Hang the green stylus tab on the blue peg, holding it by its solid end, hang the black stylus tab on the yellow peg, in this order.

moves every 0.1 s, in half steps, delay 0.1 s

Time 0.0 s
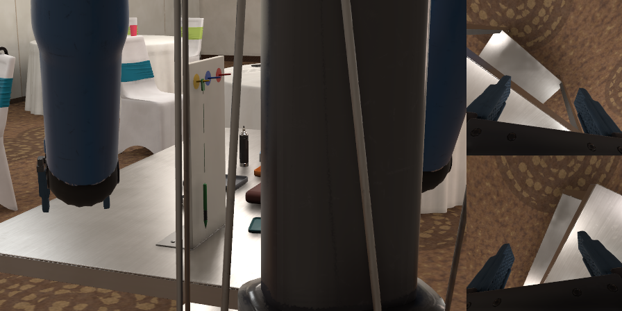C513 R562599590500600500402500483094e565564514 L429598570500600500402500483094e448563495

hold
L500502500504500500500
L498506500508500500490
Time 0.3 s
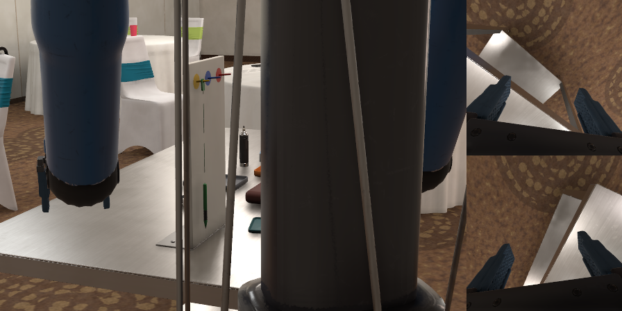C513 R562599590500600500402500483094e565564514 L429599570500600501402500483094e448563495

L496512500516502501500
L492514500526502503479
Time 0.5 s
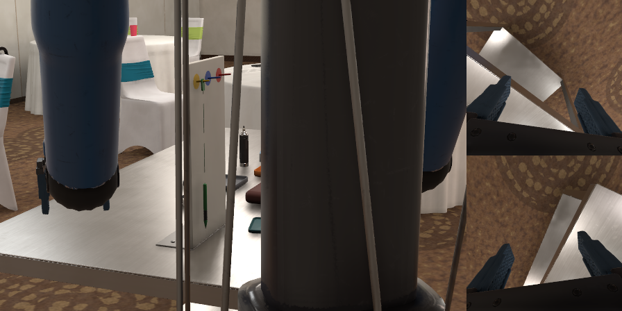C513 R562599590500600500402500483094e565564514 L429600570500600507401501483094e448565492

R500498498 L490514498538502504500
L490510496548502504467
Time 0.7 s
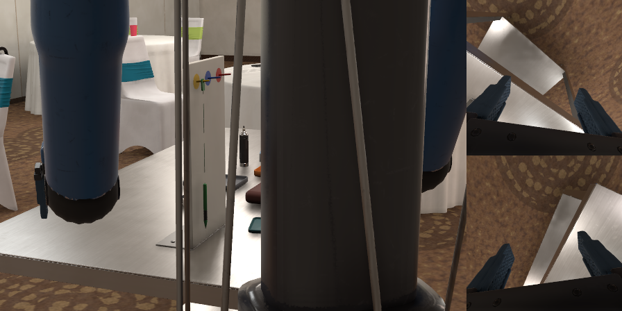C513 R562599590500600500402500483094e565564514 L427602570498598521401501484081e450569485

L492496492552502506500
L491480486554500508483
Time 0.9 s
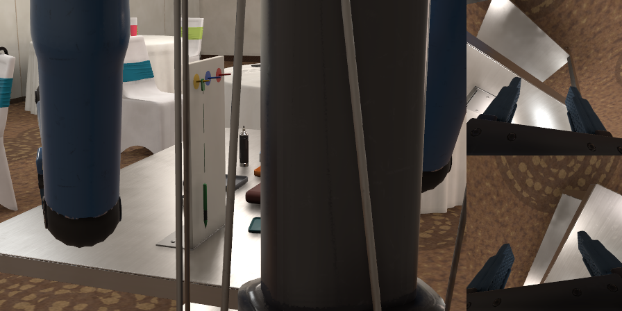C513 R562599590500600500402500483094e565564514 L426602569496592540401502485061e452573474

L493466480554498508500
L493452474554498510493
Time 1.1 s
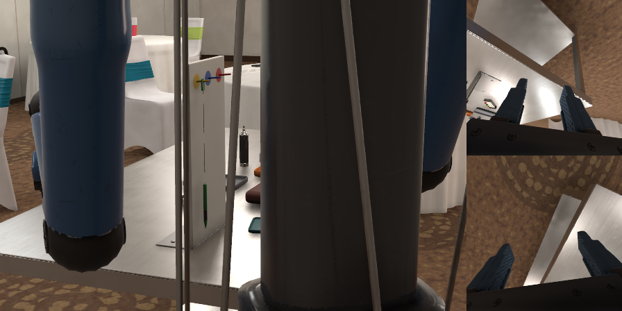C513 R562599589500600500402500483094e565564514 L426598567493581558401502485050e455577462

L495448472548498510500
L497450472538496508497
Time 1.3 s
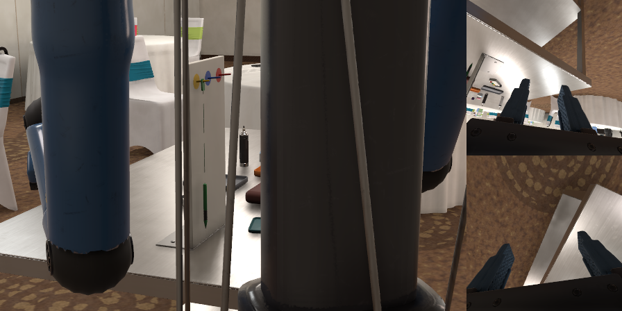C513 R562599589500600500402500483094e565564514 L425592564490568572401501485043e459578451

L499460480528496505500
L499472486518498503500
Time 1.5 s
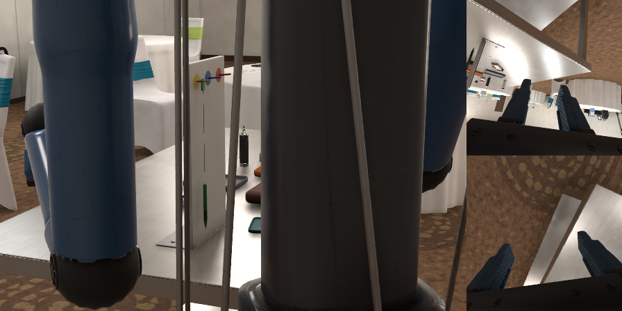C513 R562599589500600500402500483094e565564514 L425587561487560579401501483040e461578445

L498484492510500502500
hold
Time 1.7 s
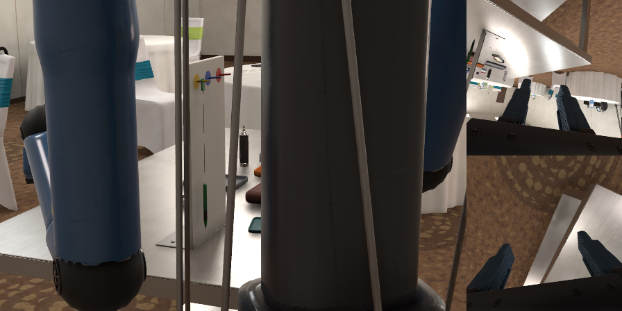C513 R562599589500600500402500483094e565564514 L425585560486556582401501483040e462578442

L500500500500500500500
hold
hold
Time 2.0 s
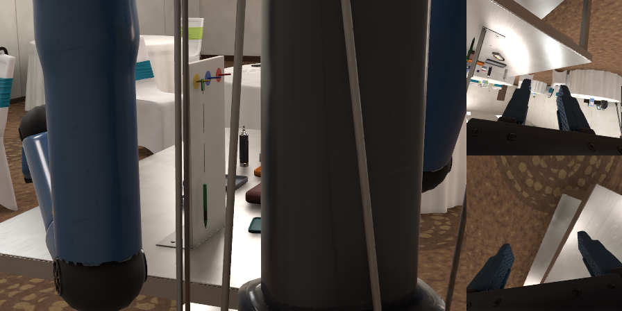C513 R562599590500600500402500483094e565564514 L425585560486556582401501483040e462578442

B500499501
B501496503
B502491505
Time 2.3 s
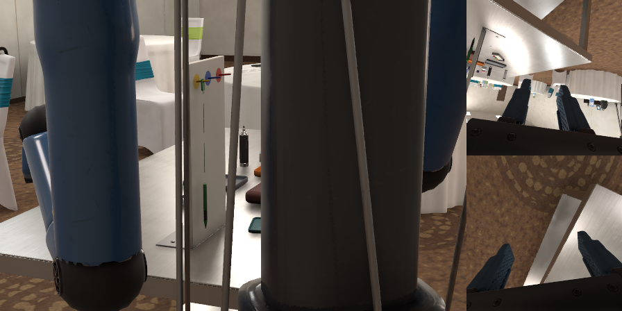C513 R561599590500600500402500482094e565564514 L425585560486556582401501483040e463578442

B504486507
B505482510
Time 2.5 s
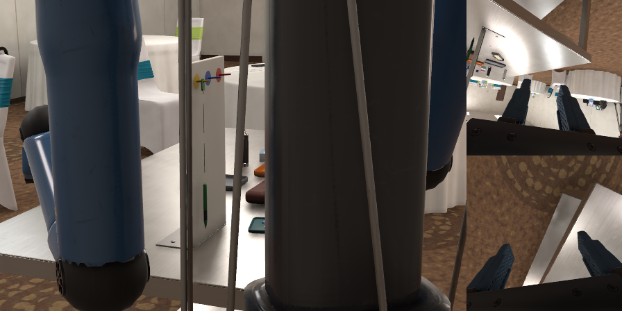C513 R562598591500600500402500481094e567564516 L425585560486556582402501482040e466578443

B506479513
B507475515
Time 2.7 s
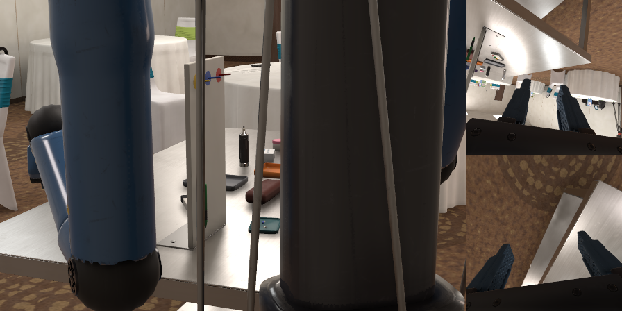C513 R564599594500600500402500480094e570564519 L428585560484556581402501480040e470578444

L500500500 B508470517
B509466520
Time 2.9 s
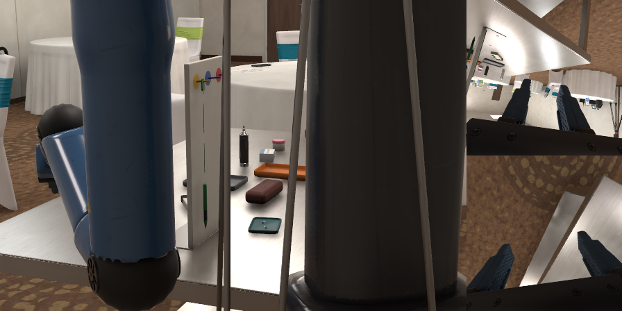C513 R565599598500600500403500477094e574564523 L430585561482556581403501478040e476578446

B511463522
B512460524
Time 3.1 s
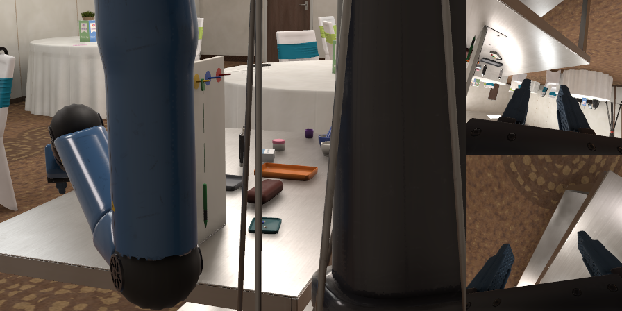C513 R567599602500600500403500474094e578564529 L433585561479556580403501475040e483578448

B513456526
B514452528
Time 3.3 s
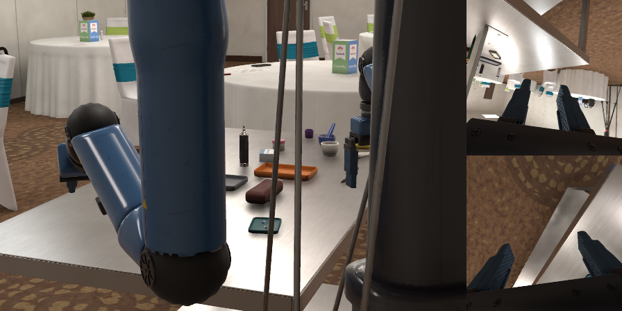C513 R570599609500600500404500470094e584564536 L438585562476556579404501471040e492578451

B515449530
B515447532
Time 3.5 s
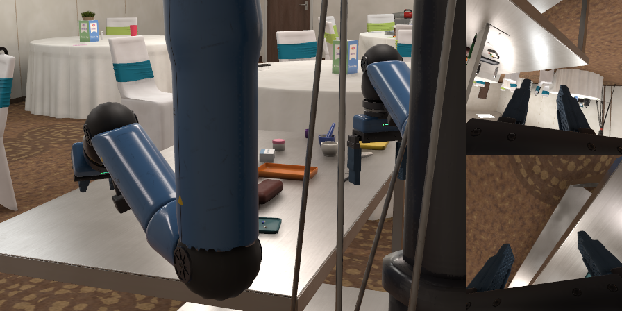C513 R572599616500600500406500466094e590564544 L442585564473556578406501467040e502578455

B516444533
B517441535
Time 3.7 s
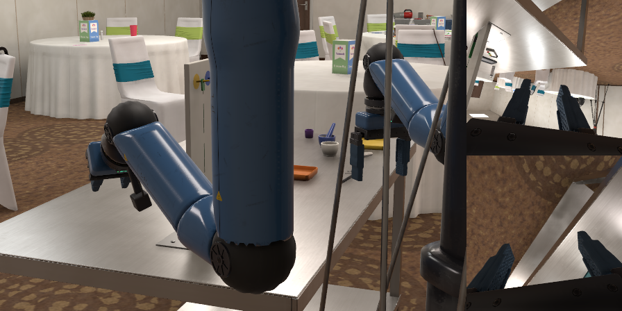C513 R575599624500600500408500461094e596564553 L447585565469556577408501462040e513578460

B519439537
B519438537
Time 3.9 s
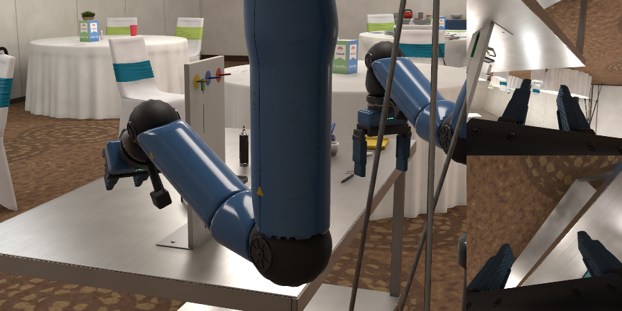C513 R577599633500600500410500456094e602564564 L453585567464556575410501457040e524578466

B519435538
B520433539
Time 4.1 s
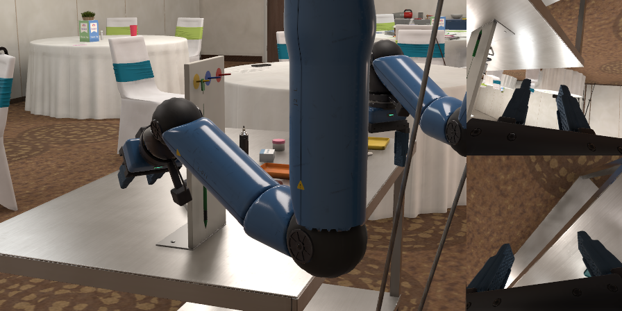C513 R578599643500600500413500451094e608564575 L459585570460556573413501452040e536578473

B521433540
B521432541
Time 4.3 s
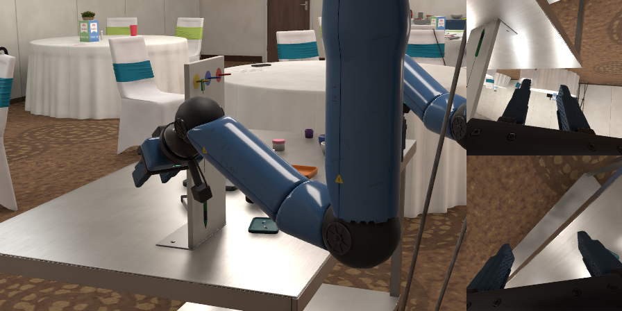C513 R579599653500600500416500446094e613564588 L465585573456556570416501446040e548578482

B521431541
B521430541
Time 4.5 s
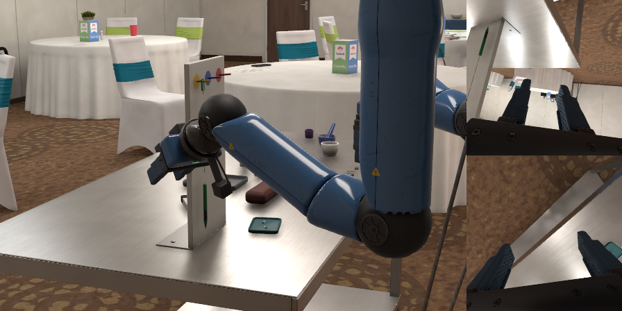C513 R580599664500600500420500440094e617564601 L470585577451556567419501441040e559578491

B521430542
B521431542
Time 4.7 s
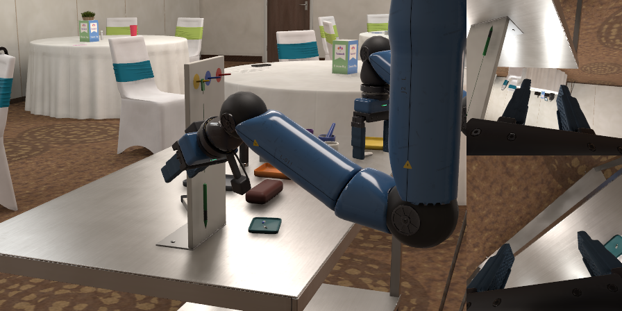C513 R580599675500600500424500435094e621564615 L476585581447556564423501436040e571578501

B521431541
B521431541
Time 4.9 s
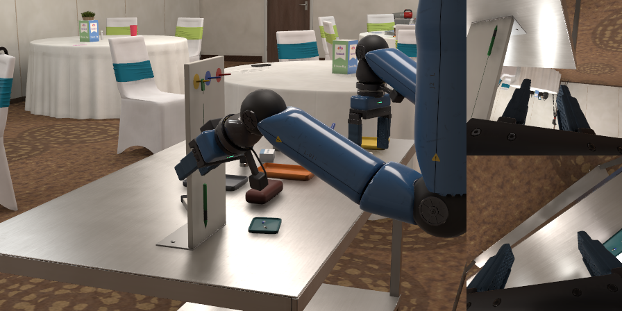C513 R578599686500600500428500430094e624564628 L482585585443556560428501431040e581578512

B521431541
B520433540
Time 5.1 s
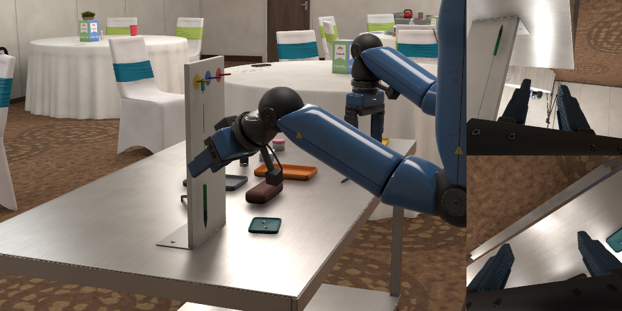C513 R577599697500600500433500426094e626564642 L486585590439556556432501426040e590578523

B519435539
B519435538
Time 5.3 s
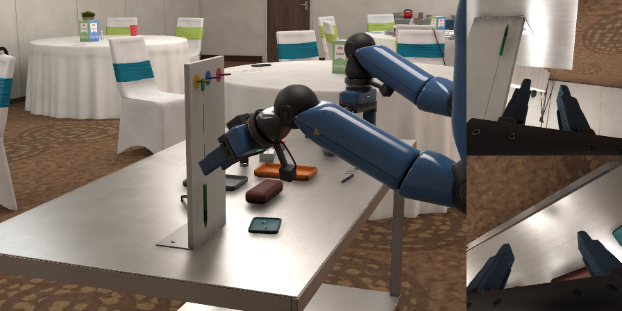C513 R574599707500600500438500422094e627564655 L491585595436556552437501422040e599578534

B519437537
B518440536
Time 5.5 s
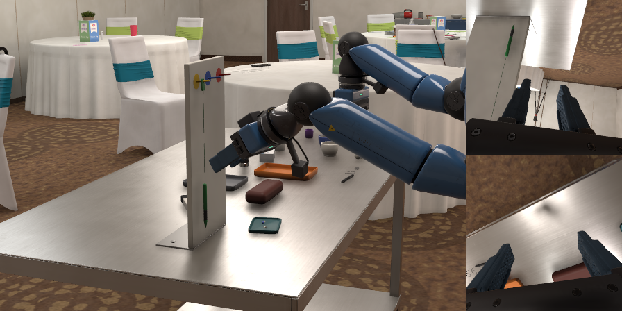C513 R572599717500600500442500418094e627564668 L495585600433556548442501419040e606578545

B517442535
B516444533
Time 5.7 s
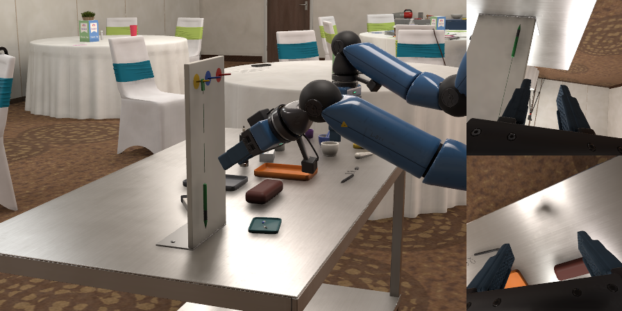C513 R569599726500600500447500415094e627564680 L499585605430556544447501415040e613578556

B516447531
B515450530
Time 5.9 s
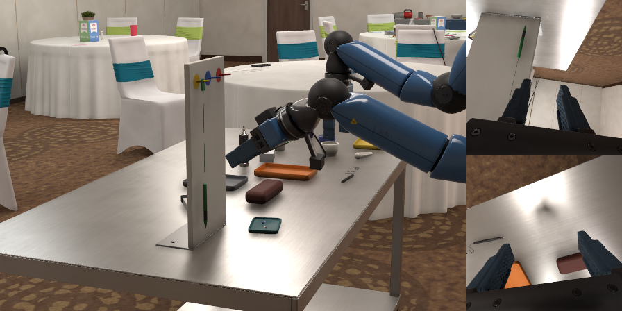C513 R565599734500600500451500413094e626564691 L502585609428556541451501413040e618578566

B513453528
B512457526
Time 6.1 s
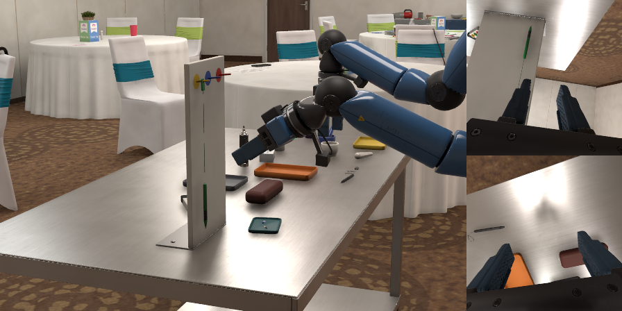C513 R562599741500600500455500410094e624564700 L504585613426556537455501411040e622578575

B512460524
B511464521
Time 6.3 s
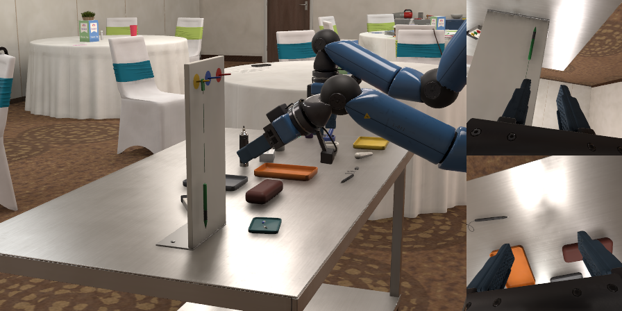C513 R559599747500600500459500409094e623564708 L506585617425556534459500409040e625578583

B509467519
B508471517
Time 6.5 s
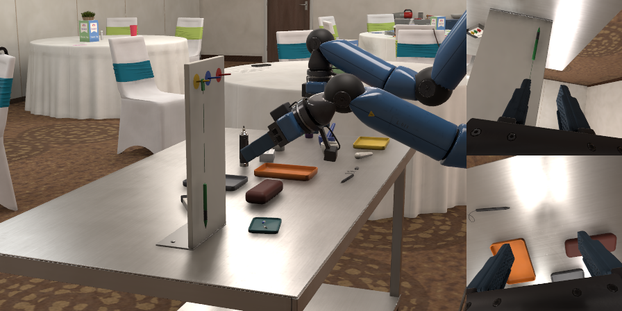C513 R556599751500600500462500408094e621564715 L507585620424556532462501408040e628578590

B507475515
B505479512
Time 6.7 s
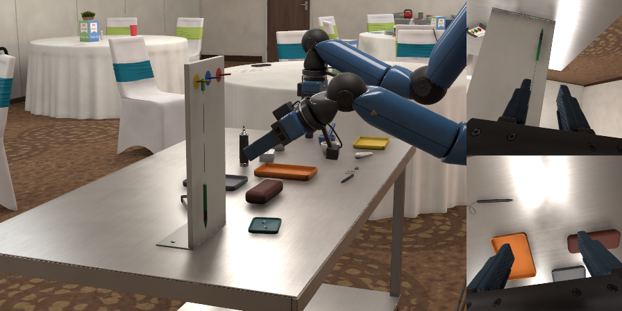C513 R554599755500600500464500407094e620564720 L509585623423556530464501407040e629578595

B504483510
B503488507
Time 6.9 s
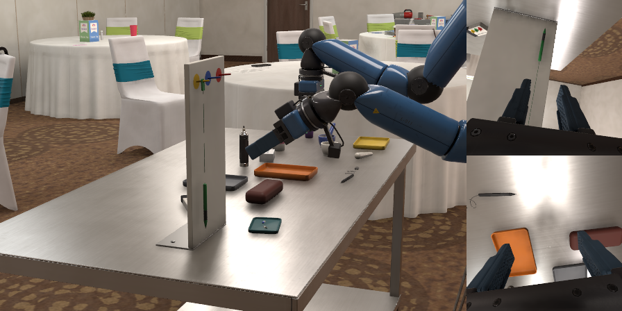C513 R552599758500600500466500406094e619564723 L509585625422556529466501406040e630578599

B502492505
hold
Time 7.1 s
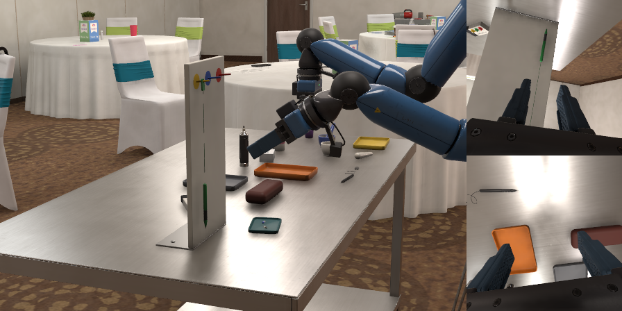C513 R551599759500600500467500406094e619564725 L510585625422556528467500406040e631578601

hold
hold
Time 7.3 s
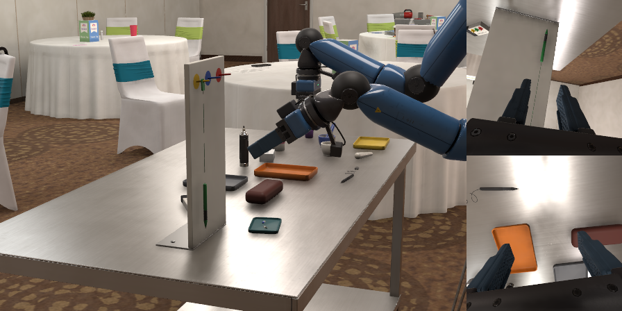C513 R551599759500600500467500406094e619564725 L510585625422556528467501406040e631578601

hold
hold
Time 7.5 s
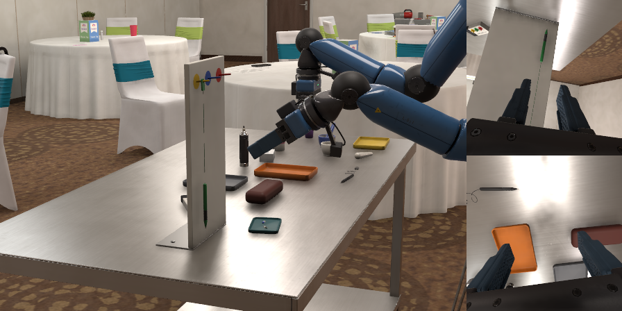C513 R551599759500600500467500406094e619564725 L510585625422556528467501406040e631578601

hold
L498494504502502504500
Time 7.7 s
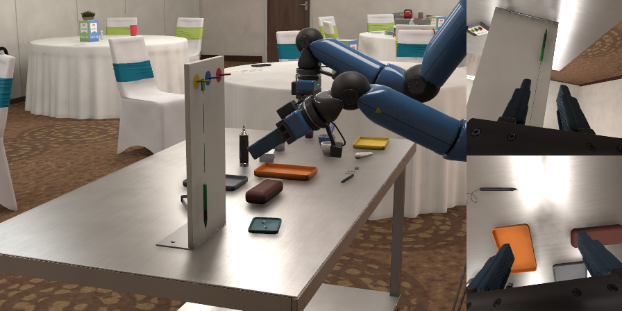C513 R551599759500600500467500406094e619564725 L510585625422556528467501406040e631578601

L494484506502502508500
L490472510505504514500
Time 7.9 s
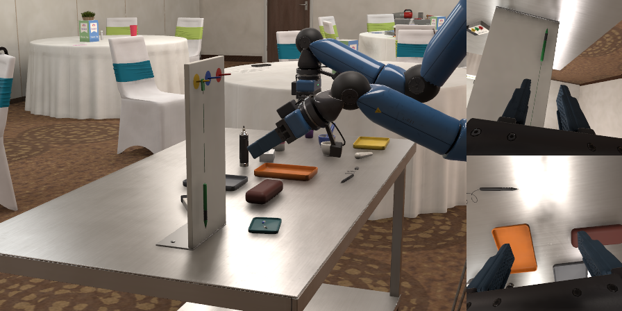C513 R551599759500600500467500406094e619564725 L510584626421554529466501406040e631578601

L485460515509506522500
L483444515511506532500
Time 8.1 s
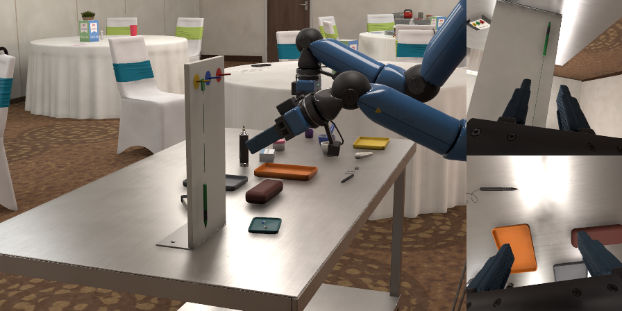C513 R551599759500600500467500406094e619564725 L508581627418548532464501407040e631578601

L481432515514504537500
L481426513516502539500
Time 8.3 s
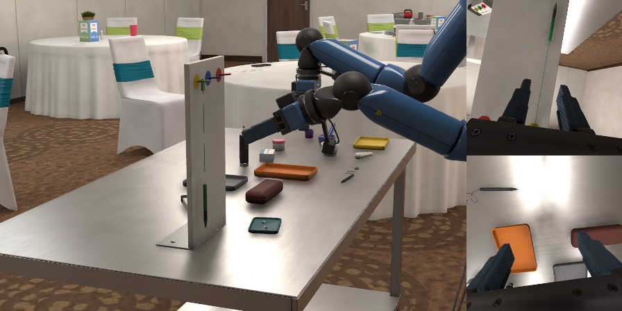C513 R551599759500600500467500406094e619564725 L506574629414536535462500407040e632578600

L484426509516502537500
L488434501513500533500
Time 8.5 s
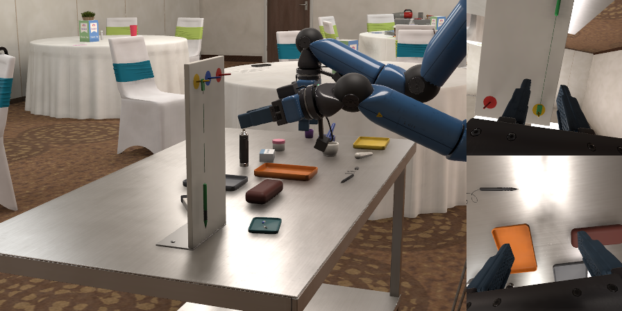C513 R551599759500600500467500406094e619564725 L504566630410521538462500408040e633578600

L492448496511498528500
L494466496509498518500
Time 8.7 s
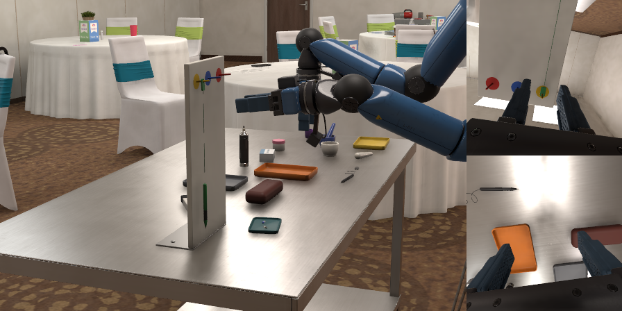C513 R551599759500600500467500406094e619564725 L503559630408508538462499408040e633578601

L498478496504498510500
L500488498502498506500
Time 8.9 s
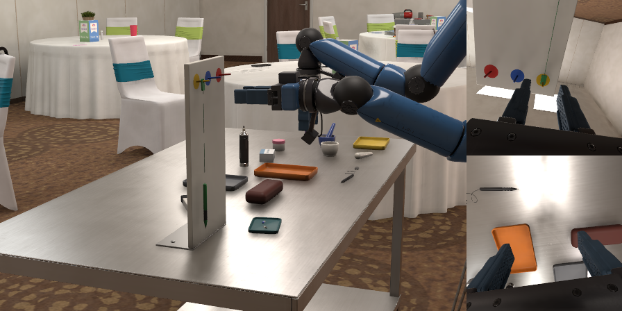C513 R551599759500600500467500406094e619564725 L502556630407502537463500407040e633578600

hold
L500500500
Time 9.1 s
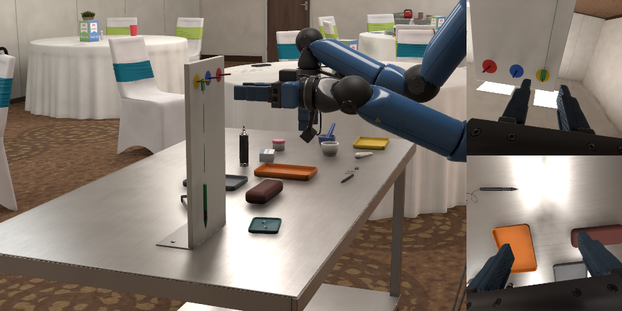C513 R551599759500600500467500406094e619564725 L502555629407500537463500407040e633578600

hold
hold
L494500502
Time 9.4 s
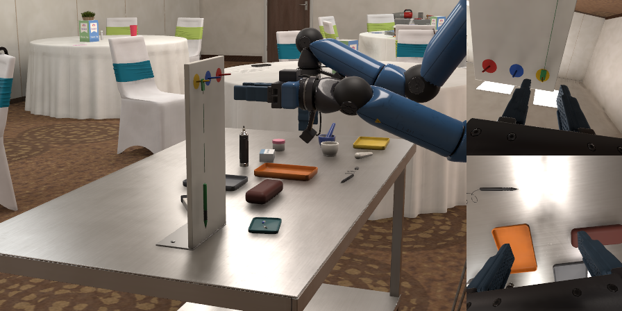C513 R551599759500600500467500406094e619564725 L502555629407500537463500407040e633578600

L484500507500500500494
L471502513
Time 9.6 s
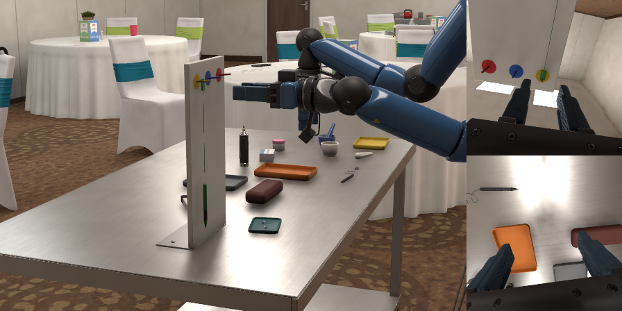C513 R551599759500600500467500406094e619564725 L500555630407500537463500407040e631578601

L459506518500500500488
L451506520
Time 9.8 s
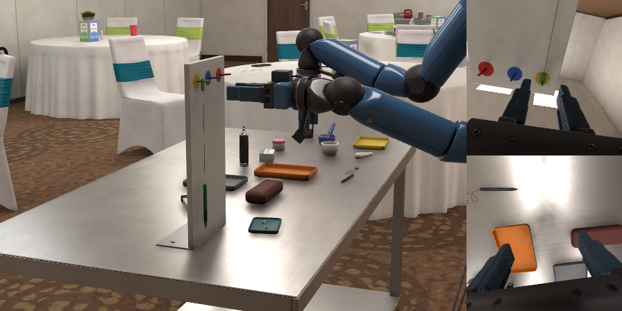C513 R551599759500600500467500406094e619564725 L496555632407500537463500407036e627578601

L449504522500500500490
L455504520
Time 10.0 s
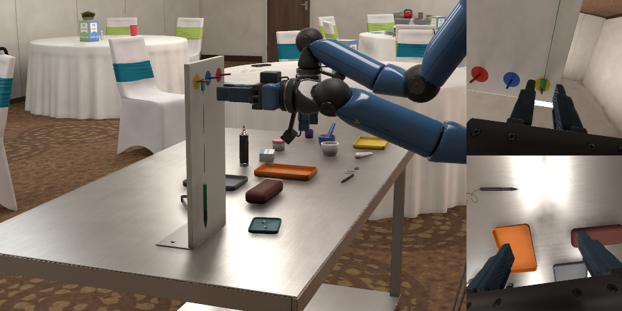C513 R551599759500600500467500406094e619564725 L490556634407500537463500407026e621578602

L465502515
L474500509
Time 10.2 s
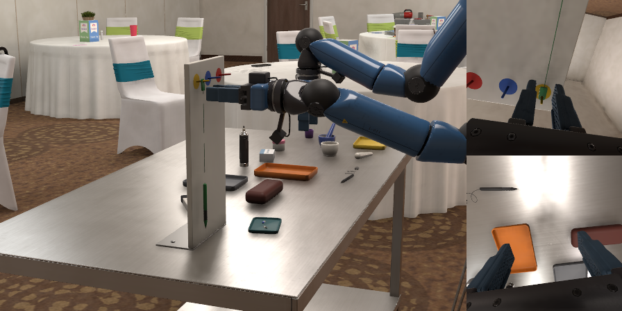C513 R551599759500600500467500406094e619564725 L485556636407500537463500407026e616577603

L484500507
L490500504
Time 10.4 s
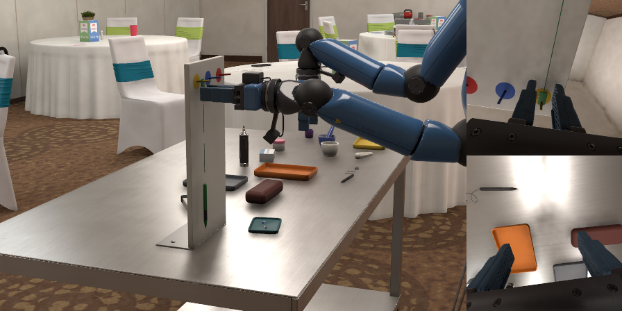C513 R551599759500600500467500406094e619564725 L483556637407500537463500407026e614577603

L494500502
hold
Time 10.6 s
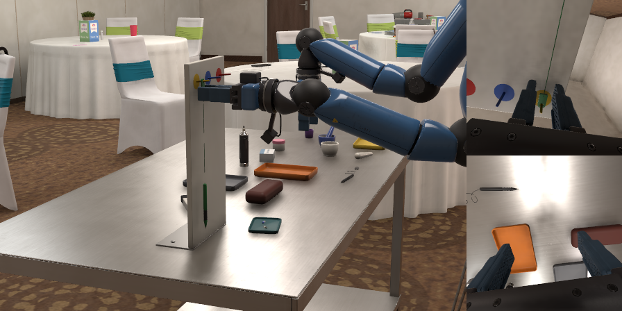C513 R551599759500600500467500406094e619564725 L483557637407500537463500407026e614577603

hold
L502498500500500500474
hold
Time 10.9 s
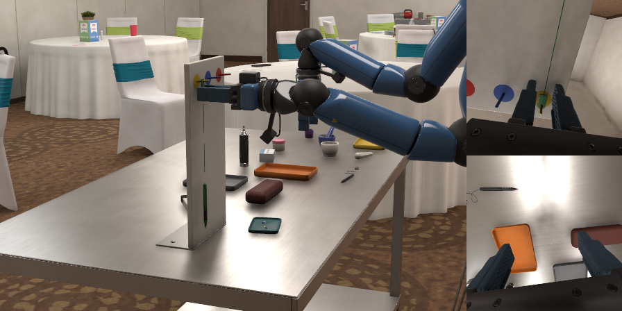C513 R551599759500600500467500406094e619564725 L483557637407500537463500407026e614577603

L500500500
hold
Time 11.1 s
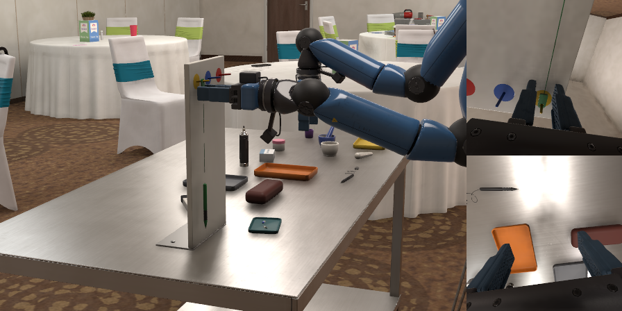C513 R551599759500600500467500406094e619564725 L483556637407500537463500407023e613577603

hold
hold
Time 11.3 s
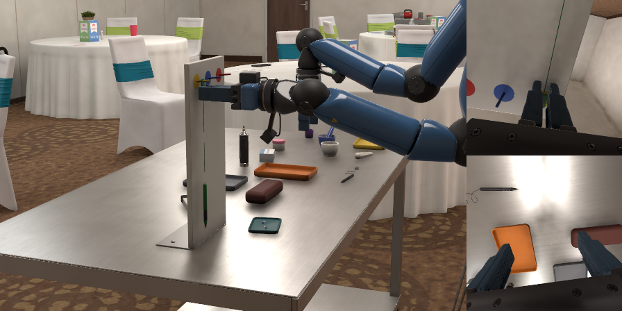C513 R551599759500600500467500406094e619564725 L483557637407500537463500407011e613577603

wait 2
L502498498
L504498498
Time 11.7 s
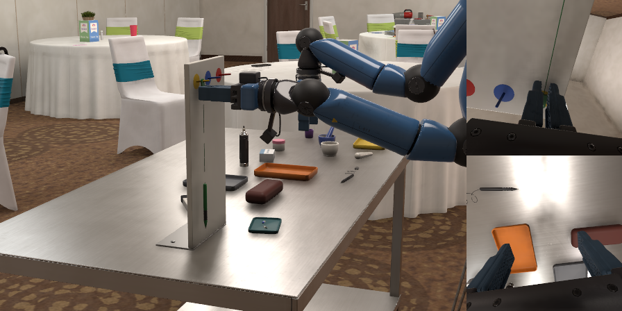C513 R551599759500600500467500406094e619564725 L483557637407500537463500407011e614577603

L510498496
L516498493
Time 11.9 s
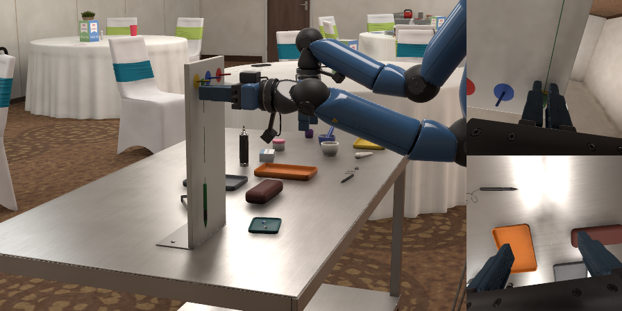C513 R551599759500600500467500406094e619564725 L483556637407500537463500407011e614577603

L520496491
L524494491
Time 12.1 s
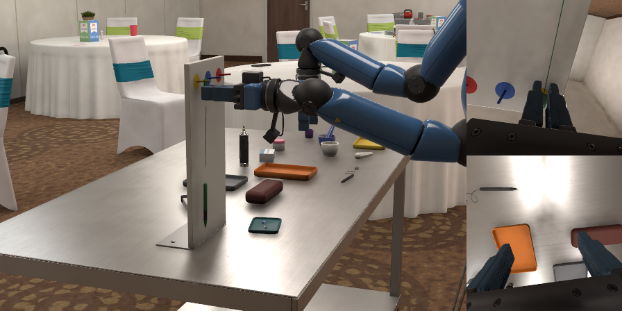C513 R551599759500600500467500406094e619564725 L485556636407500537463500407011e616577603

L524496495
L522498501
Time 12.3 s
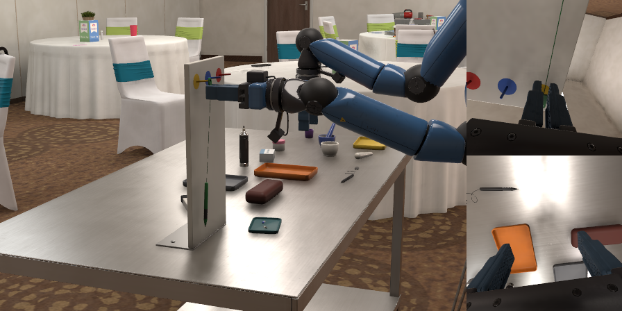C513 R551599759500600500467500406094e619564725 L488556635407500537463500407011e619578602

L518496509
L515498517
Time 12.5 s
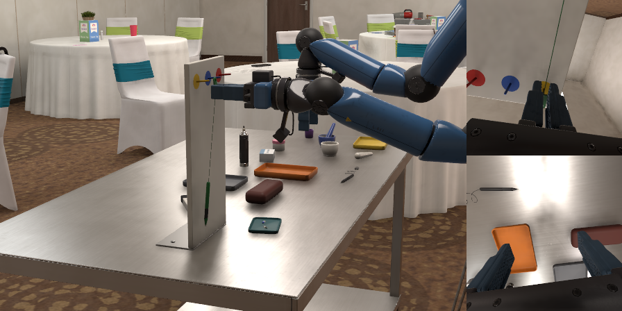C513 R551599759500600500467500406094e619564725 L490555636407500537463500407011e621578602

L513500523
L511498528
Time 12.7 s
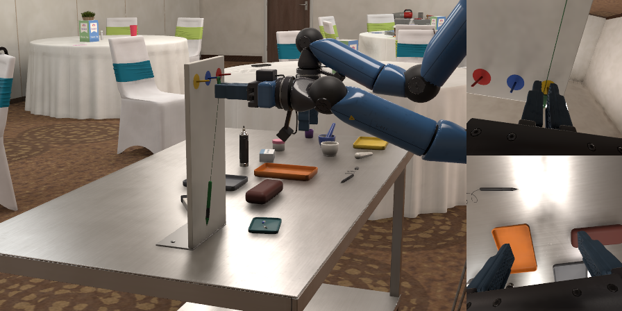C513 R551599759500600500467500406094e619564725 L492555638407500537463500407011e622578602

L511498528
L513500527
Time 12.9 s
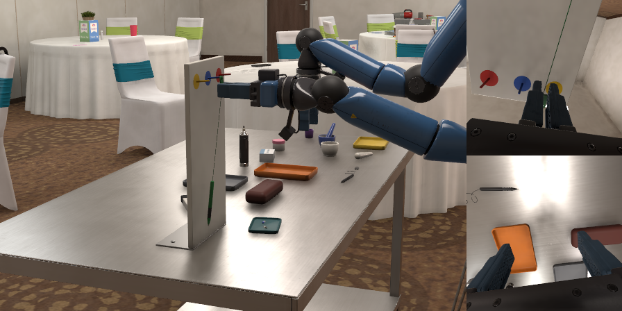C513 R551599759500600500467500406094e619564725 L493555641407500537463500407011e622578602

L511500528
L507500526
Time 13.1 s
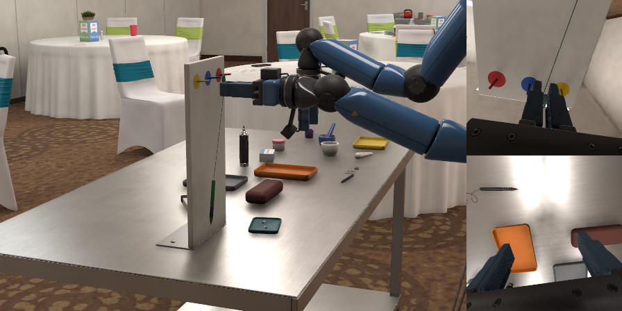C513 R551599759500600500467500406094e619564725 L494555644407500537463500407011e623578602

L503500522
L499500516
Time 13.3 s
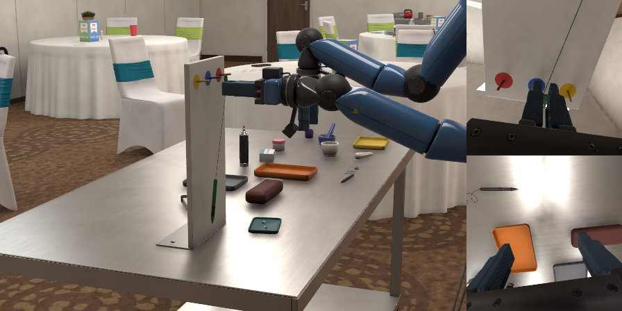C513 R551599759500600500467500406094e619564725 L495555647407500537463500407011e622578602

L496500510
L496500504
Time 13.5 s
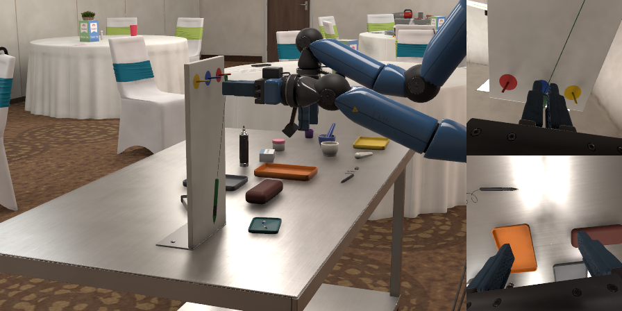C513 R551599759500600500467500406094e619564725 L494556649407500537463500407011e622578603

hold
hold
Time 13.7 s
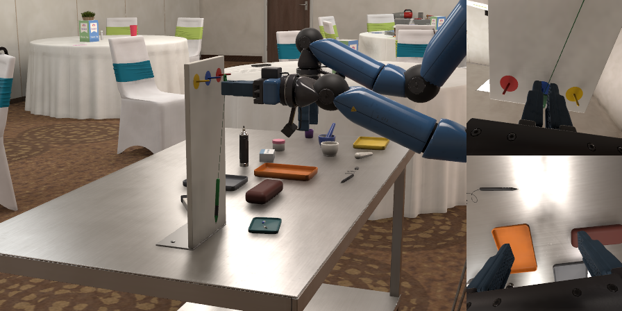C513 R551599759500600500467500406094e619564725 L494556649407500537463500407011e621578603

L500500500
hold
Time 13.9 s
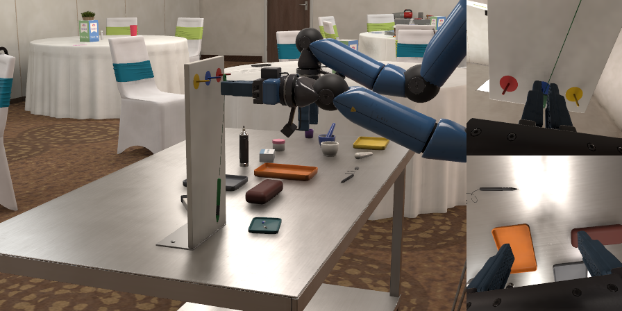C513 R551599759500600500467500406094e619564725 L494556649407500537463500407011e621578603

hold
hold
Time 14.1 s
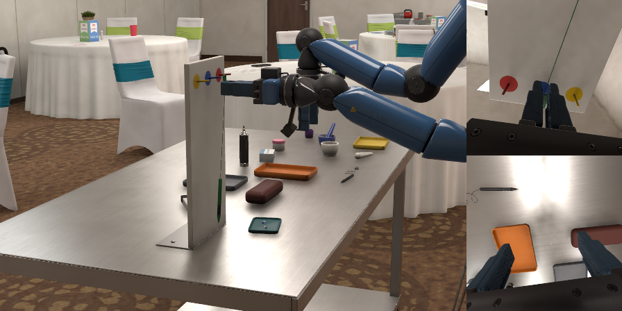C513 R551599759500600500467500406094e619564725 L494556649407500537463500407011e621578603

hold
L500498500
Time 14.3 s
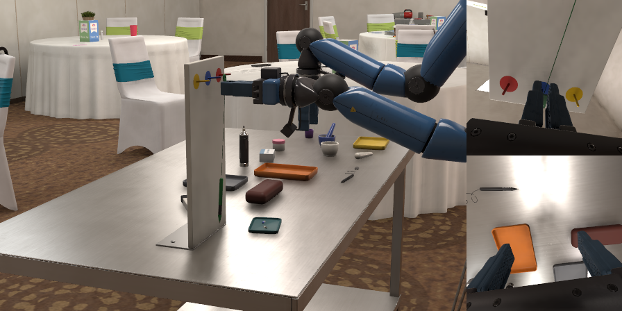C513 R551599759500600500467500406094e619564725 L494556649407500537463500407011e621578603

L498498502
L494500502
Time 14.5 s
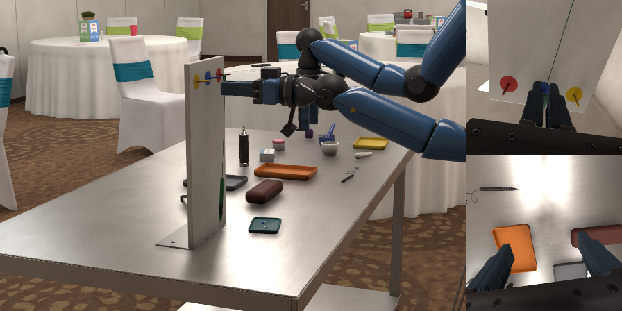C513 R551599759500600500467500406094e619564725 L494556649407500537463500407011e621578603

L492502504
L488502504
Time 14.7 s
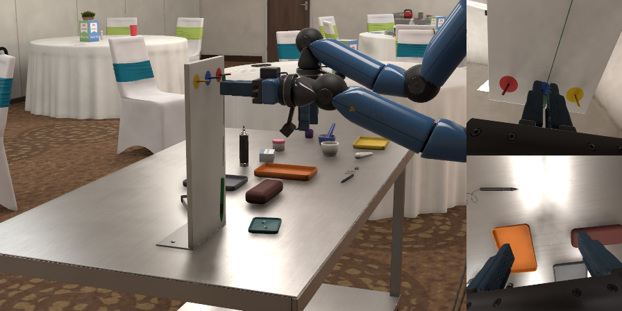C513 R551599759500600500467500406094e619564725 L493556649407500537463500407011e620578603

L486500505
L486500507
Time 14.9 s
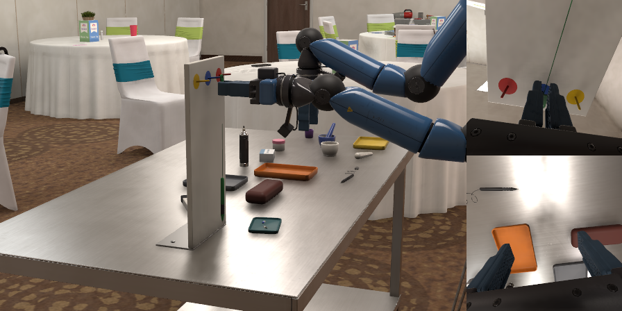C513 R551599759500600500467500406094e619564725 L491556650407500537463500407011e619578604

L486502507
L488502504
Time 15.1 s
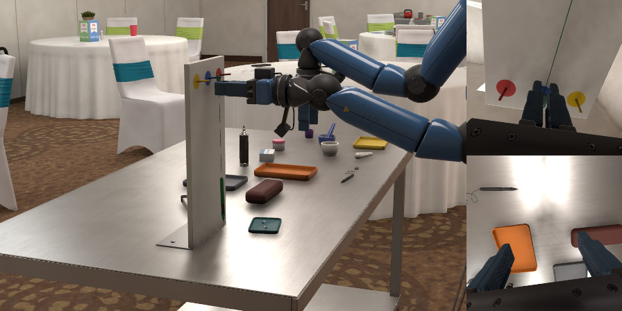C513 R551599759500600500467500406094e619564725 L490556651407500537463500407011e617577604

L492500502
L494500502
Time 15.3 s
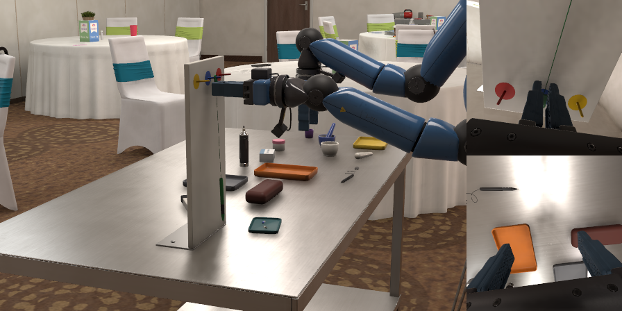C513 R551599759500600500467500406094e619564725 L488556651407500537463500407011e616577605

hold
hold
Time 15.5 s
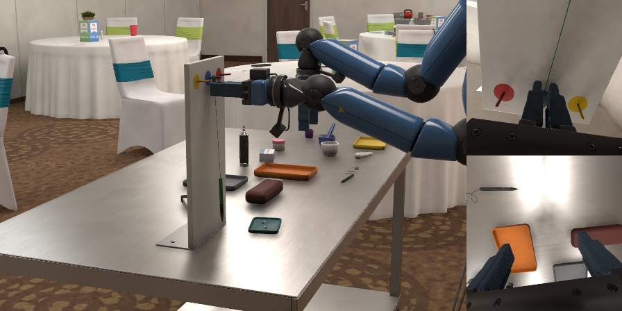C513 R551599759500600500467500406094e619564725 L488556651407500537463500407011e616577605

hold
hold
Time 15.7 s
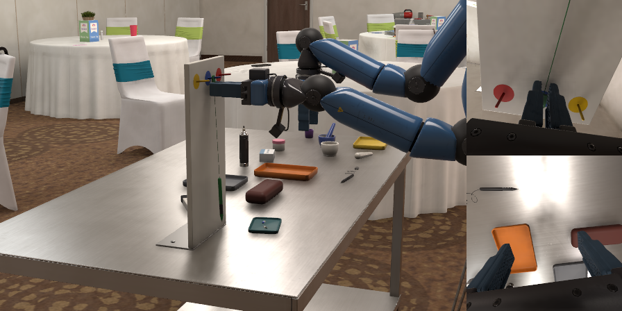C513 R551599759500600500467500406094e619564725 L488556651407500537463500407011e616577605

hold
L500500500500500500515
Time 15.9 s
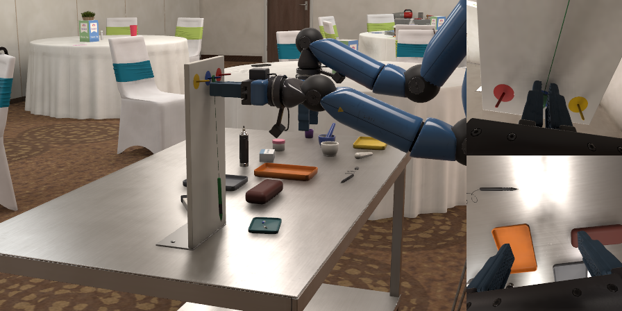C513 R551599759500600500467500406094e619564725 L488556651407500537463500407011e616577605

hold
hold
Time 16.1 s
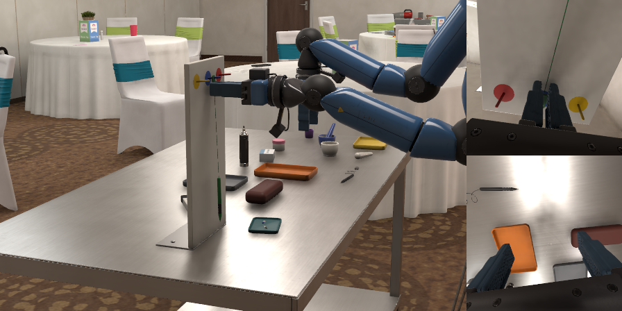C513 R551599759500600500467500406094e619564725 L488557651407500537463500407011e616577605

hold
hold
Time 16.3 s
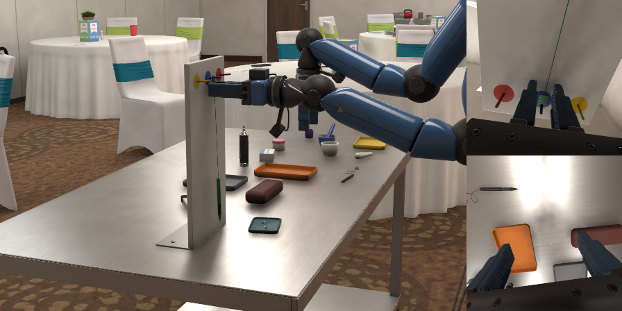C513 R551599759500600500467500406094e619564725 L488556651407500537463500407026e616577605

hold
R502500504500502500500 L502498498
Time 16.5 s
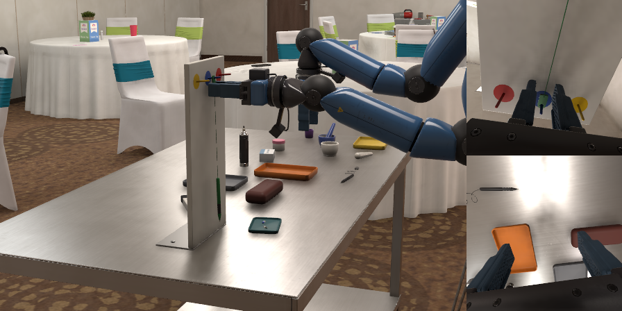C513 R551599759500600500467500406094e619564725 L488556651407500537463500407026e616577605

R506504510500508500500 L506498498
R511508522500516500493 L514500495
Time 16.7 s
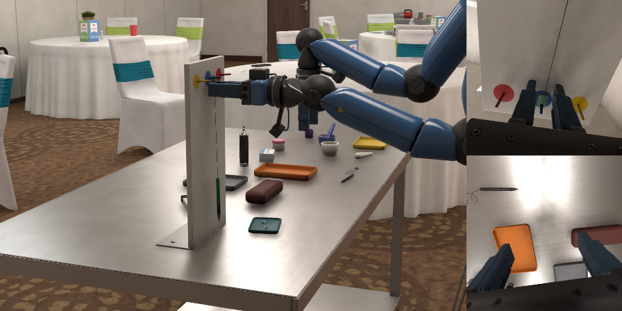C513 R551599760500600500466500406094e619564725 L488556651407500537463500407026e616577605

R520514537500526500500 L522500491
R528522551500538500485 L533500487
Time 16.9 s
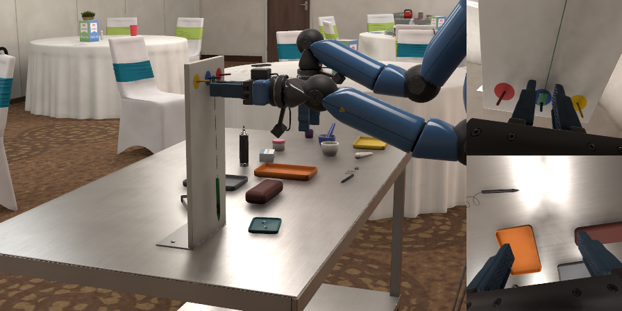C513 R553600763500600500459500409094e620564726 L490556651407500537463500407026e618578604

R539528562500548500500 L547500482
R545530568500554500478 L551500480
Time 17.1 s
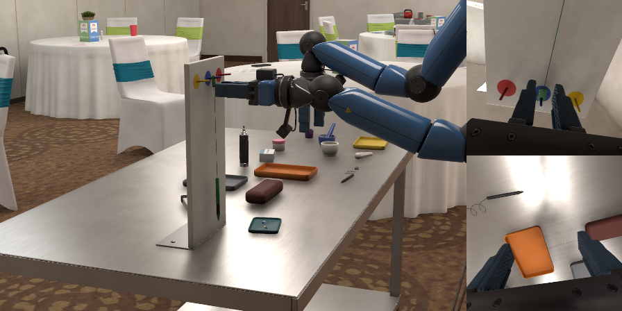C513 R556603769501600500444500417085e622565729 L494556649407500537463500407026e623578602

R551532570500558500500 L549498480
R553532570502558500492 L539498484
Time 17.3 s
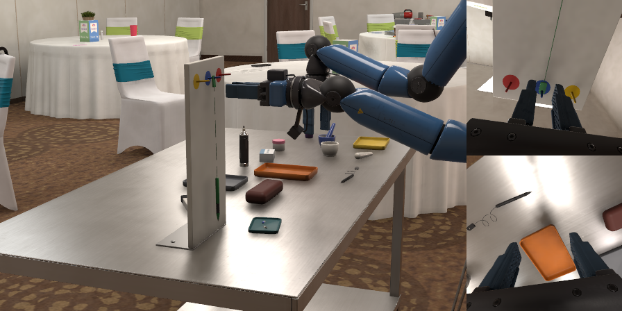C513 R561607777500600499427500431071e625565732 L500556647407500537463500407026e629578600

R557532566502558500500 L526500489
R559532564500558500492 L516500493
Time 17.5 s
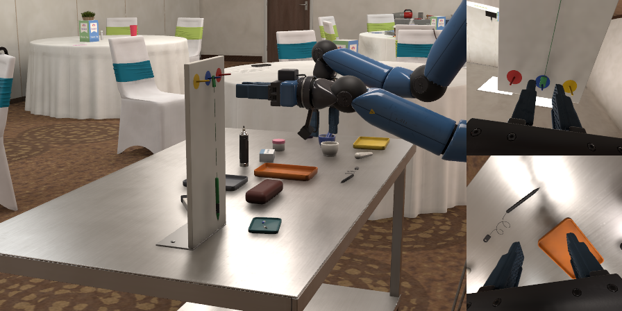C513 R568610785500600500414500449063e628565734 L504556645407500537463500407026e632578599

R561534562500558500500
R565532559502558500492
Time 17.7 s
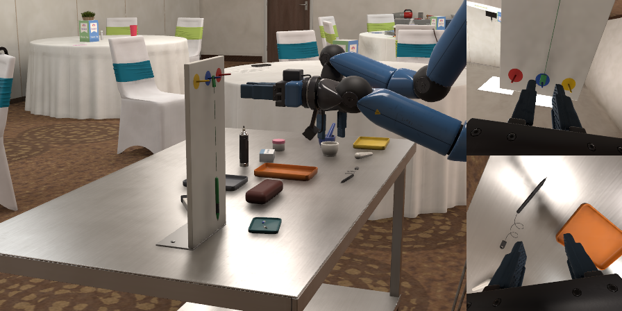C513 R574614792500600499404500470055e630566736 L505556645407500537463500407026e633578599

R566532553502556500500
R562530547500552500495
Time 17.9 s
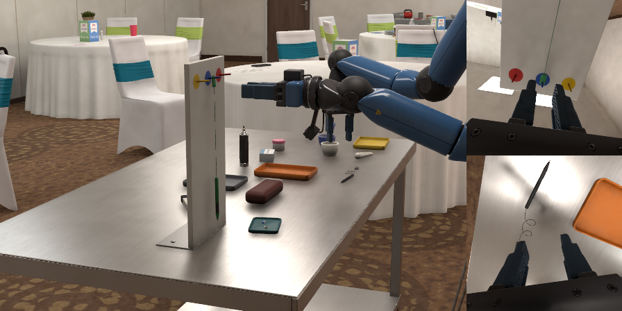C513 R582618798500600500400500493047e634566738 L505556645407500537463500407026e633578599

R554524538500544500500
R541518528502532500500
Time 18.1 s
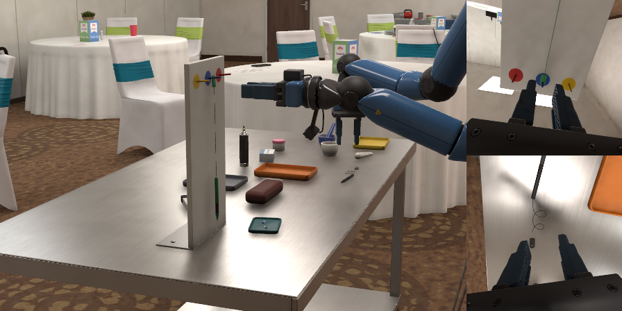C513 R588621803500600499401500512042e636566740 L505556645407500537463500407026e633578599

R527512517502522500500
R514506507500512500500
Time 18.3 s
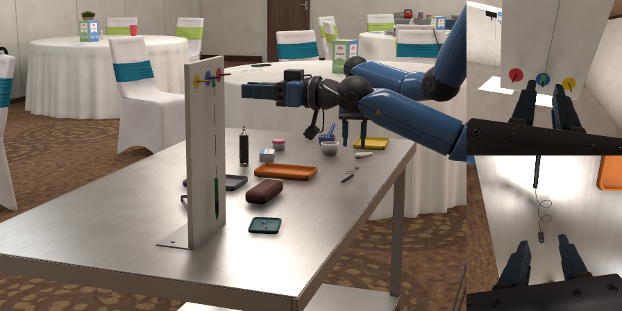C513 R592623806500600500403500523042e637566740 L505556645407500537463500407026e633578599

R506502504
R502500502500500500497
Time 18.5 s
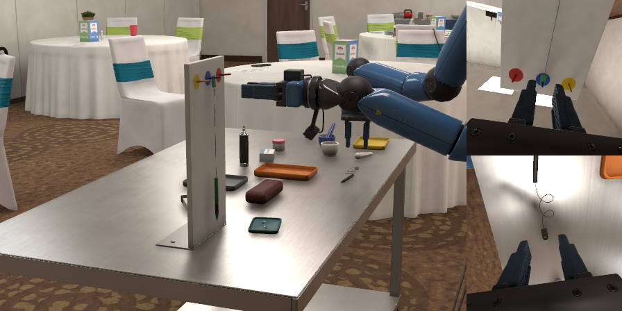C513 R593624807500600499404500527042e637566740 L505556645407500537463500407026e633578599

R500498500500500500497
R500498500500500500497
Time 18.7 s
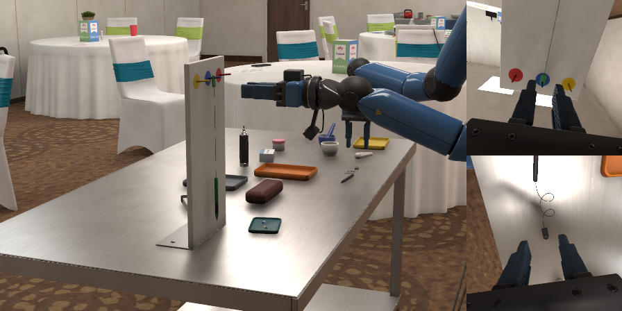C513 R594624807500600499404500527042e637566740 L505556645407500537463500407026e633578599

hold
hold
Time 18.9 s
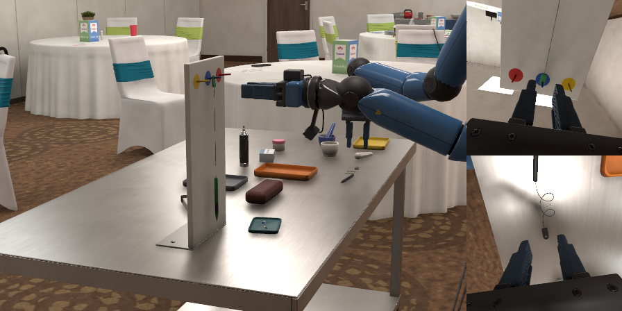C513 R594624807500600499404500527039e637566740 L505556645407500537463500407026e633578599

hold
R500506498
R500516498502500500494
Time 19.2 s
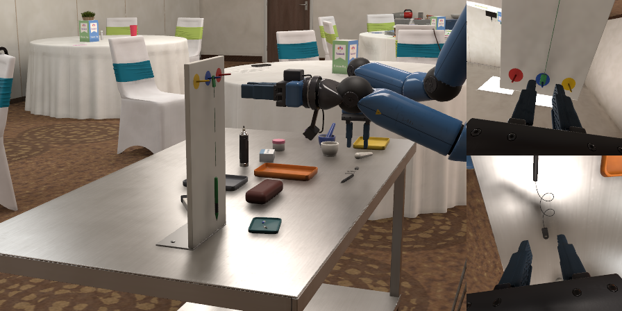C513 R594624807500600499404500527039e637566740 L505556645407500537463500407026e633578599

R498530496
R498540494500500498494
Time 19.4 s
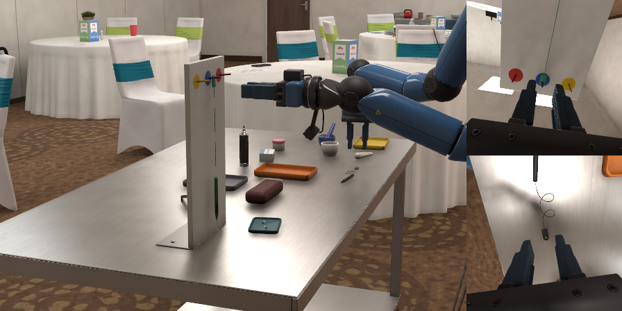C513 R593626807500600500404500527033e637567740 L505556645407500537463500407026e633578599

R498546496
R498546496
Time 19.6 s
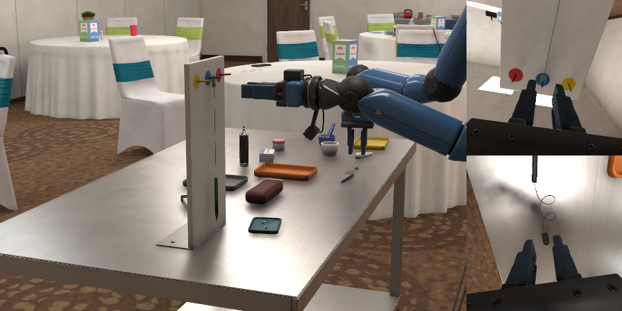C513 R593631806501600500404501527027e637566740 L505556645407500537463500407026e633578599

R500540496
R500530498
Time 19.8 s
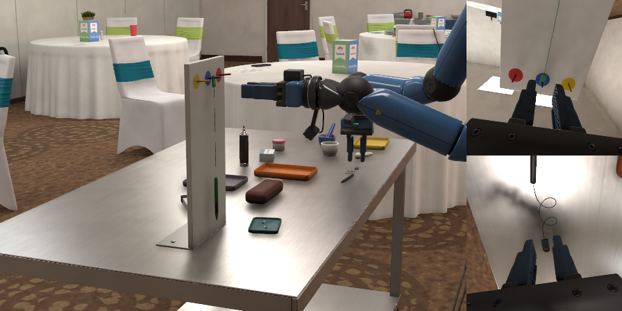C513 R593637806501600500404501527027e637566740 L505556645407500537463500407026e633578599

R500520500
R500512500500500502497
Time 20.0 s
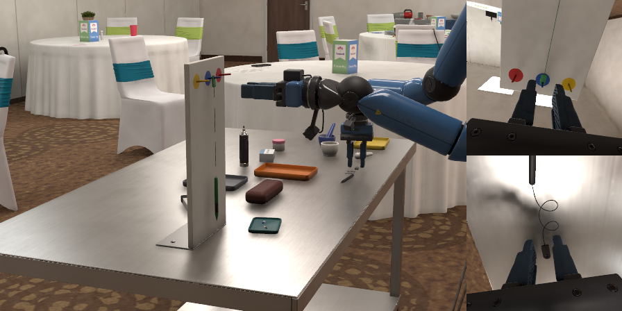C513 R593640805501600500404501527027e636566740 L505556645407500537463500407026e633578599

R500508500
hold
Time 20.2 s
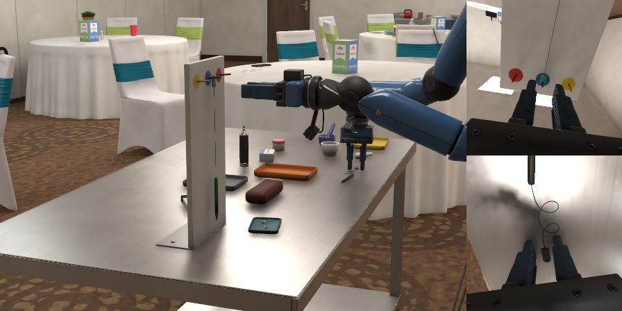C513 R593641805500600500404500527027e637566741 L505556645407500537463500407026e633578599

hold
R500502500
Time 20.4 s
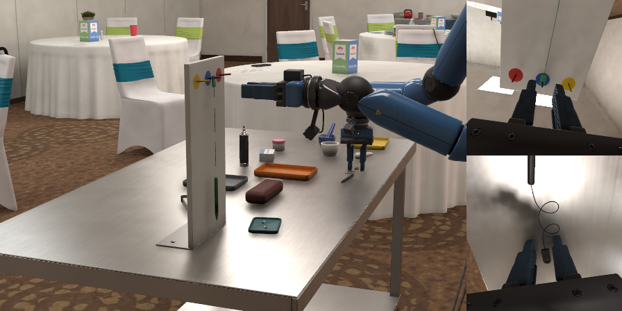C513 R593641805500600500404500527024e636566741 L505556645407500537463500407026e633578599

R500502500500500500476
hold
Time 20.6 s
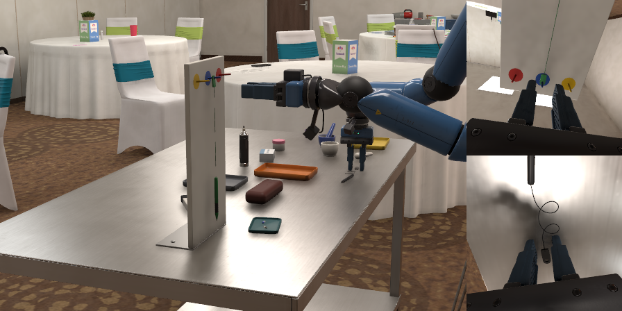C513 R593641806500600500404500527017e636566741 L505556645407500537463500407026e633578599

R500502500
hold
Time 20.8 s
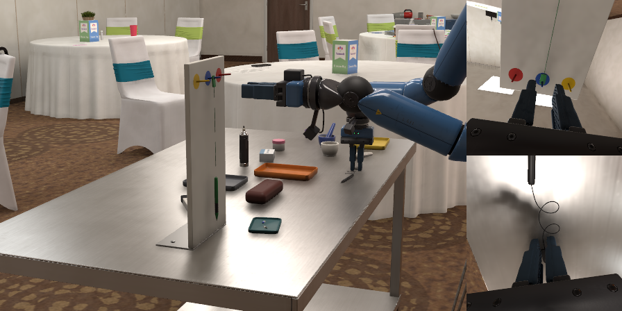C513 R593641805500600500404500527011e637566741 L505556644407500537463500407026e633578599

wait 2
R500498500
R500494500
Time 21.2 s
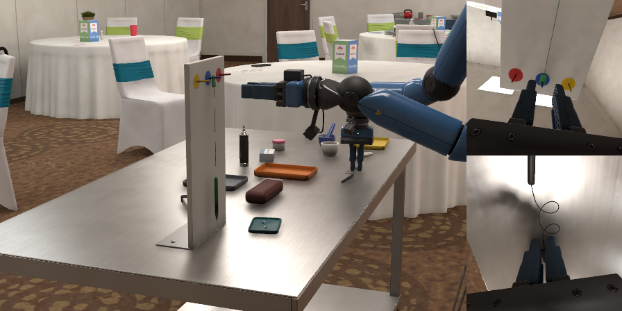C513 R593641805500600500404500527011e637566740 L505556644407500537463500407026e633578599

R500488502502500500500
R500484502506500500500
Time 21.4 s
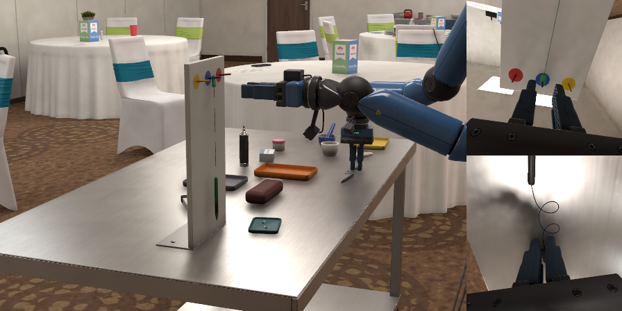C513 R593640806500600500404500527011e637566740 L505556645407500537463500407026e633578599

R498480500508498502500
R498476502510498502500
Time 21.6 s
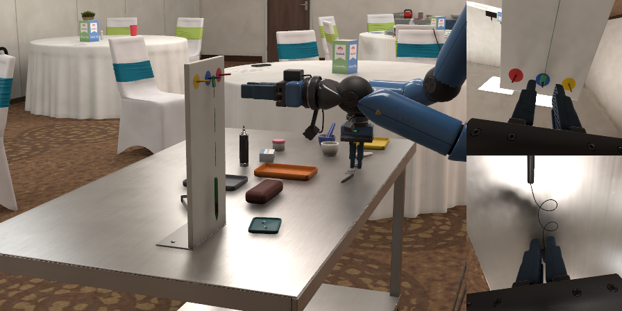C513 R593638806500600503404499526011e638567738 L505556645407500537463500407026e633578599

R496468504514498503500
R496462502518496503500
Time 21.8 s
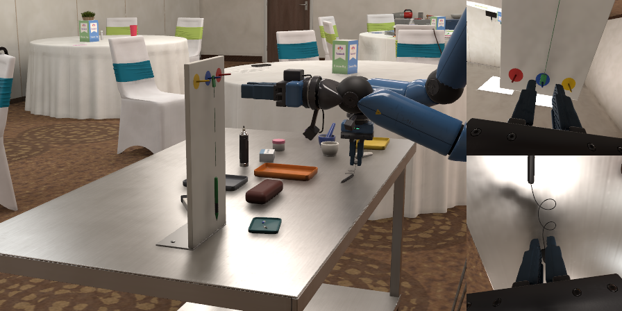C513 R593635806499600507403497525011e639569736 L505556645407500537463500407026e633578599

R496456502522496505500
R496450502526496507500
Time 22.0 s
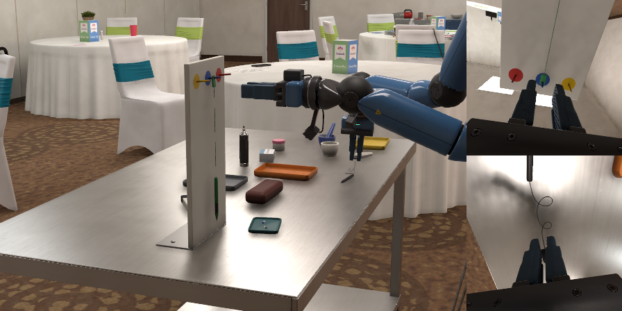C513 R592631806497599515403493523011e641571732 L505556645407500537463500407026e633578599

R498444500528496507500
R500438500532496507500
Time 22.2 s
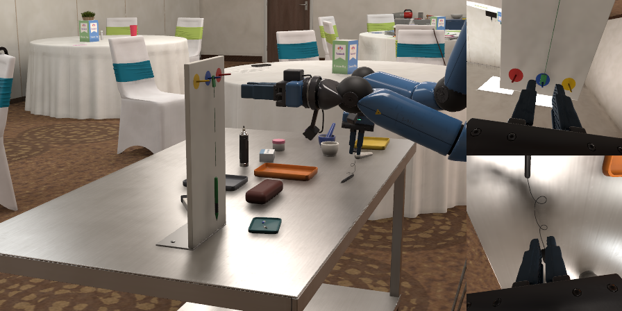C513 R592625807493597525403488521011e644573727 L505556645407500537463500407026e633578599

R498432498534496509500
R498428496534494509500
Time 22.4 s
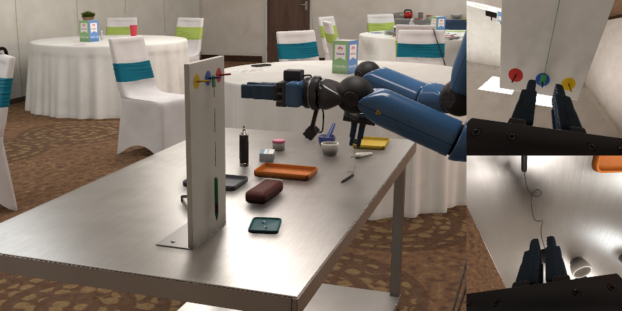C513 R592617807490592537403483517011e647575721 L505556645407500537463500407026e633578599

R498422496532494509500
R496414494532496511500
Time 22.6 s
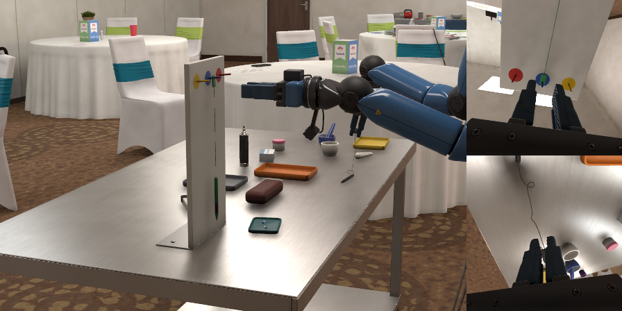C513 R591609806486586548403477513011e650576717 L505556645407500537463500407026e633578599

R494408492532496511500
R496404492532496511500
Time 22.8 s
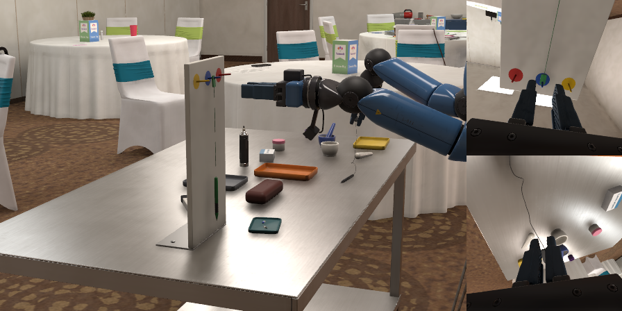C513 R591599805482579558404472508011e653577713 L505556645407500537463500407026e633578599

R496400490533496513500
R496398488531496513500
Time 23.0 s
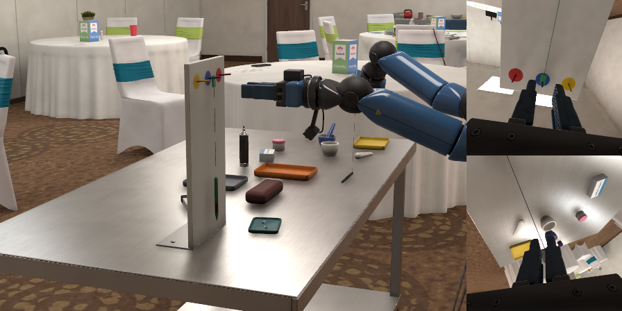C513 R590588804477570567406467503011e655577710 L505556645407500537463500407026e633578599

R491400486530496511500
R487404485528496511500
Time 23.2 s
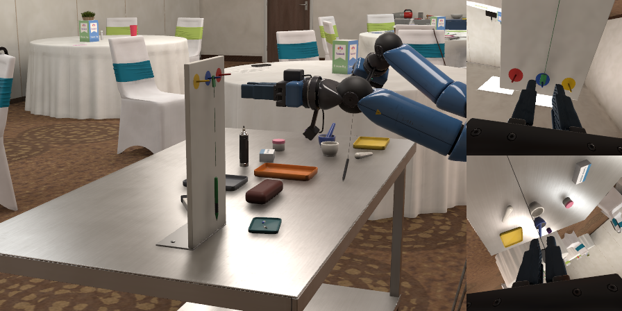C513 R590577803473561574407462497011e656578708 L505556645407500537463500407026e633578599

R481412479526494509500
R475424471526492505500
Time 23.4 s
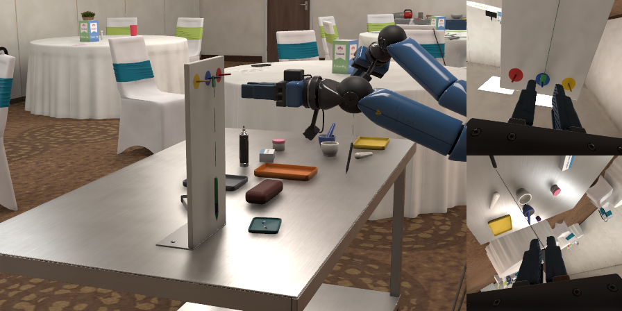C513 R588566800469552580409459491011e657578707 L505556645407500537463500407026e633578599

R469438465524492501500
R462450460522490499500
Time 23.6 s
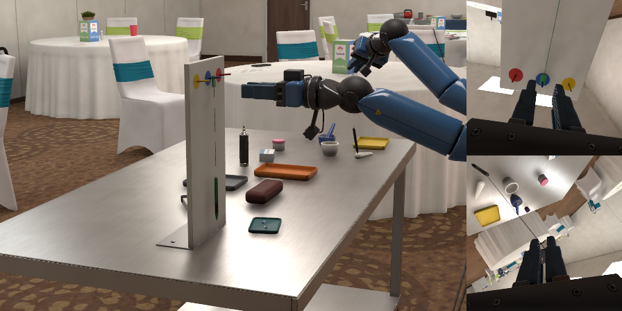C513 R585558797466543584410460484011e657578707 L505556645407500537463500407026e633578599

R454462452522488497500
R448472444520486495500
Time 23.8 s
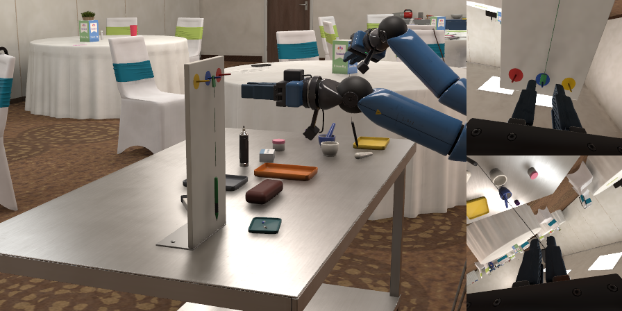C513 R581553792463536585410462477011e657578706 L505556645407500537463500407026e633578599

R441486438520484491500
R439496436520484489500
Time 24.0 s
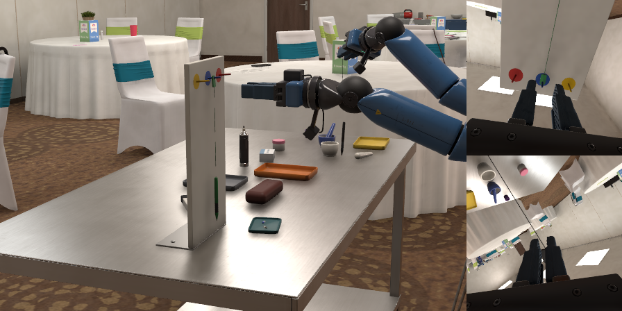C513 R575551785459531586411466470011e657578705 L505556645407500537463500407026e633578599

R441500438516484489500
R446502444514484489500
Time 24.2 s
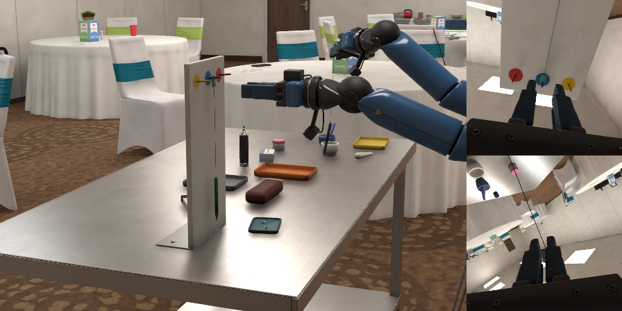C513 R568551778455526585412473462011e657578704 L505556645407500537463500407026e633578599

R454502450514486491500
R462502456512488494500
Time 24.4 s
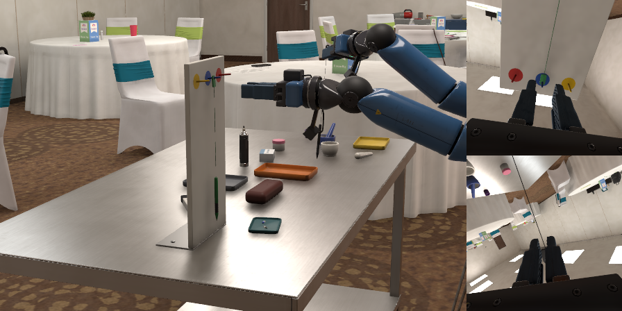C513 R562551772451524584413478456011e657578704 L505556645407500537463500407026e633578599

R470502463508490496500
R479500473506494496500
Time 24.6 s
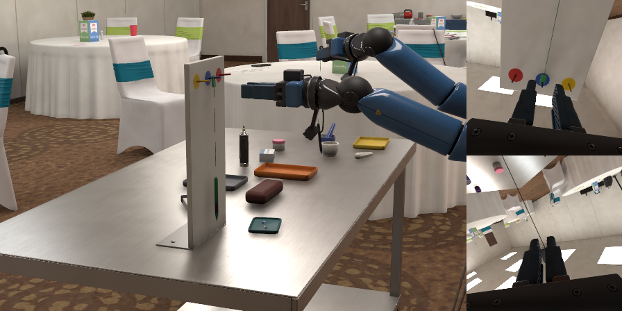C513 R558551767448521583414482451011e657578704 L505556645407500537463500407026e633578599

R485500481506496498500
R492500488504496500500
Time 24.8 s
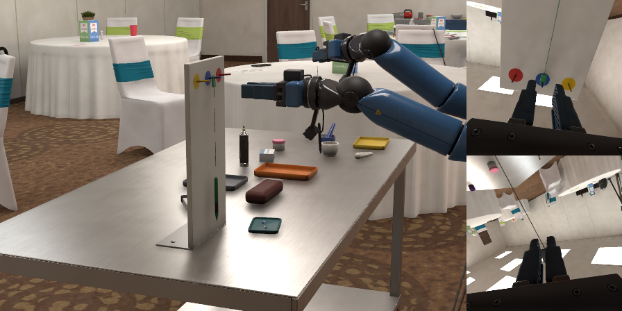C513 R556551764447520582415484449011e656578704 L505556645407500537463500407026e633578599

R498500494
R500500498
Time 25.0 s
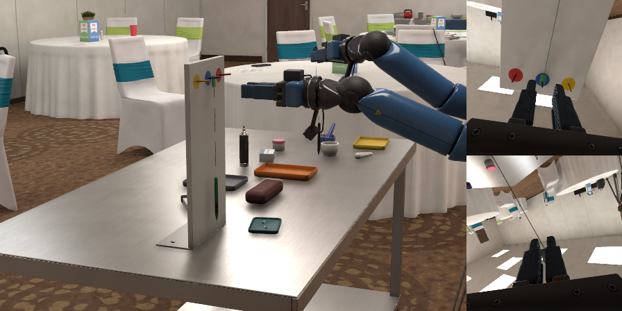C513 R555551763446519582416485448011e657578704 L505556645407500537463500407026e633578599

hold
hold
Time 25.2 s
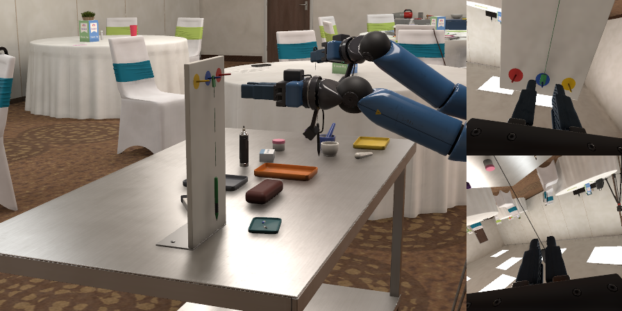C513 R555551763446519582416485448011e657578704 L505556645407500537463500407026e633578599

hold
B499504506
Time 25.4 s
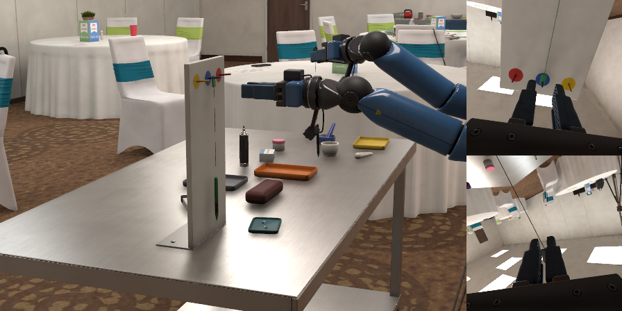C513 R555551763446519582416485448011e657578704 L505556645407500537463500407026e633578599

B498511518
B497519532
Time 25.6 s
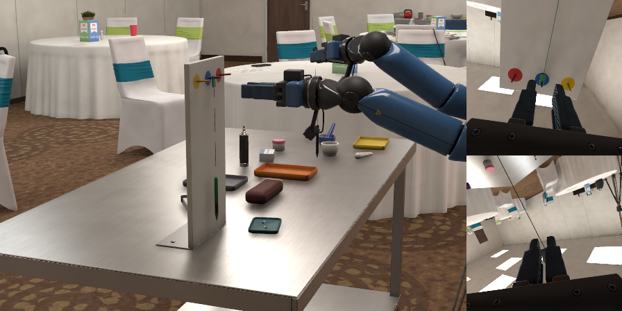C513 R553552761445519581417485447011e655578701 L505556642406500535465500406026e634578596

B495526545
B493533555
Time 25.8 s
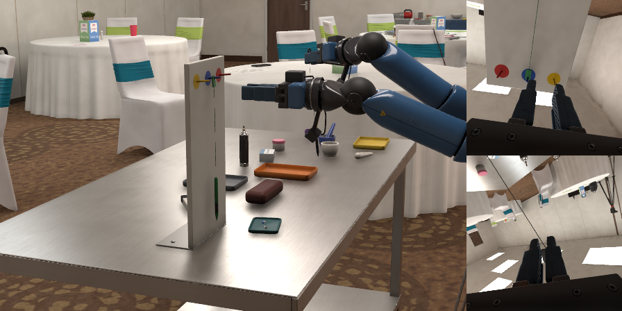C513 R546552750440519578420485442011e650578695 L505556628405500530470500405026e637578589

L500500490 B492538563
B491541569
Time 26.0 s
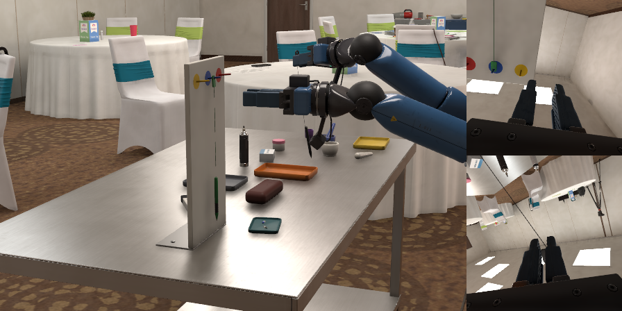C513 R536551730433519572425485435011e644578685 L506557605402500521479500402026e641578578

B491541571
B491540569
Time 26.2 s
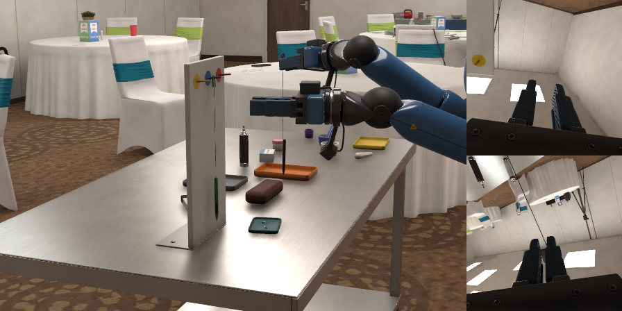C513 R526551706426519564433485427011e638578673 L510557578401500510490500401026e647578566

B492537564
B493533557
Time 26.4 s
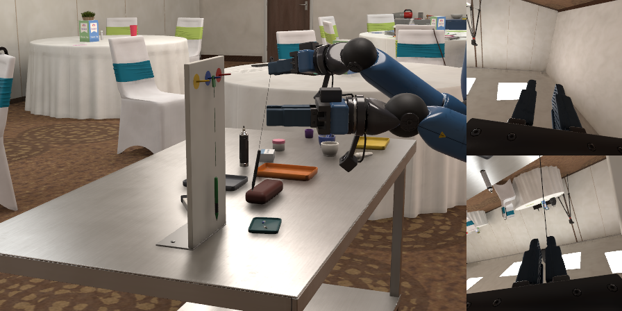C513 R519551682420519556441485421011e635578662 L517556553400500500500500400026e654578556

B495527546
B496520533
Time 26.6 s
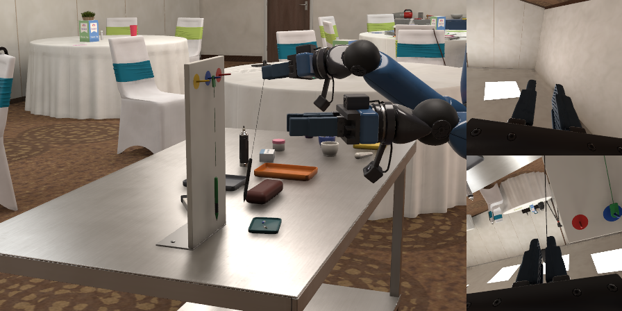C513 R516551662415519549448485416011e633578653 L524556534400500491509500400026e660578550

B498511519
hold
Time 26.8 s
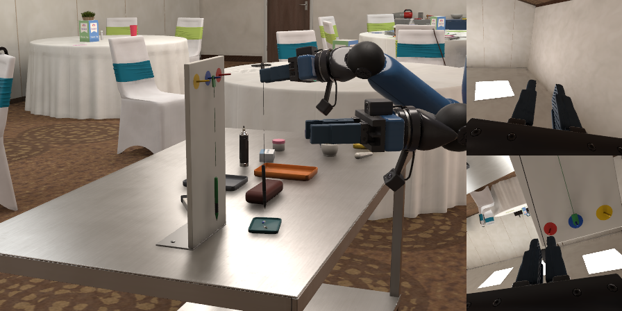C513 R515551651413519546452485414011e632578650 L529557524401500487513500401026e663578547

hold
hold
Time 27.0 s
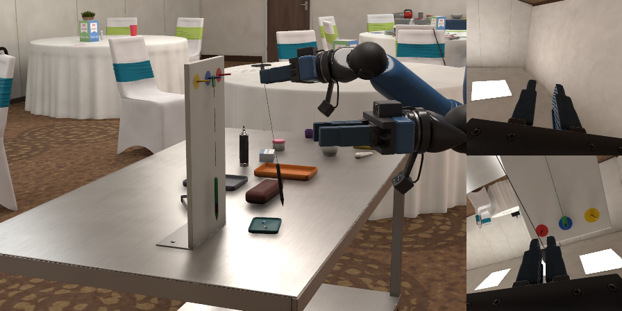C513 R515551651413519545452485414011e632578650 L530556523401500487513500401026e663578547

hold
hold
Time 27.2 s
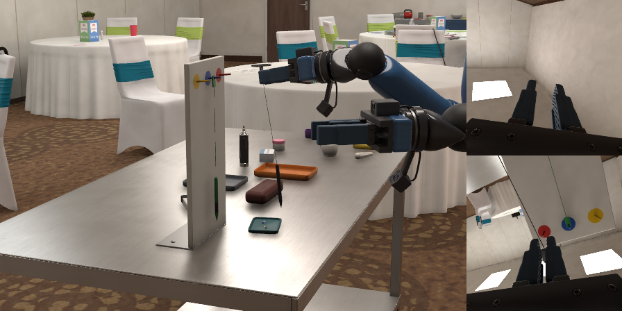C513 R514551653413519545452485414011e632578650 L529556525401500487513500401026e663578547

hold
hold
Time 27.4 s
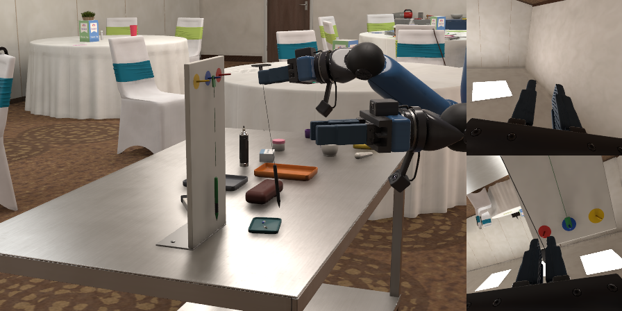C513 R515551652413519545452485414011e632578650 L529556524401500487513500401026e663578547

hold
hold
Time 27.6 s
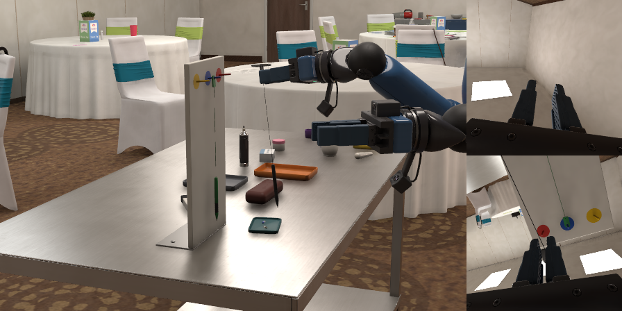C513 R515551651413519545452485414011e632578650 L529556523401500487513500401026e663578547

hold
hold
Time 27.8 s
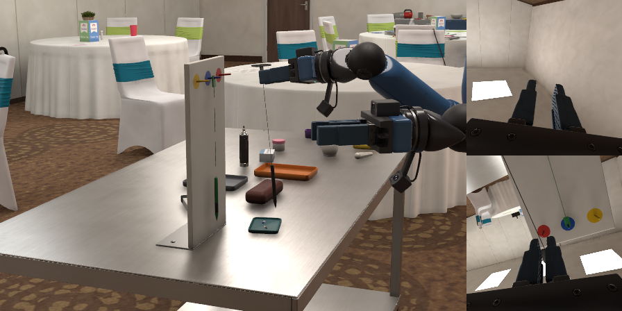C513 R515551652413519545452485414011e632578650 L529556524401500487513500401026e663578547

hold
R498500494
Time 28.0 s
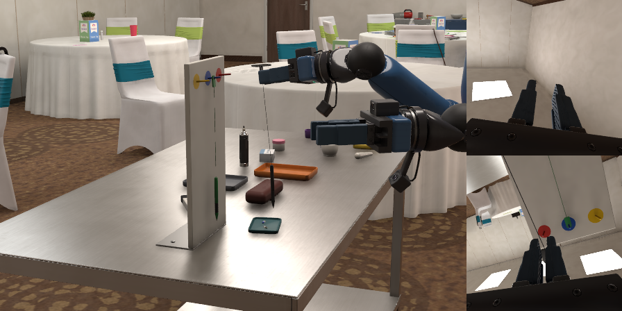C513 R515551652413519545452485414011e632578650 L529556524401500487513500401026e663578547

R492500492502498500500
R485502487504496500500
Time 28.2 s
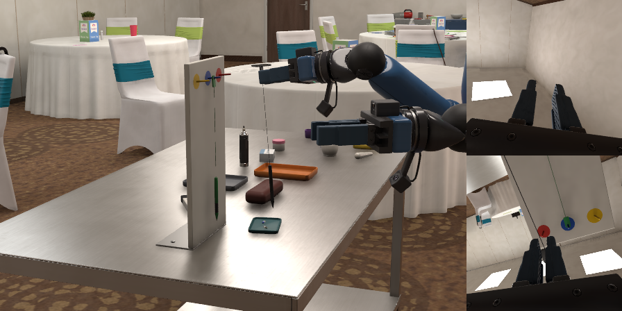C513 R514551651413519545452485413011e631578649 L529556524401500487513500401026e663578547

R481502479506496502500
R475502471508496502500
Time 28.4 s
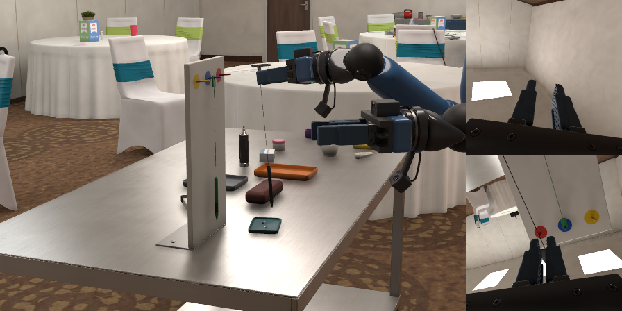C513 R512552649412518544454487412011e630578649 L529556524401500487513500401026e663578547

R471502465510494502500
R470502463510492502500
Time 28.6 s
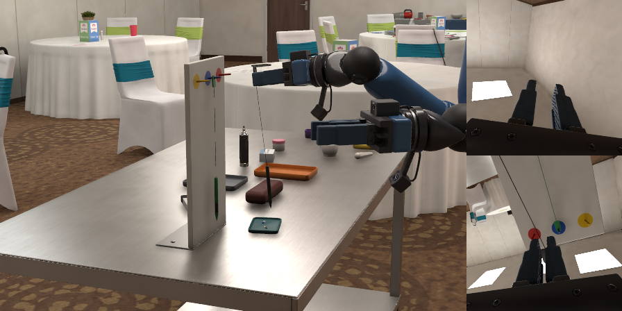C513 R509552646411516543455490411011e627577648 L529556524401500487513500401026e663578547

R470502463508492502500
R470502463508494502500
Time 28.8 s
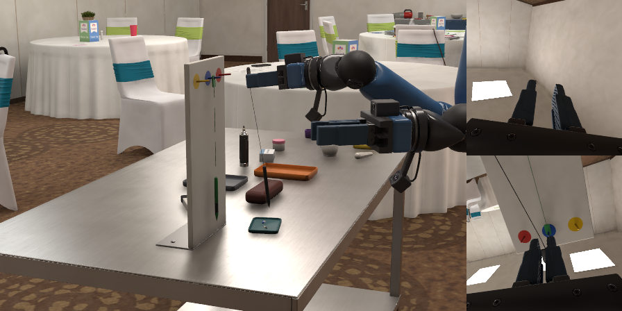C513 R506552641410513541458493410011e625577646 L529556524401500487513500401026e663578547

R473502465510494502500
R477502469508494502500
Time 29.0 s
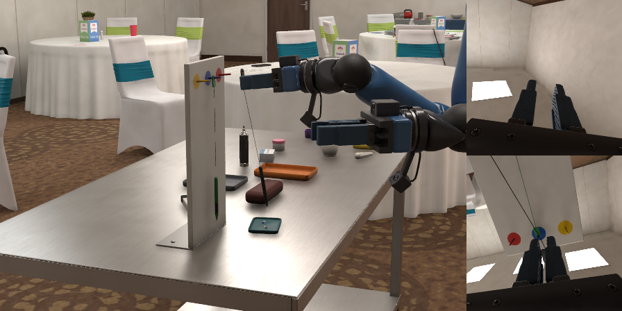C513 R503552637409511540460495409011e622576645 L529556524401500487513500401026e663578547

R481502475506494502500
R485500481504496500500
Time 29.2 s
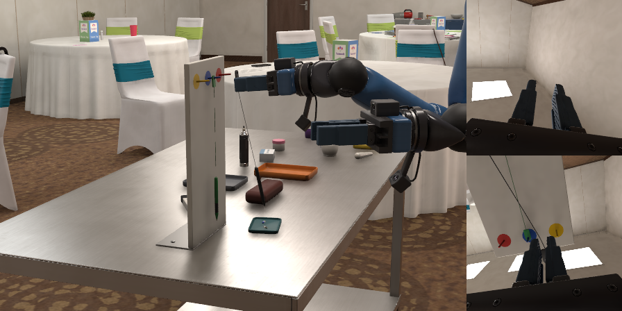C513 R500553634408510538462498408011e621576644 L529556524401500487513500401026e663578547

R492500488504498500500
hold
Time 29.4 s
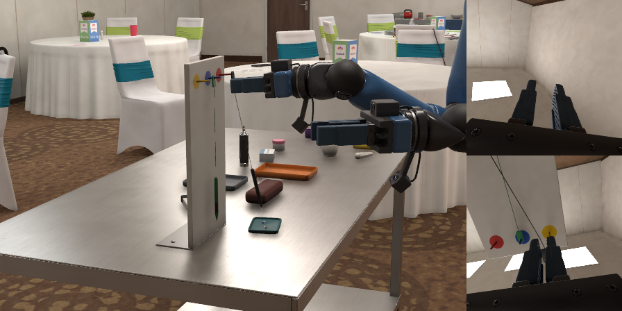C513 R499553632408509537463499407011e620576643 L529556524401500487513500401026e663578547

hold
hold
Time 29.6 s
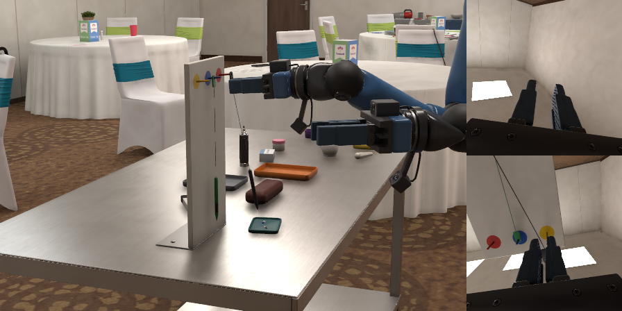C513 R498553632407509537463500407011e620576643 L529556524401500487513500401026e663578547

hold
hold
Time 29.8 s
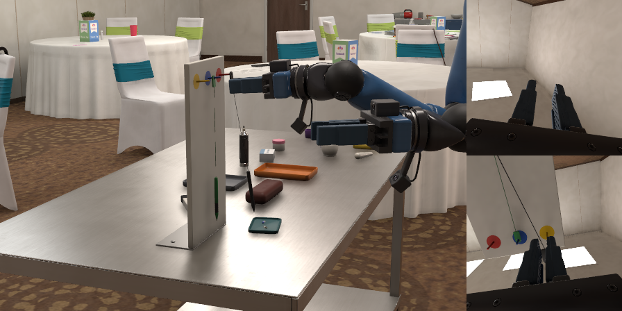C513 R498553632407509537463500407011e620576643 L529556524401500487513500401026e663578547

hold
hold
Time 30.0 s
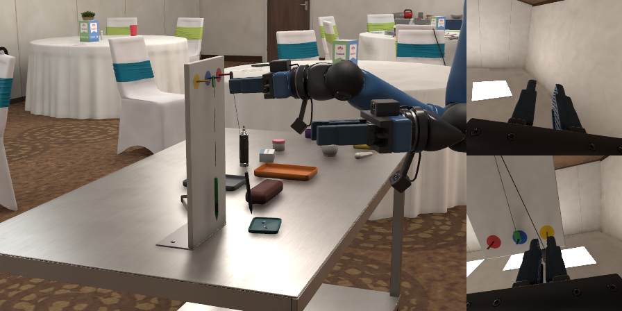C513 R498553632407509537463500407011e620576643 L529556524401500487513500401026e663578547

hold
R494502500
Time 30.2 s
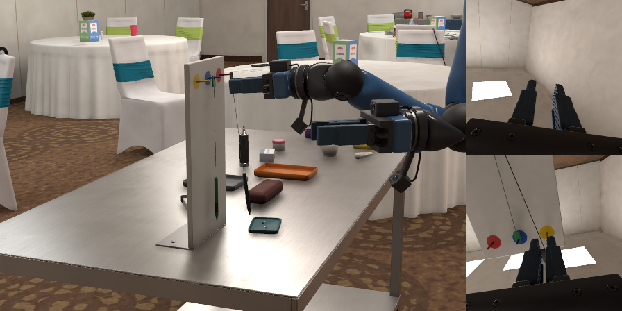C513 R498553632407509537463500407011e620576643 L529556524401500487513500401026e663578547

R486506503
R476508507
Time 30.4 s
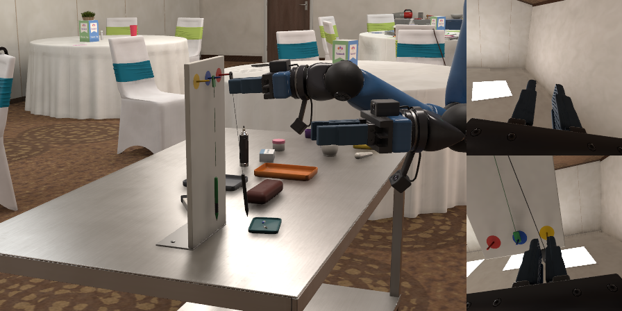C513 R497553632407509537463500407011e619576643 L529556524401500487513500401026e663578547

R468510509
R466512511
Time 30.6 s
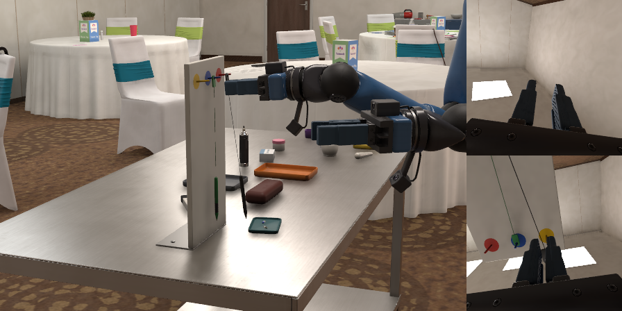C513 R494554633407509537463500407011e617575643 L529556524401500487513500401026e663578547

R470510511
R476506511
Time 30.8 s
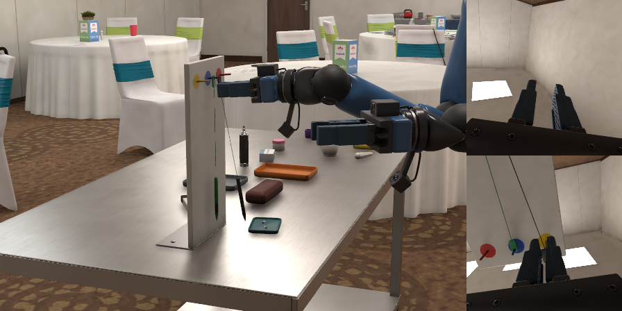C513 R490556634407509537463500407011e615575642 L529556524401500487513500401026e663578547

R480502509
R480502507
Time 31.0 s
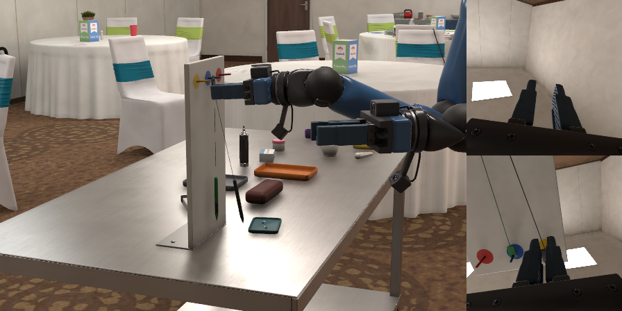C513 R488556635407509537463500407011e613574642 L529556524401500487513500401026e663578547

R482502507
R484502507
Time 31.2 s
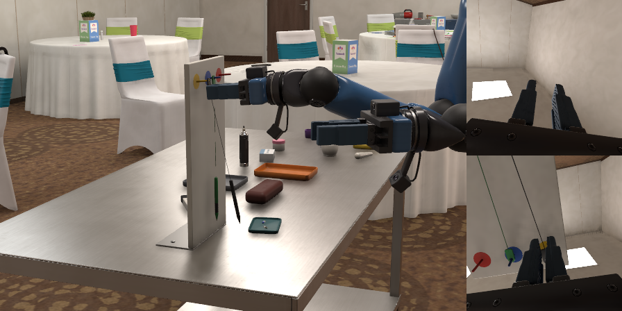C513 R486557636407509537463500407011e611574642 L529556524401500487513500401026e663578547

R488500504
R492500502
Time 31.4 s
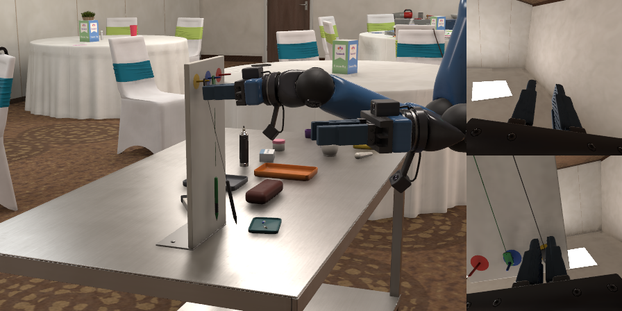C513 R484557637407509537463500407011e610573642 L529556524401500487513500401026e663578547

hold
R500500502
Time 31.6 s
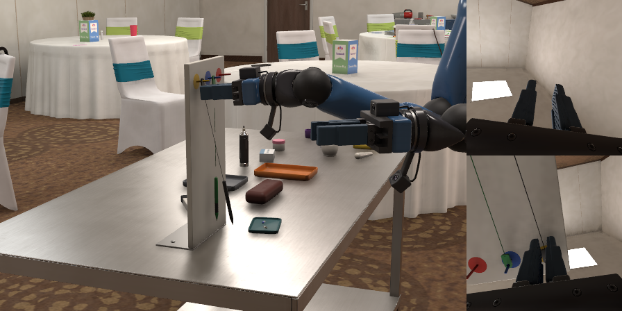C513 R483557637407509537463500407011e610573642 L529556524401500487513500401026e663578547

hold
hold
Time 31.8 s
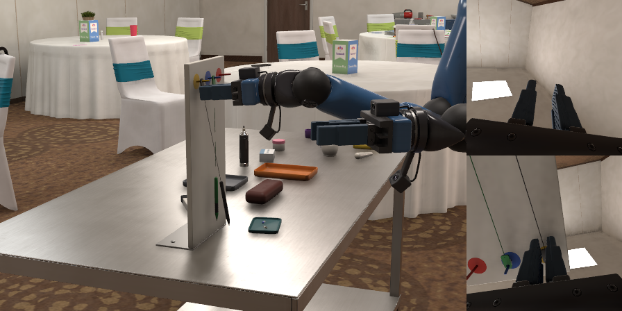C513 R483557637407509537463500407011e610573642 L529556524401500487513500401026e663578547

hold
R500500500500502500517
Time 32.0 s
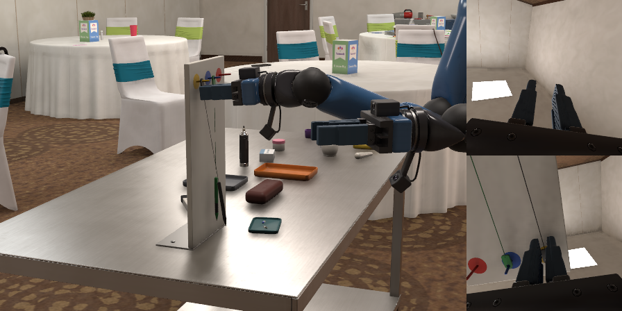C513 R483557637407509537463500407011e610573642 L529556524401500487513500401026e663578547

hold
hold
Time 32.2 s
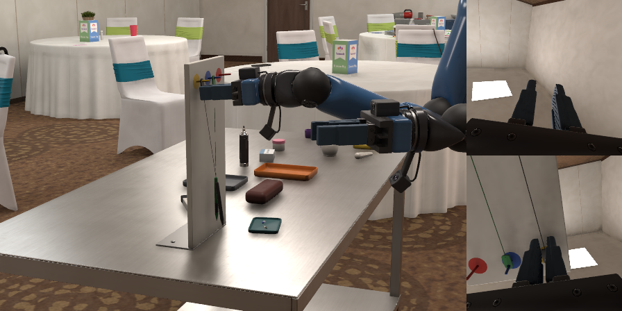C513 R483557637408509537462500407011e610573642 L529556524401500487513500401026e663578547

hold
hold
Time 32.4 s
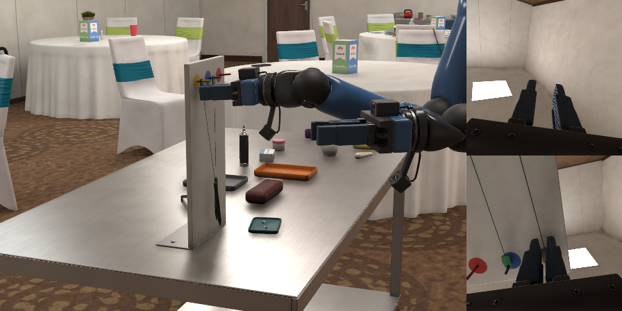C513 R483557637408509538462500407023e610573642 L529556524401500487513500401026e663578547

hold
R502500500
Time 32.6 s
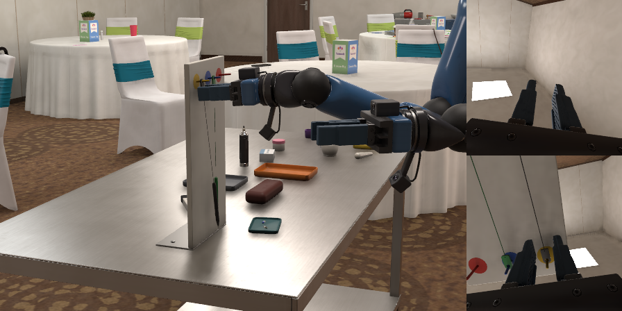C513 R483557637408509538462500407028e610573642 L529556524401500487513500401026e663578547

R506500498
R512498494
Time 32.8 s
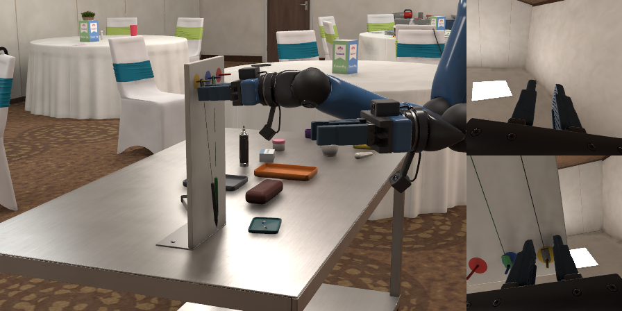C513 R483557637408509538462500407028e610573642 L529556524401500487513500401026e663578547

R524498491
R535498487
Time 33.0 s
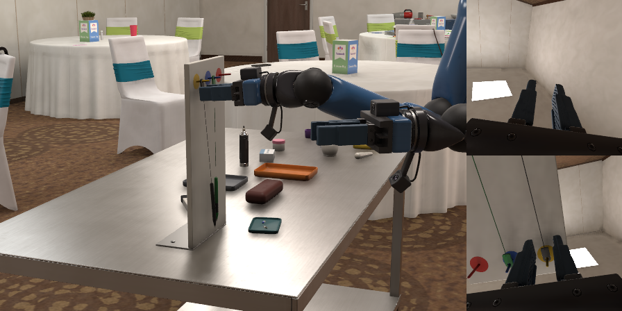C513 R485557636408509538462500407028e612574642 L529556524401500487513500401026e663578547

R549496480
R559494476
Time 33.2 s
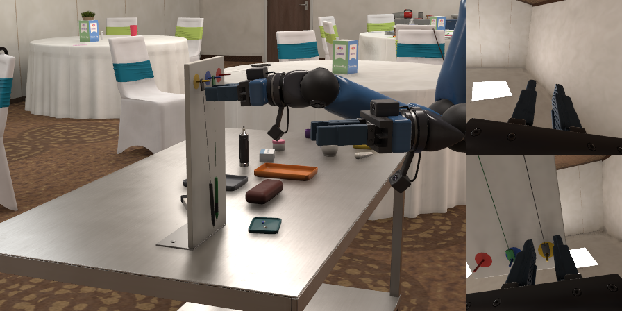C513 R490557634408509538462500407028e616575642 L529556524401500487513500401026e663578547

R561494473
R553494478
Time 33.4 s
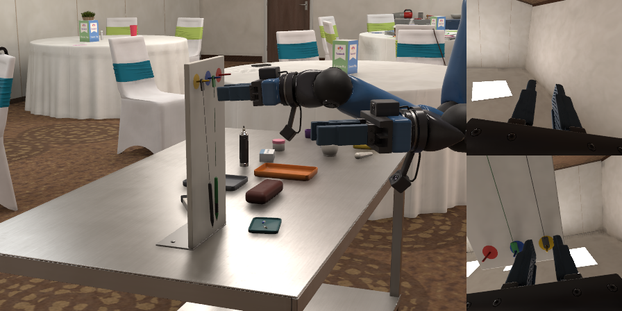C513 R497556631408509537463500407028e620576643 L529556524401500487513500401026e663578547

R537496484
R520498491
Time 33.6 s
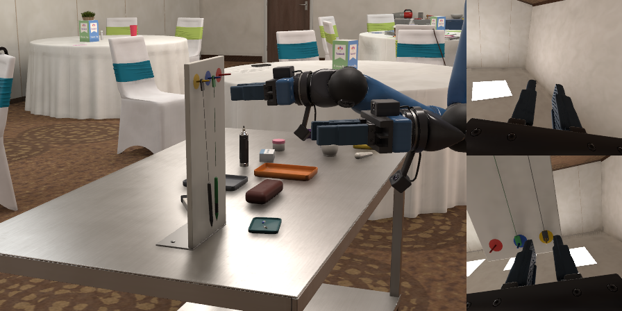C513 R502556629408509537462500407028e623577644 L529556524401500487513500401026e663578547

R508498498
hold
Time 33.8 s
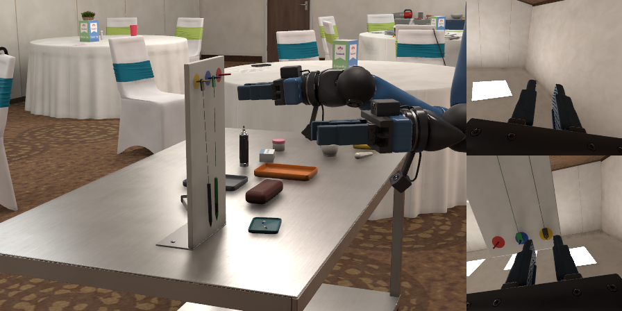C513 R504555629408509537462500407028e624577644 L529556524401500487513500401026e663578547

hold
hold
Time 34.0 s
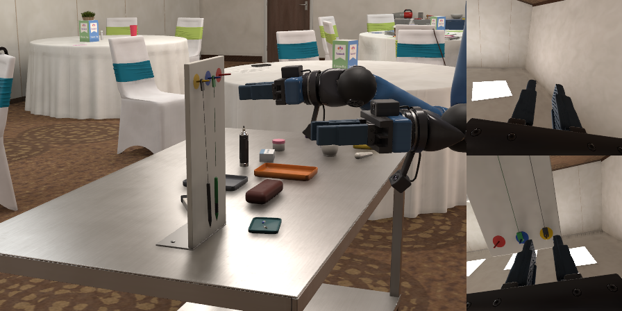C513 R504555629408509538462500407028e624577644 L529556524401500487513500401026e663578547

hold
hold
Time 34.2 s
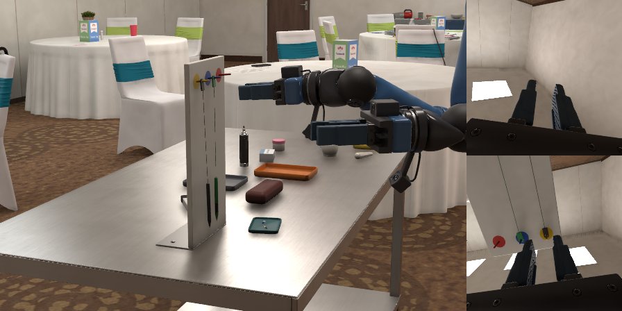C513 R504555629408509538462500407028e624577644 L529556524401500487513500401026e663578547

hold
hold
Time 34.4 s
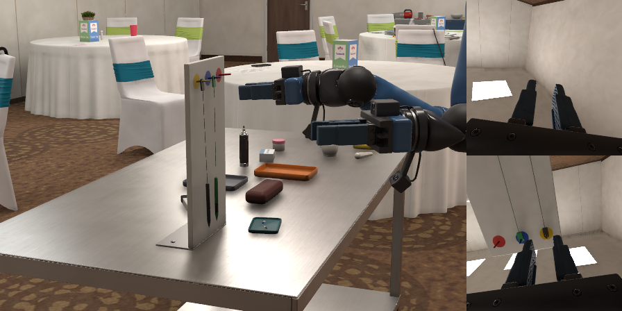C513 R504555629408509538462500407028e624577644 L529556524401500487513500401026e663578547

hold
hold
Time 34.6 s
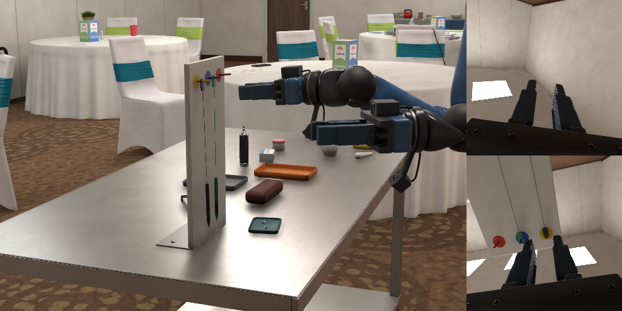C513 R504555629408509538462500407028e624577644 L529556524401500487513500401026e663578547

hold
hold
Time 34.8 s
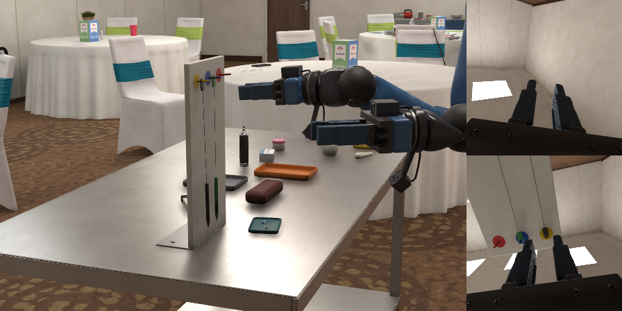C513 R504555629408509538462500407028e624577644 L529556524401500487513500401026e663578547

hold
hold
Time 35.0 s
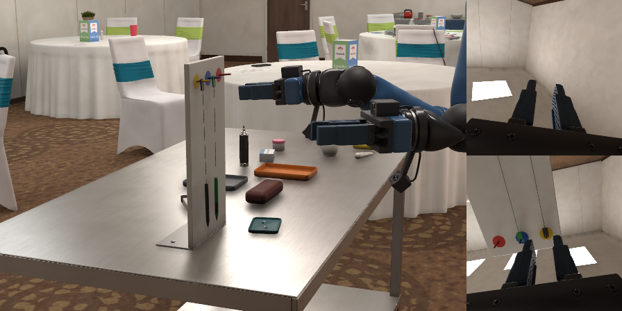C513 R504555629408509538462500407028e624577644 L529556524401500487513500401026e663578547

hold
hold
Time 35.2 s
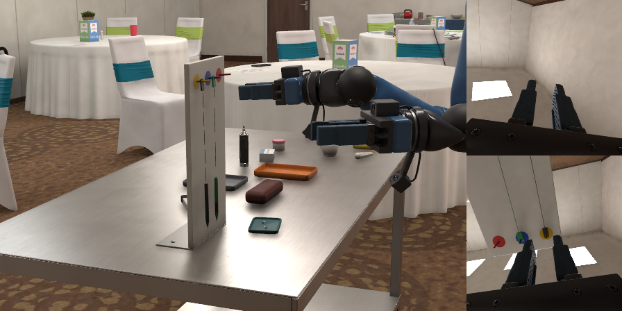C513 R504555629408509538462500407028e624577644 L529556524401500487513500401026e663578547

hold
hold
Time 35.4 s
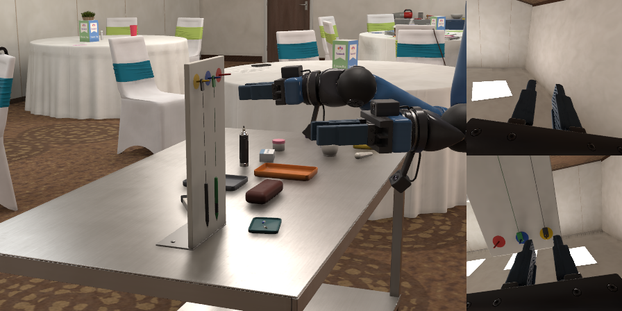C513 R504555629408509538462500407028e624577644 L529556524401500487513500401026e663578547

done
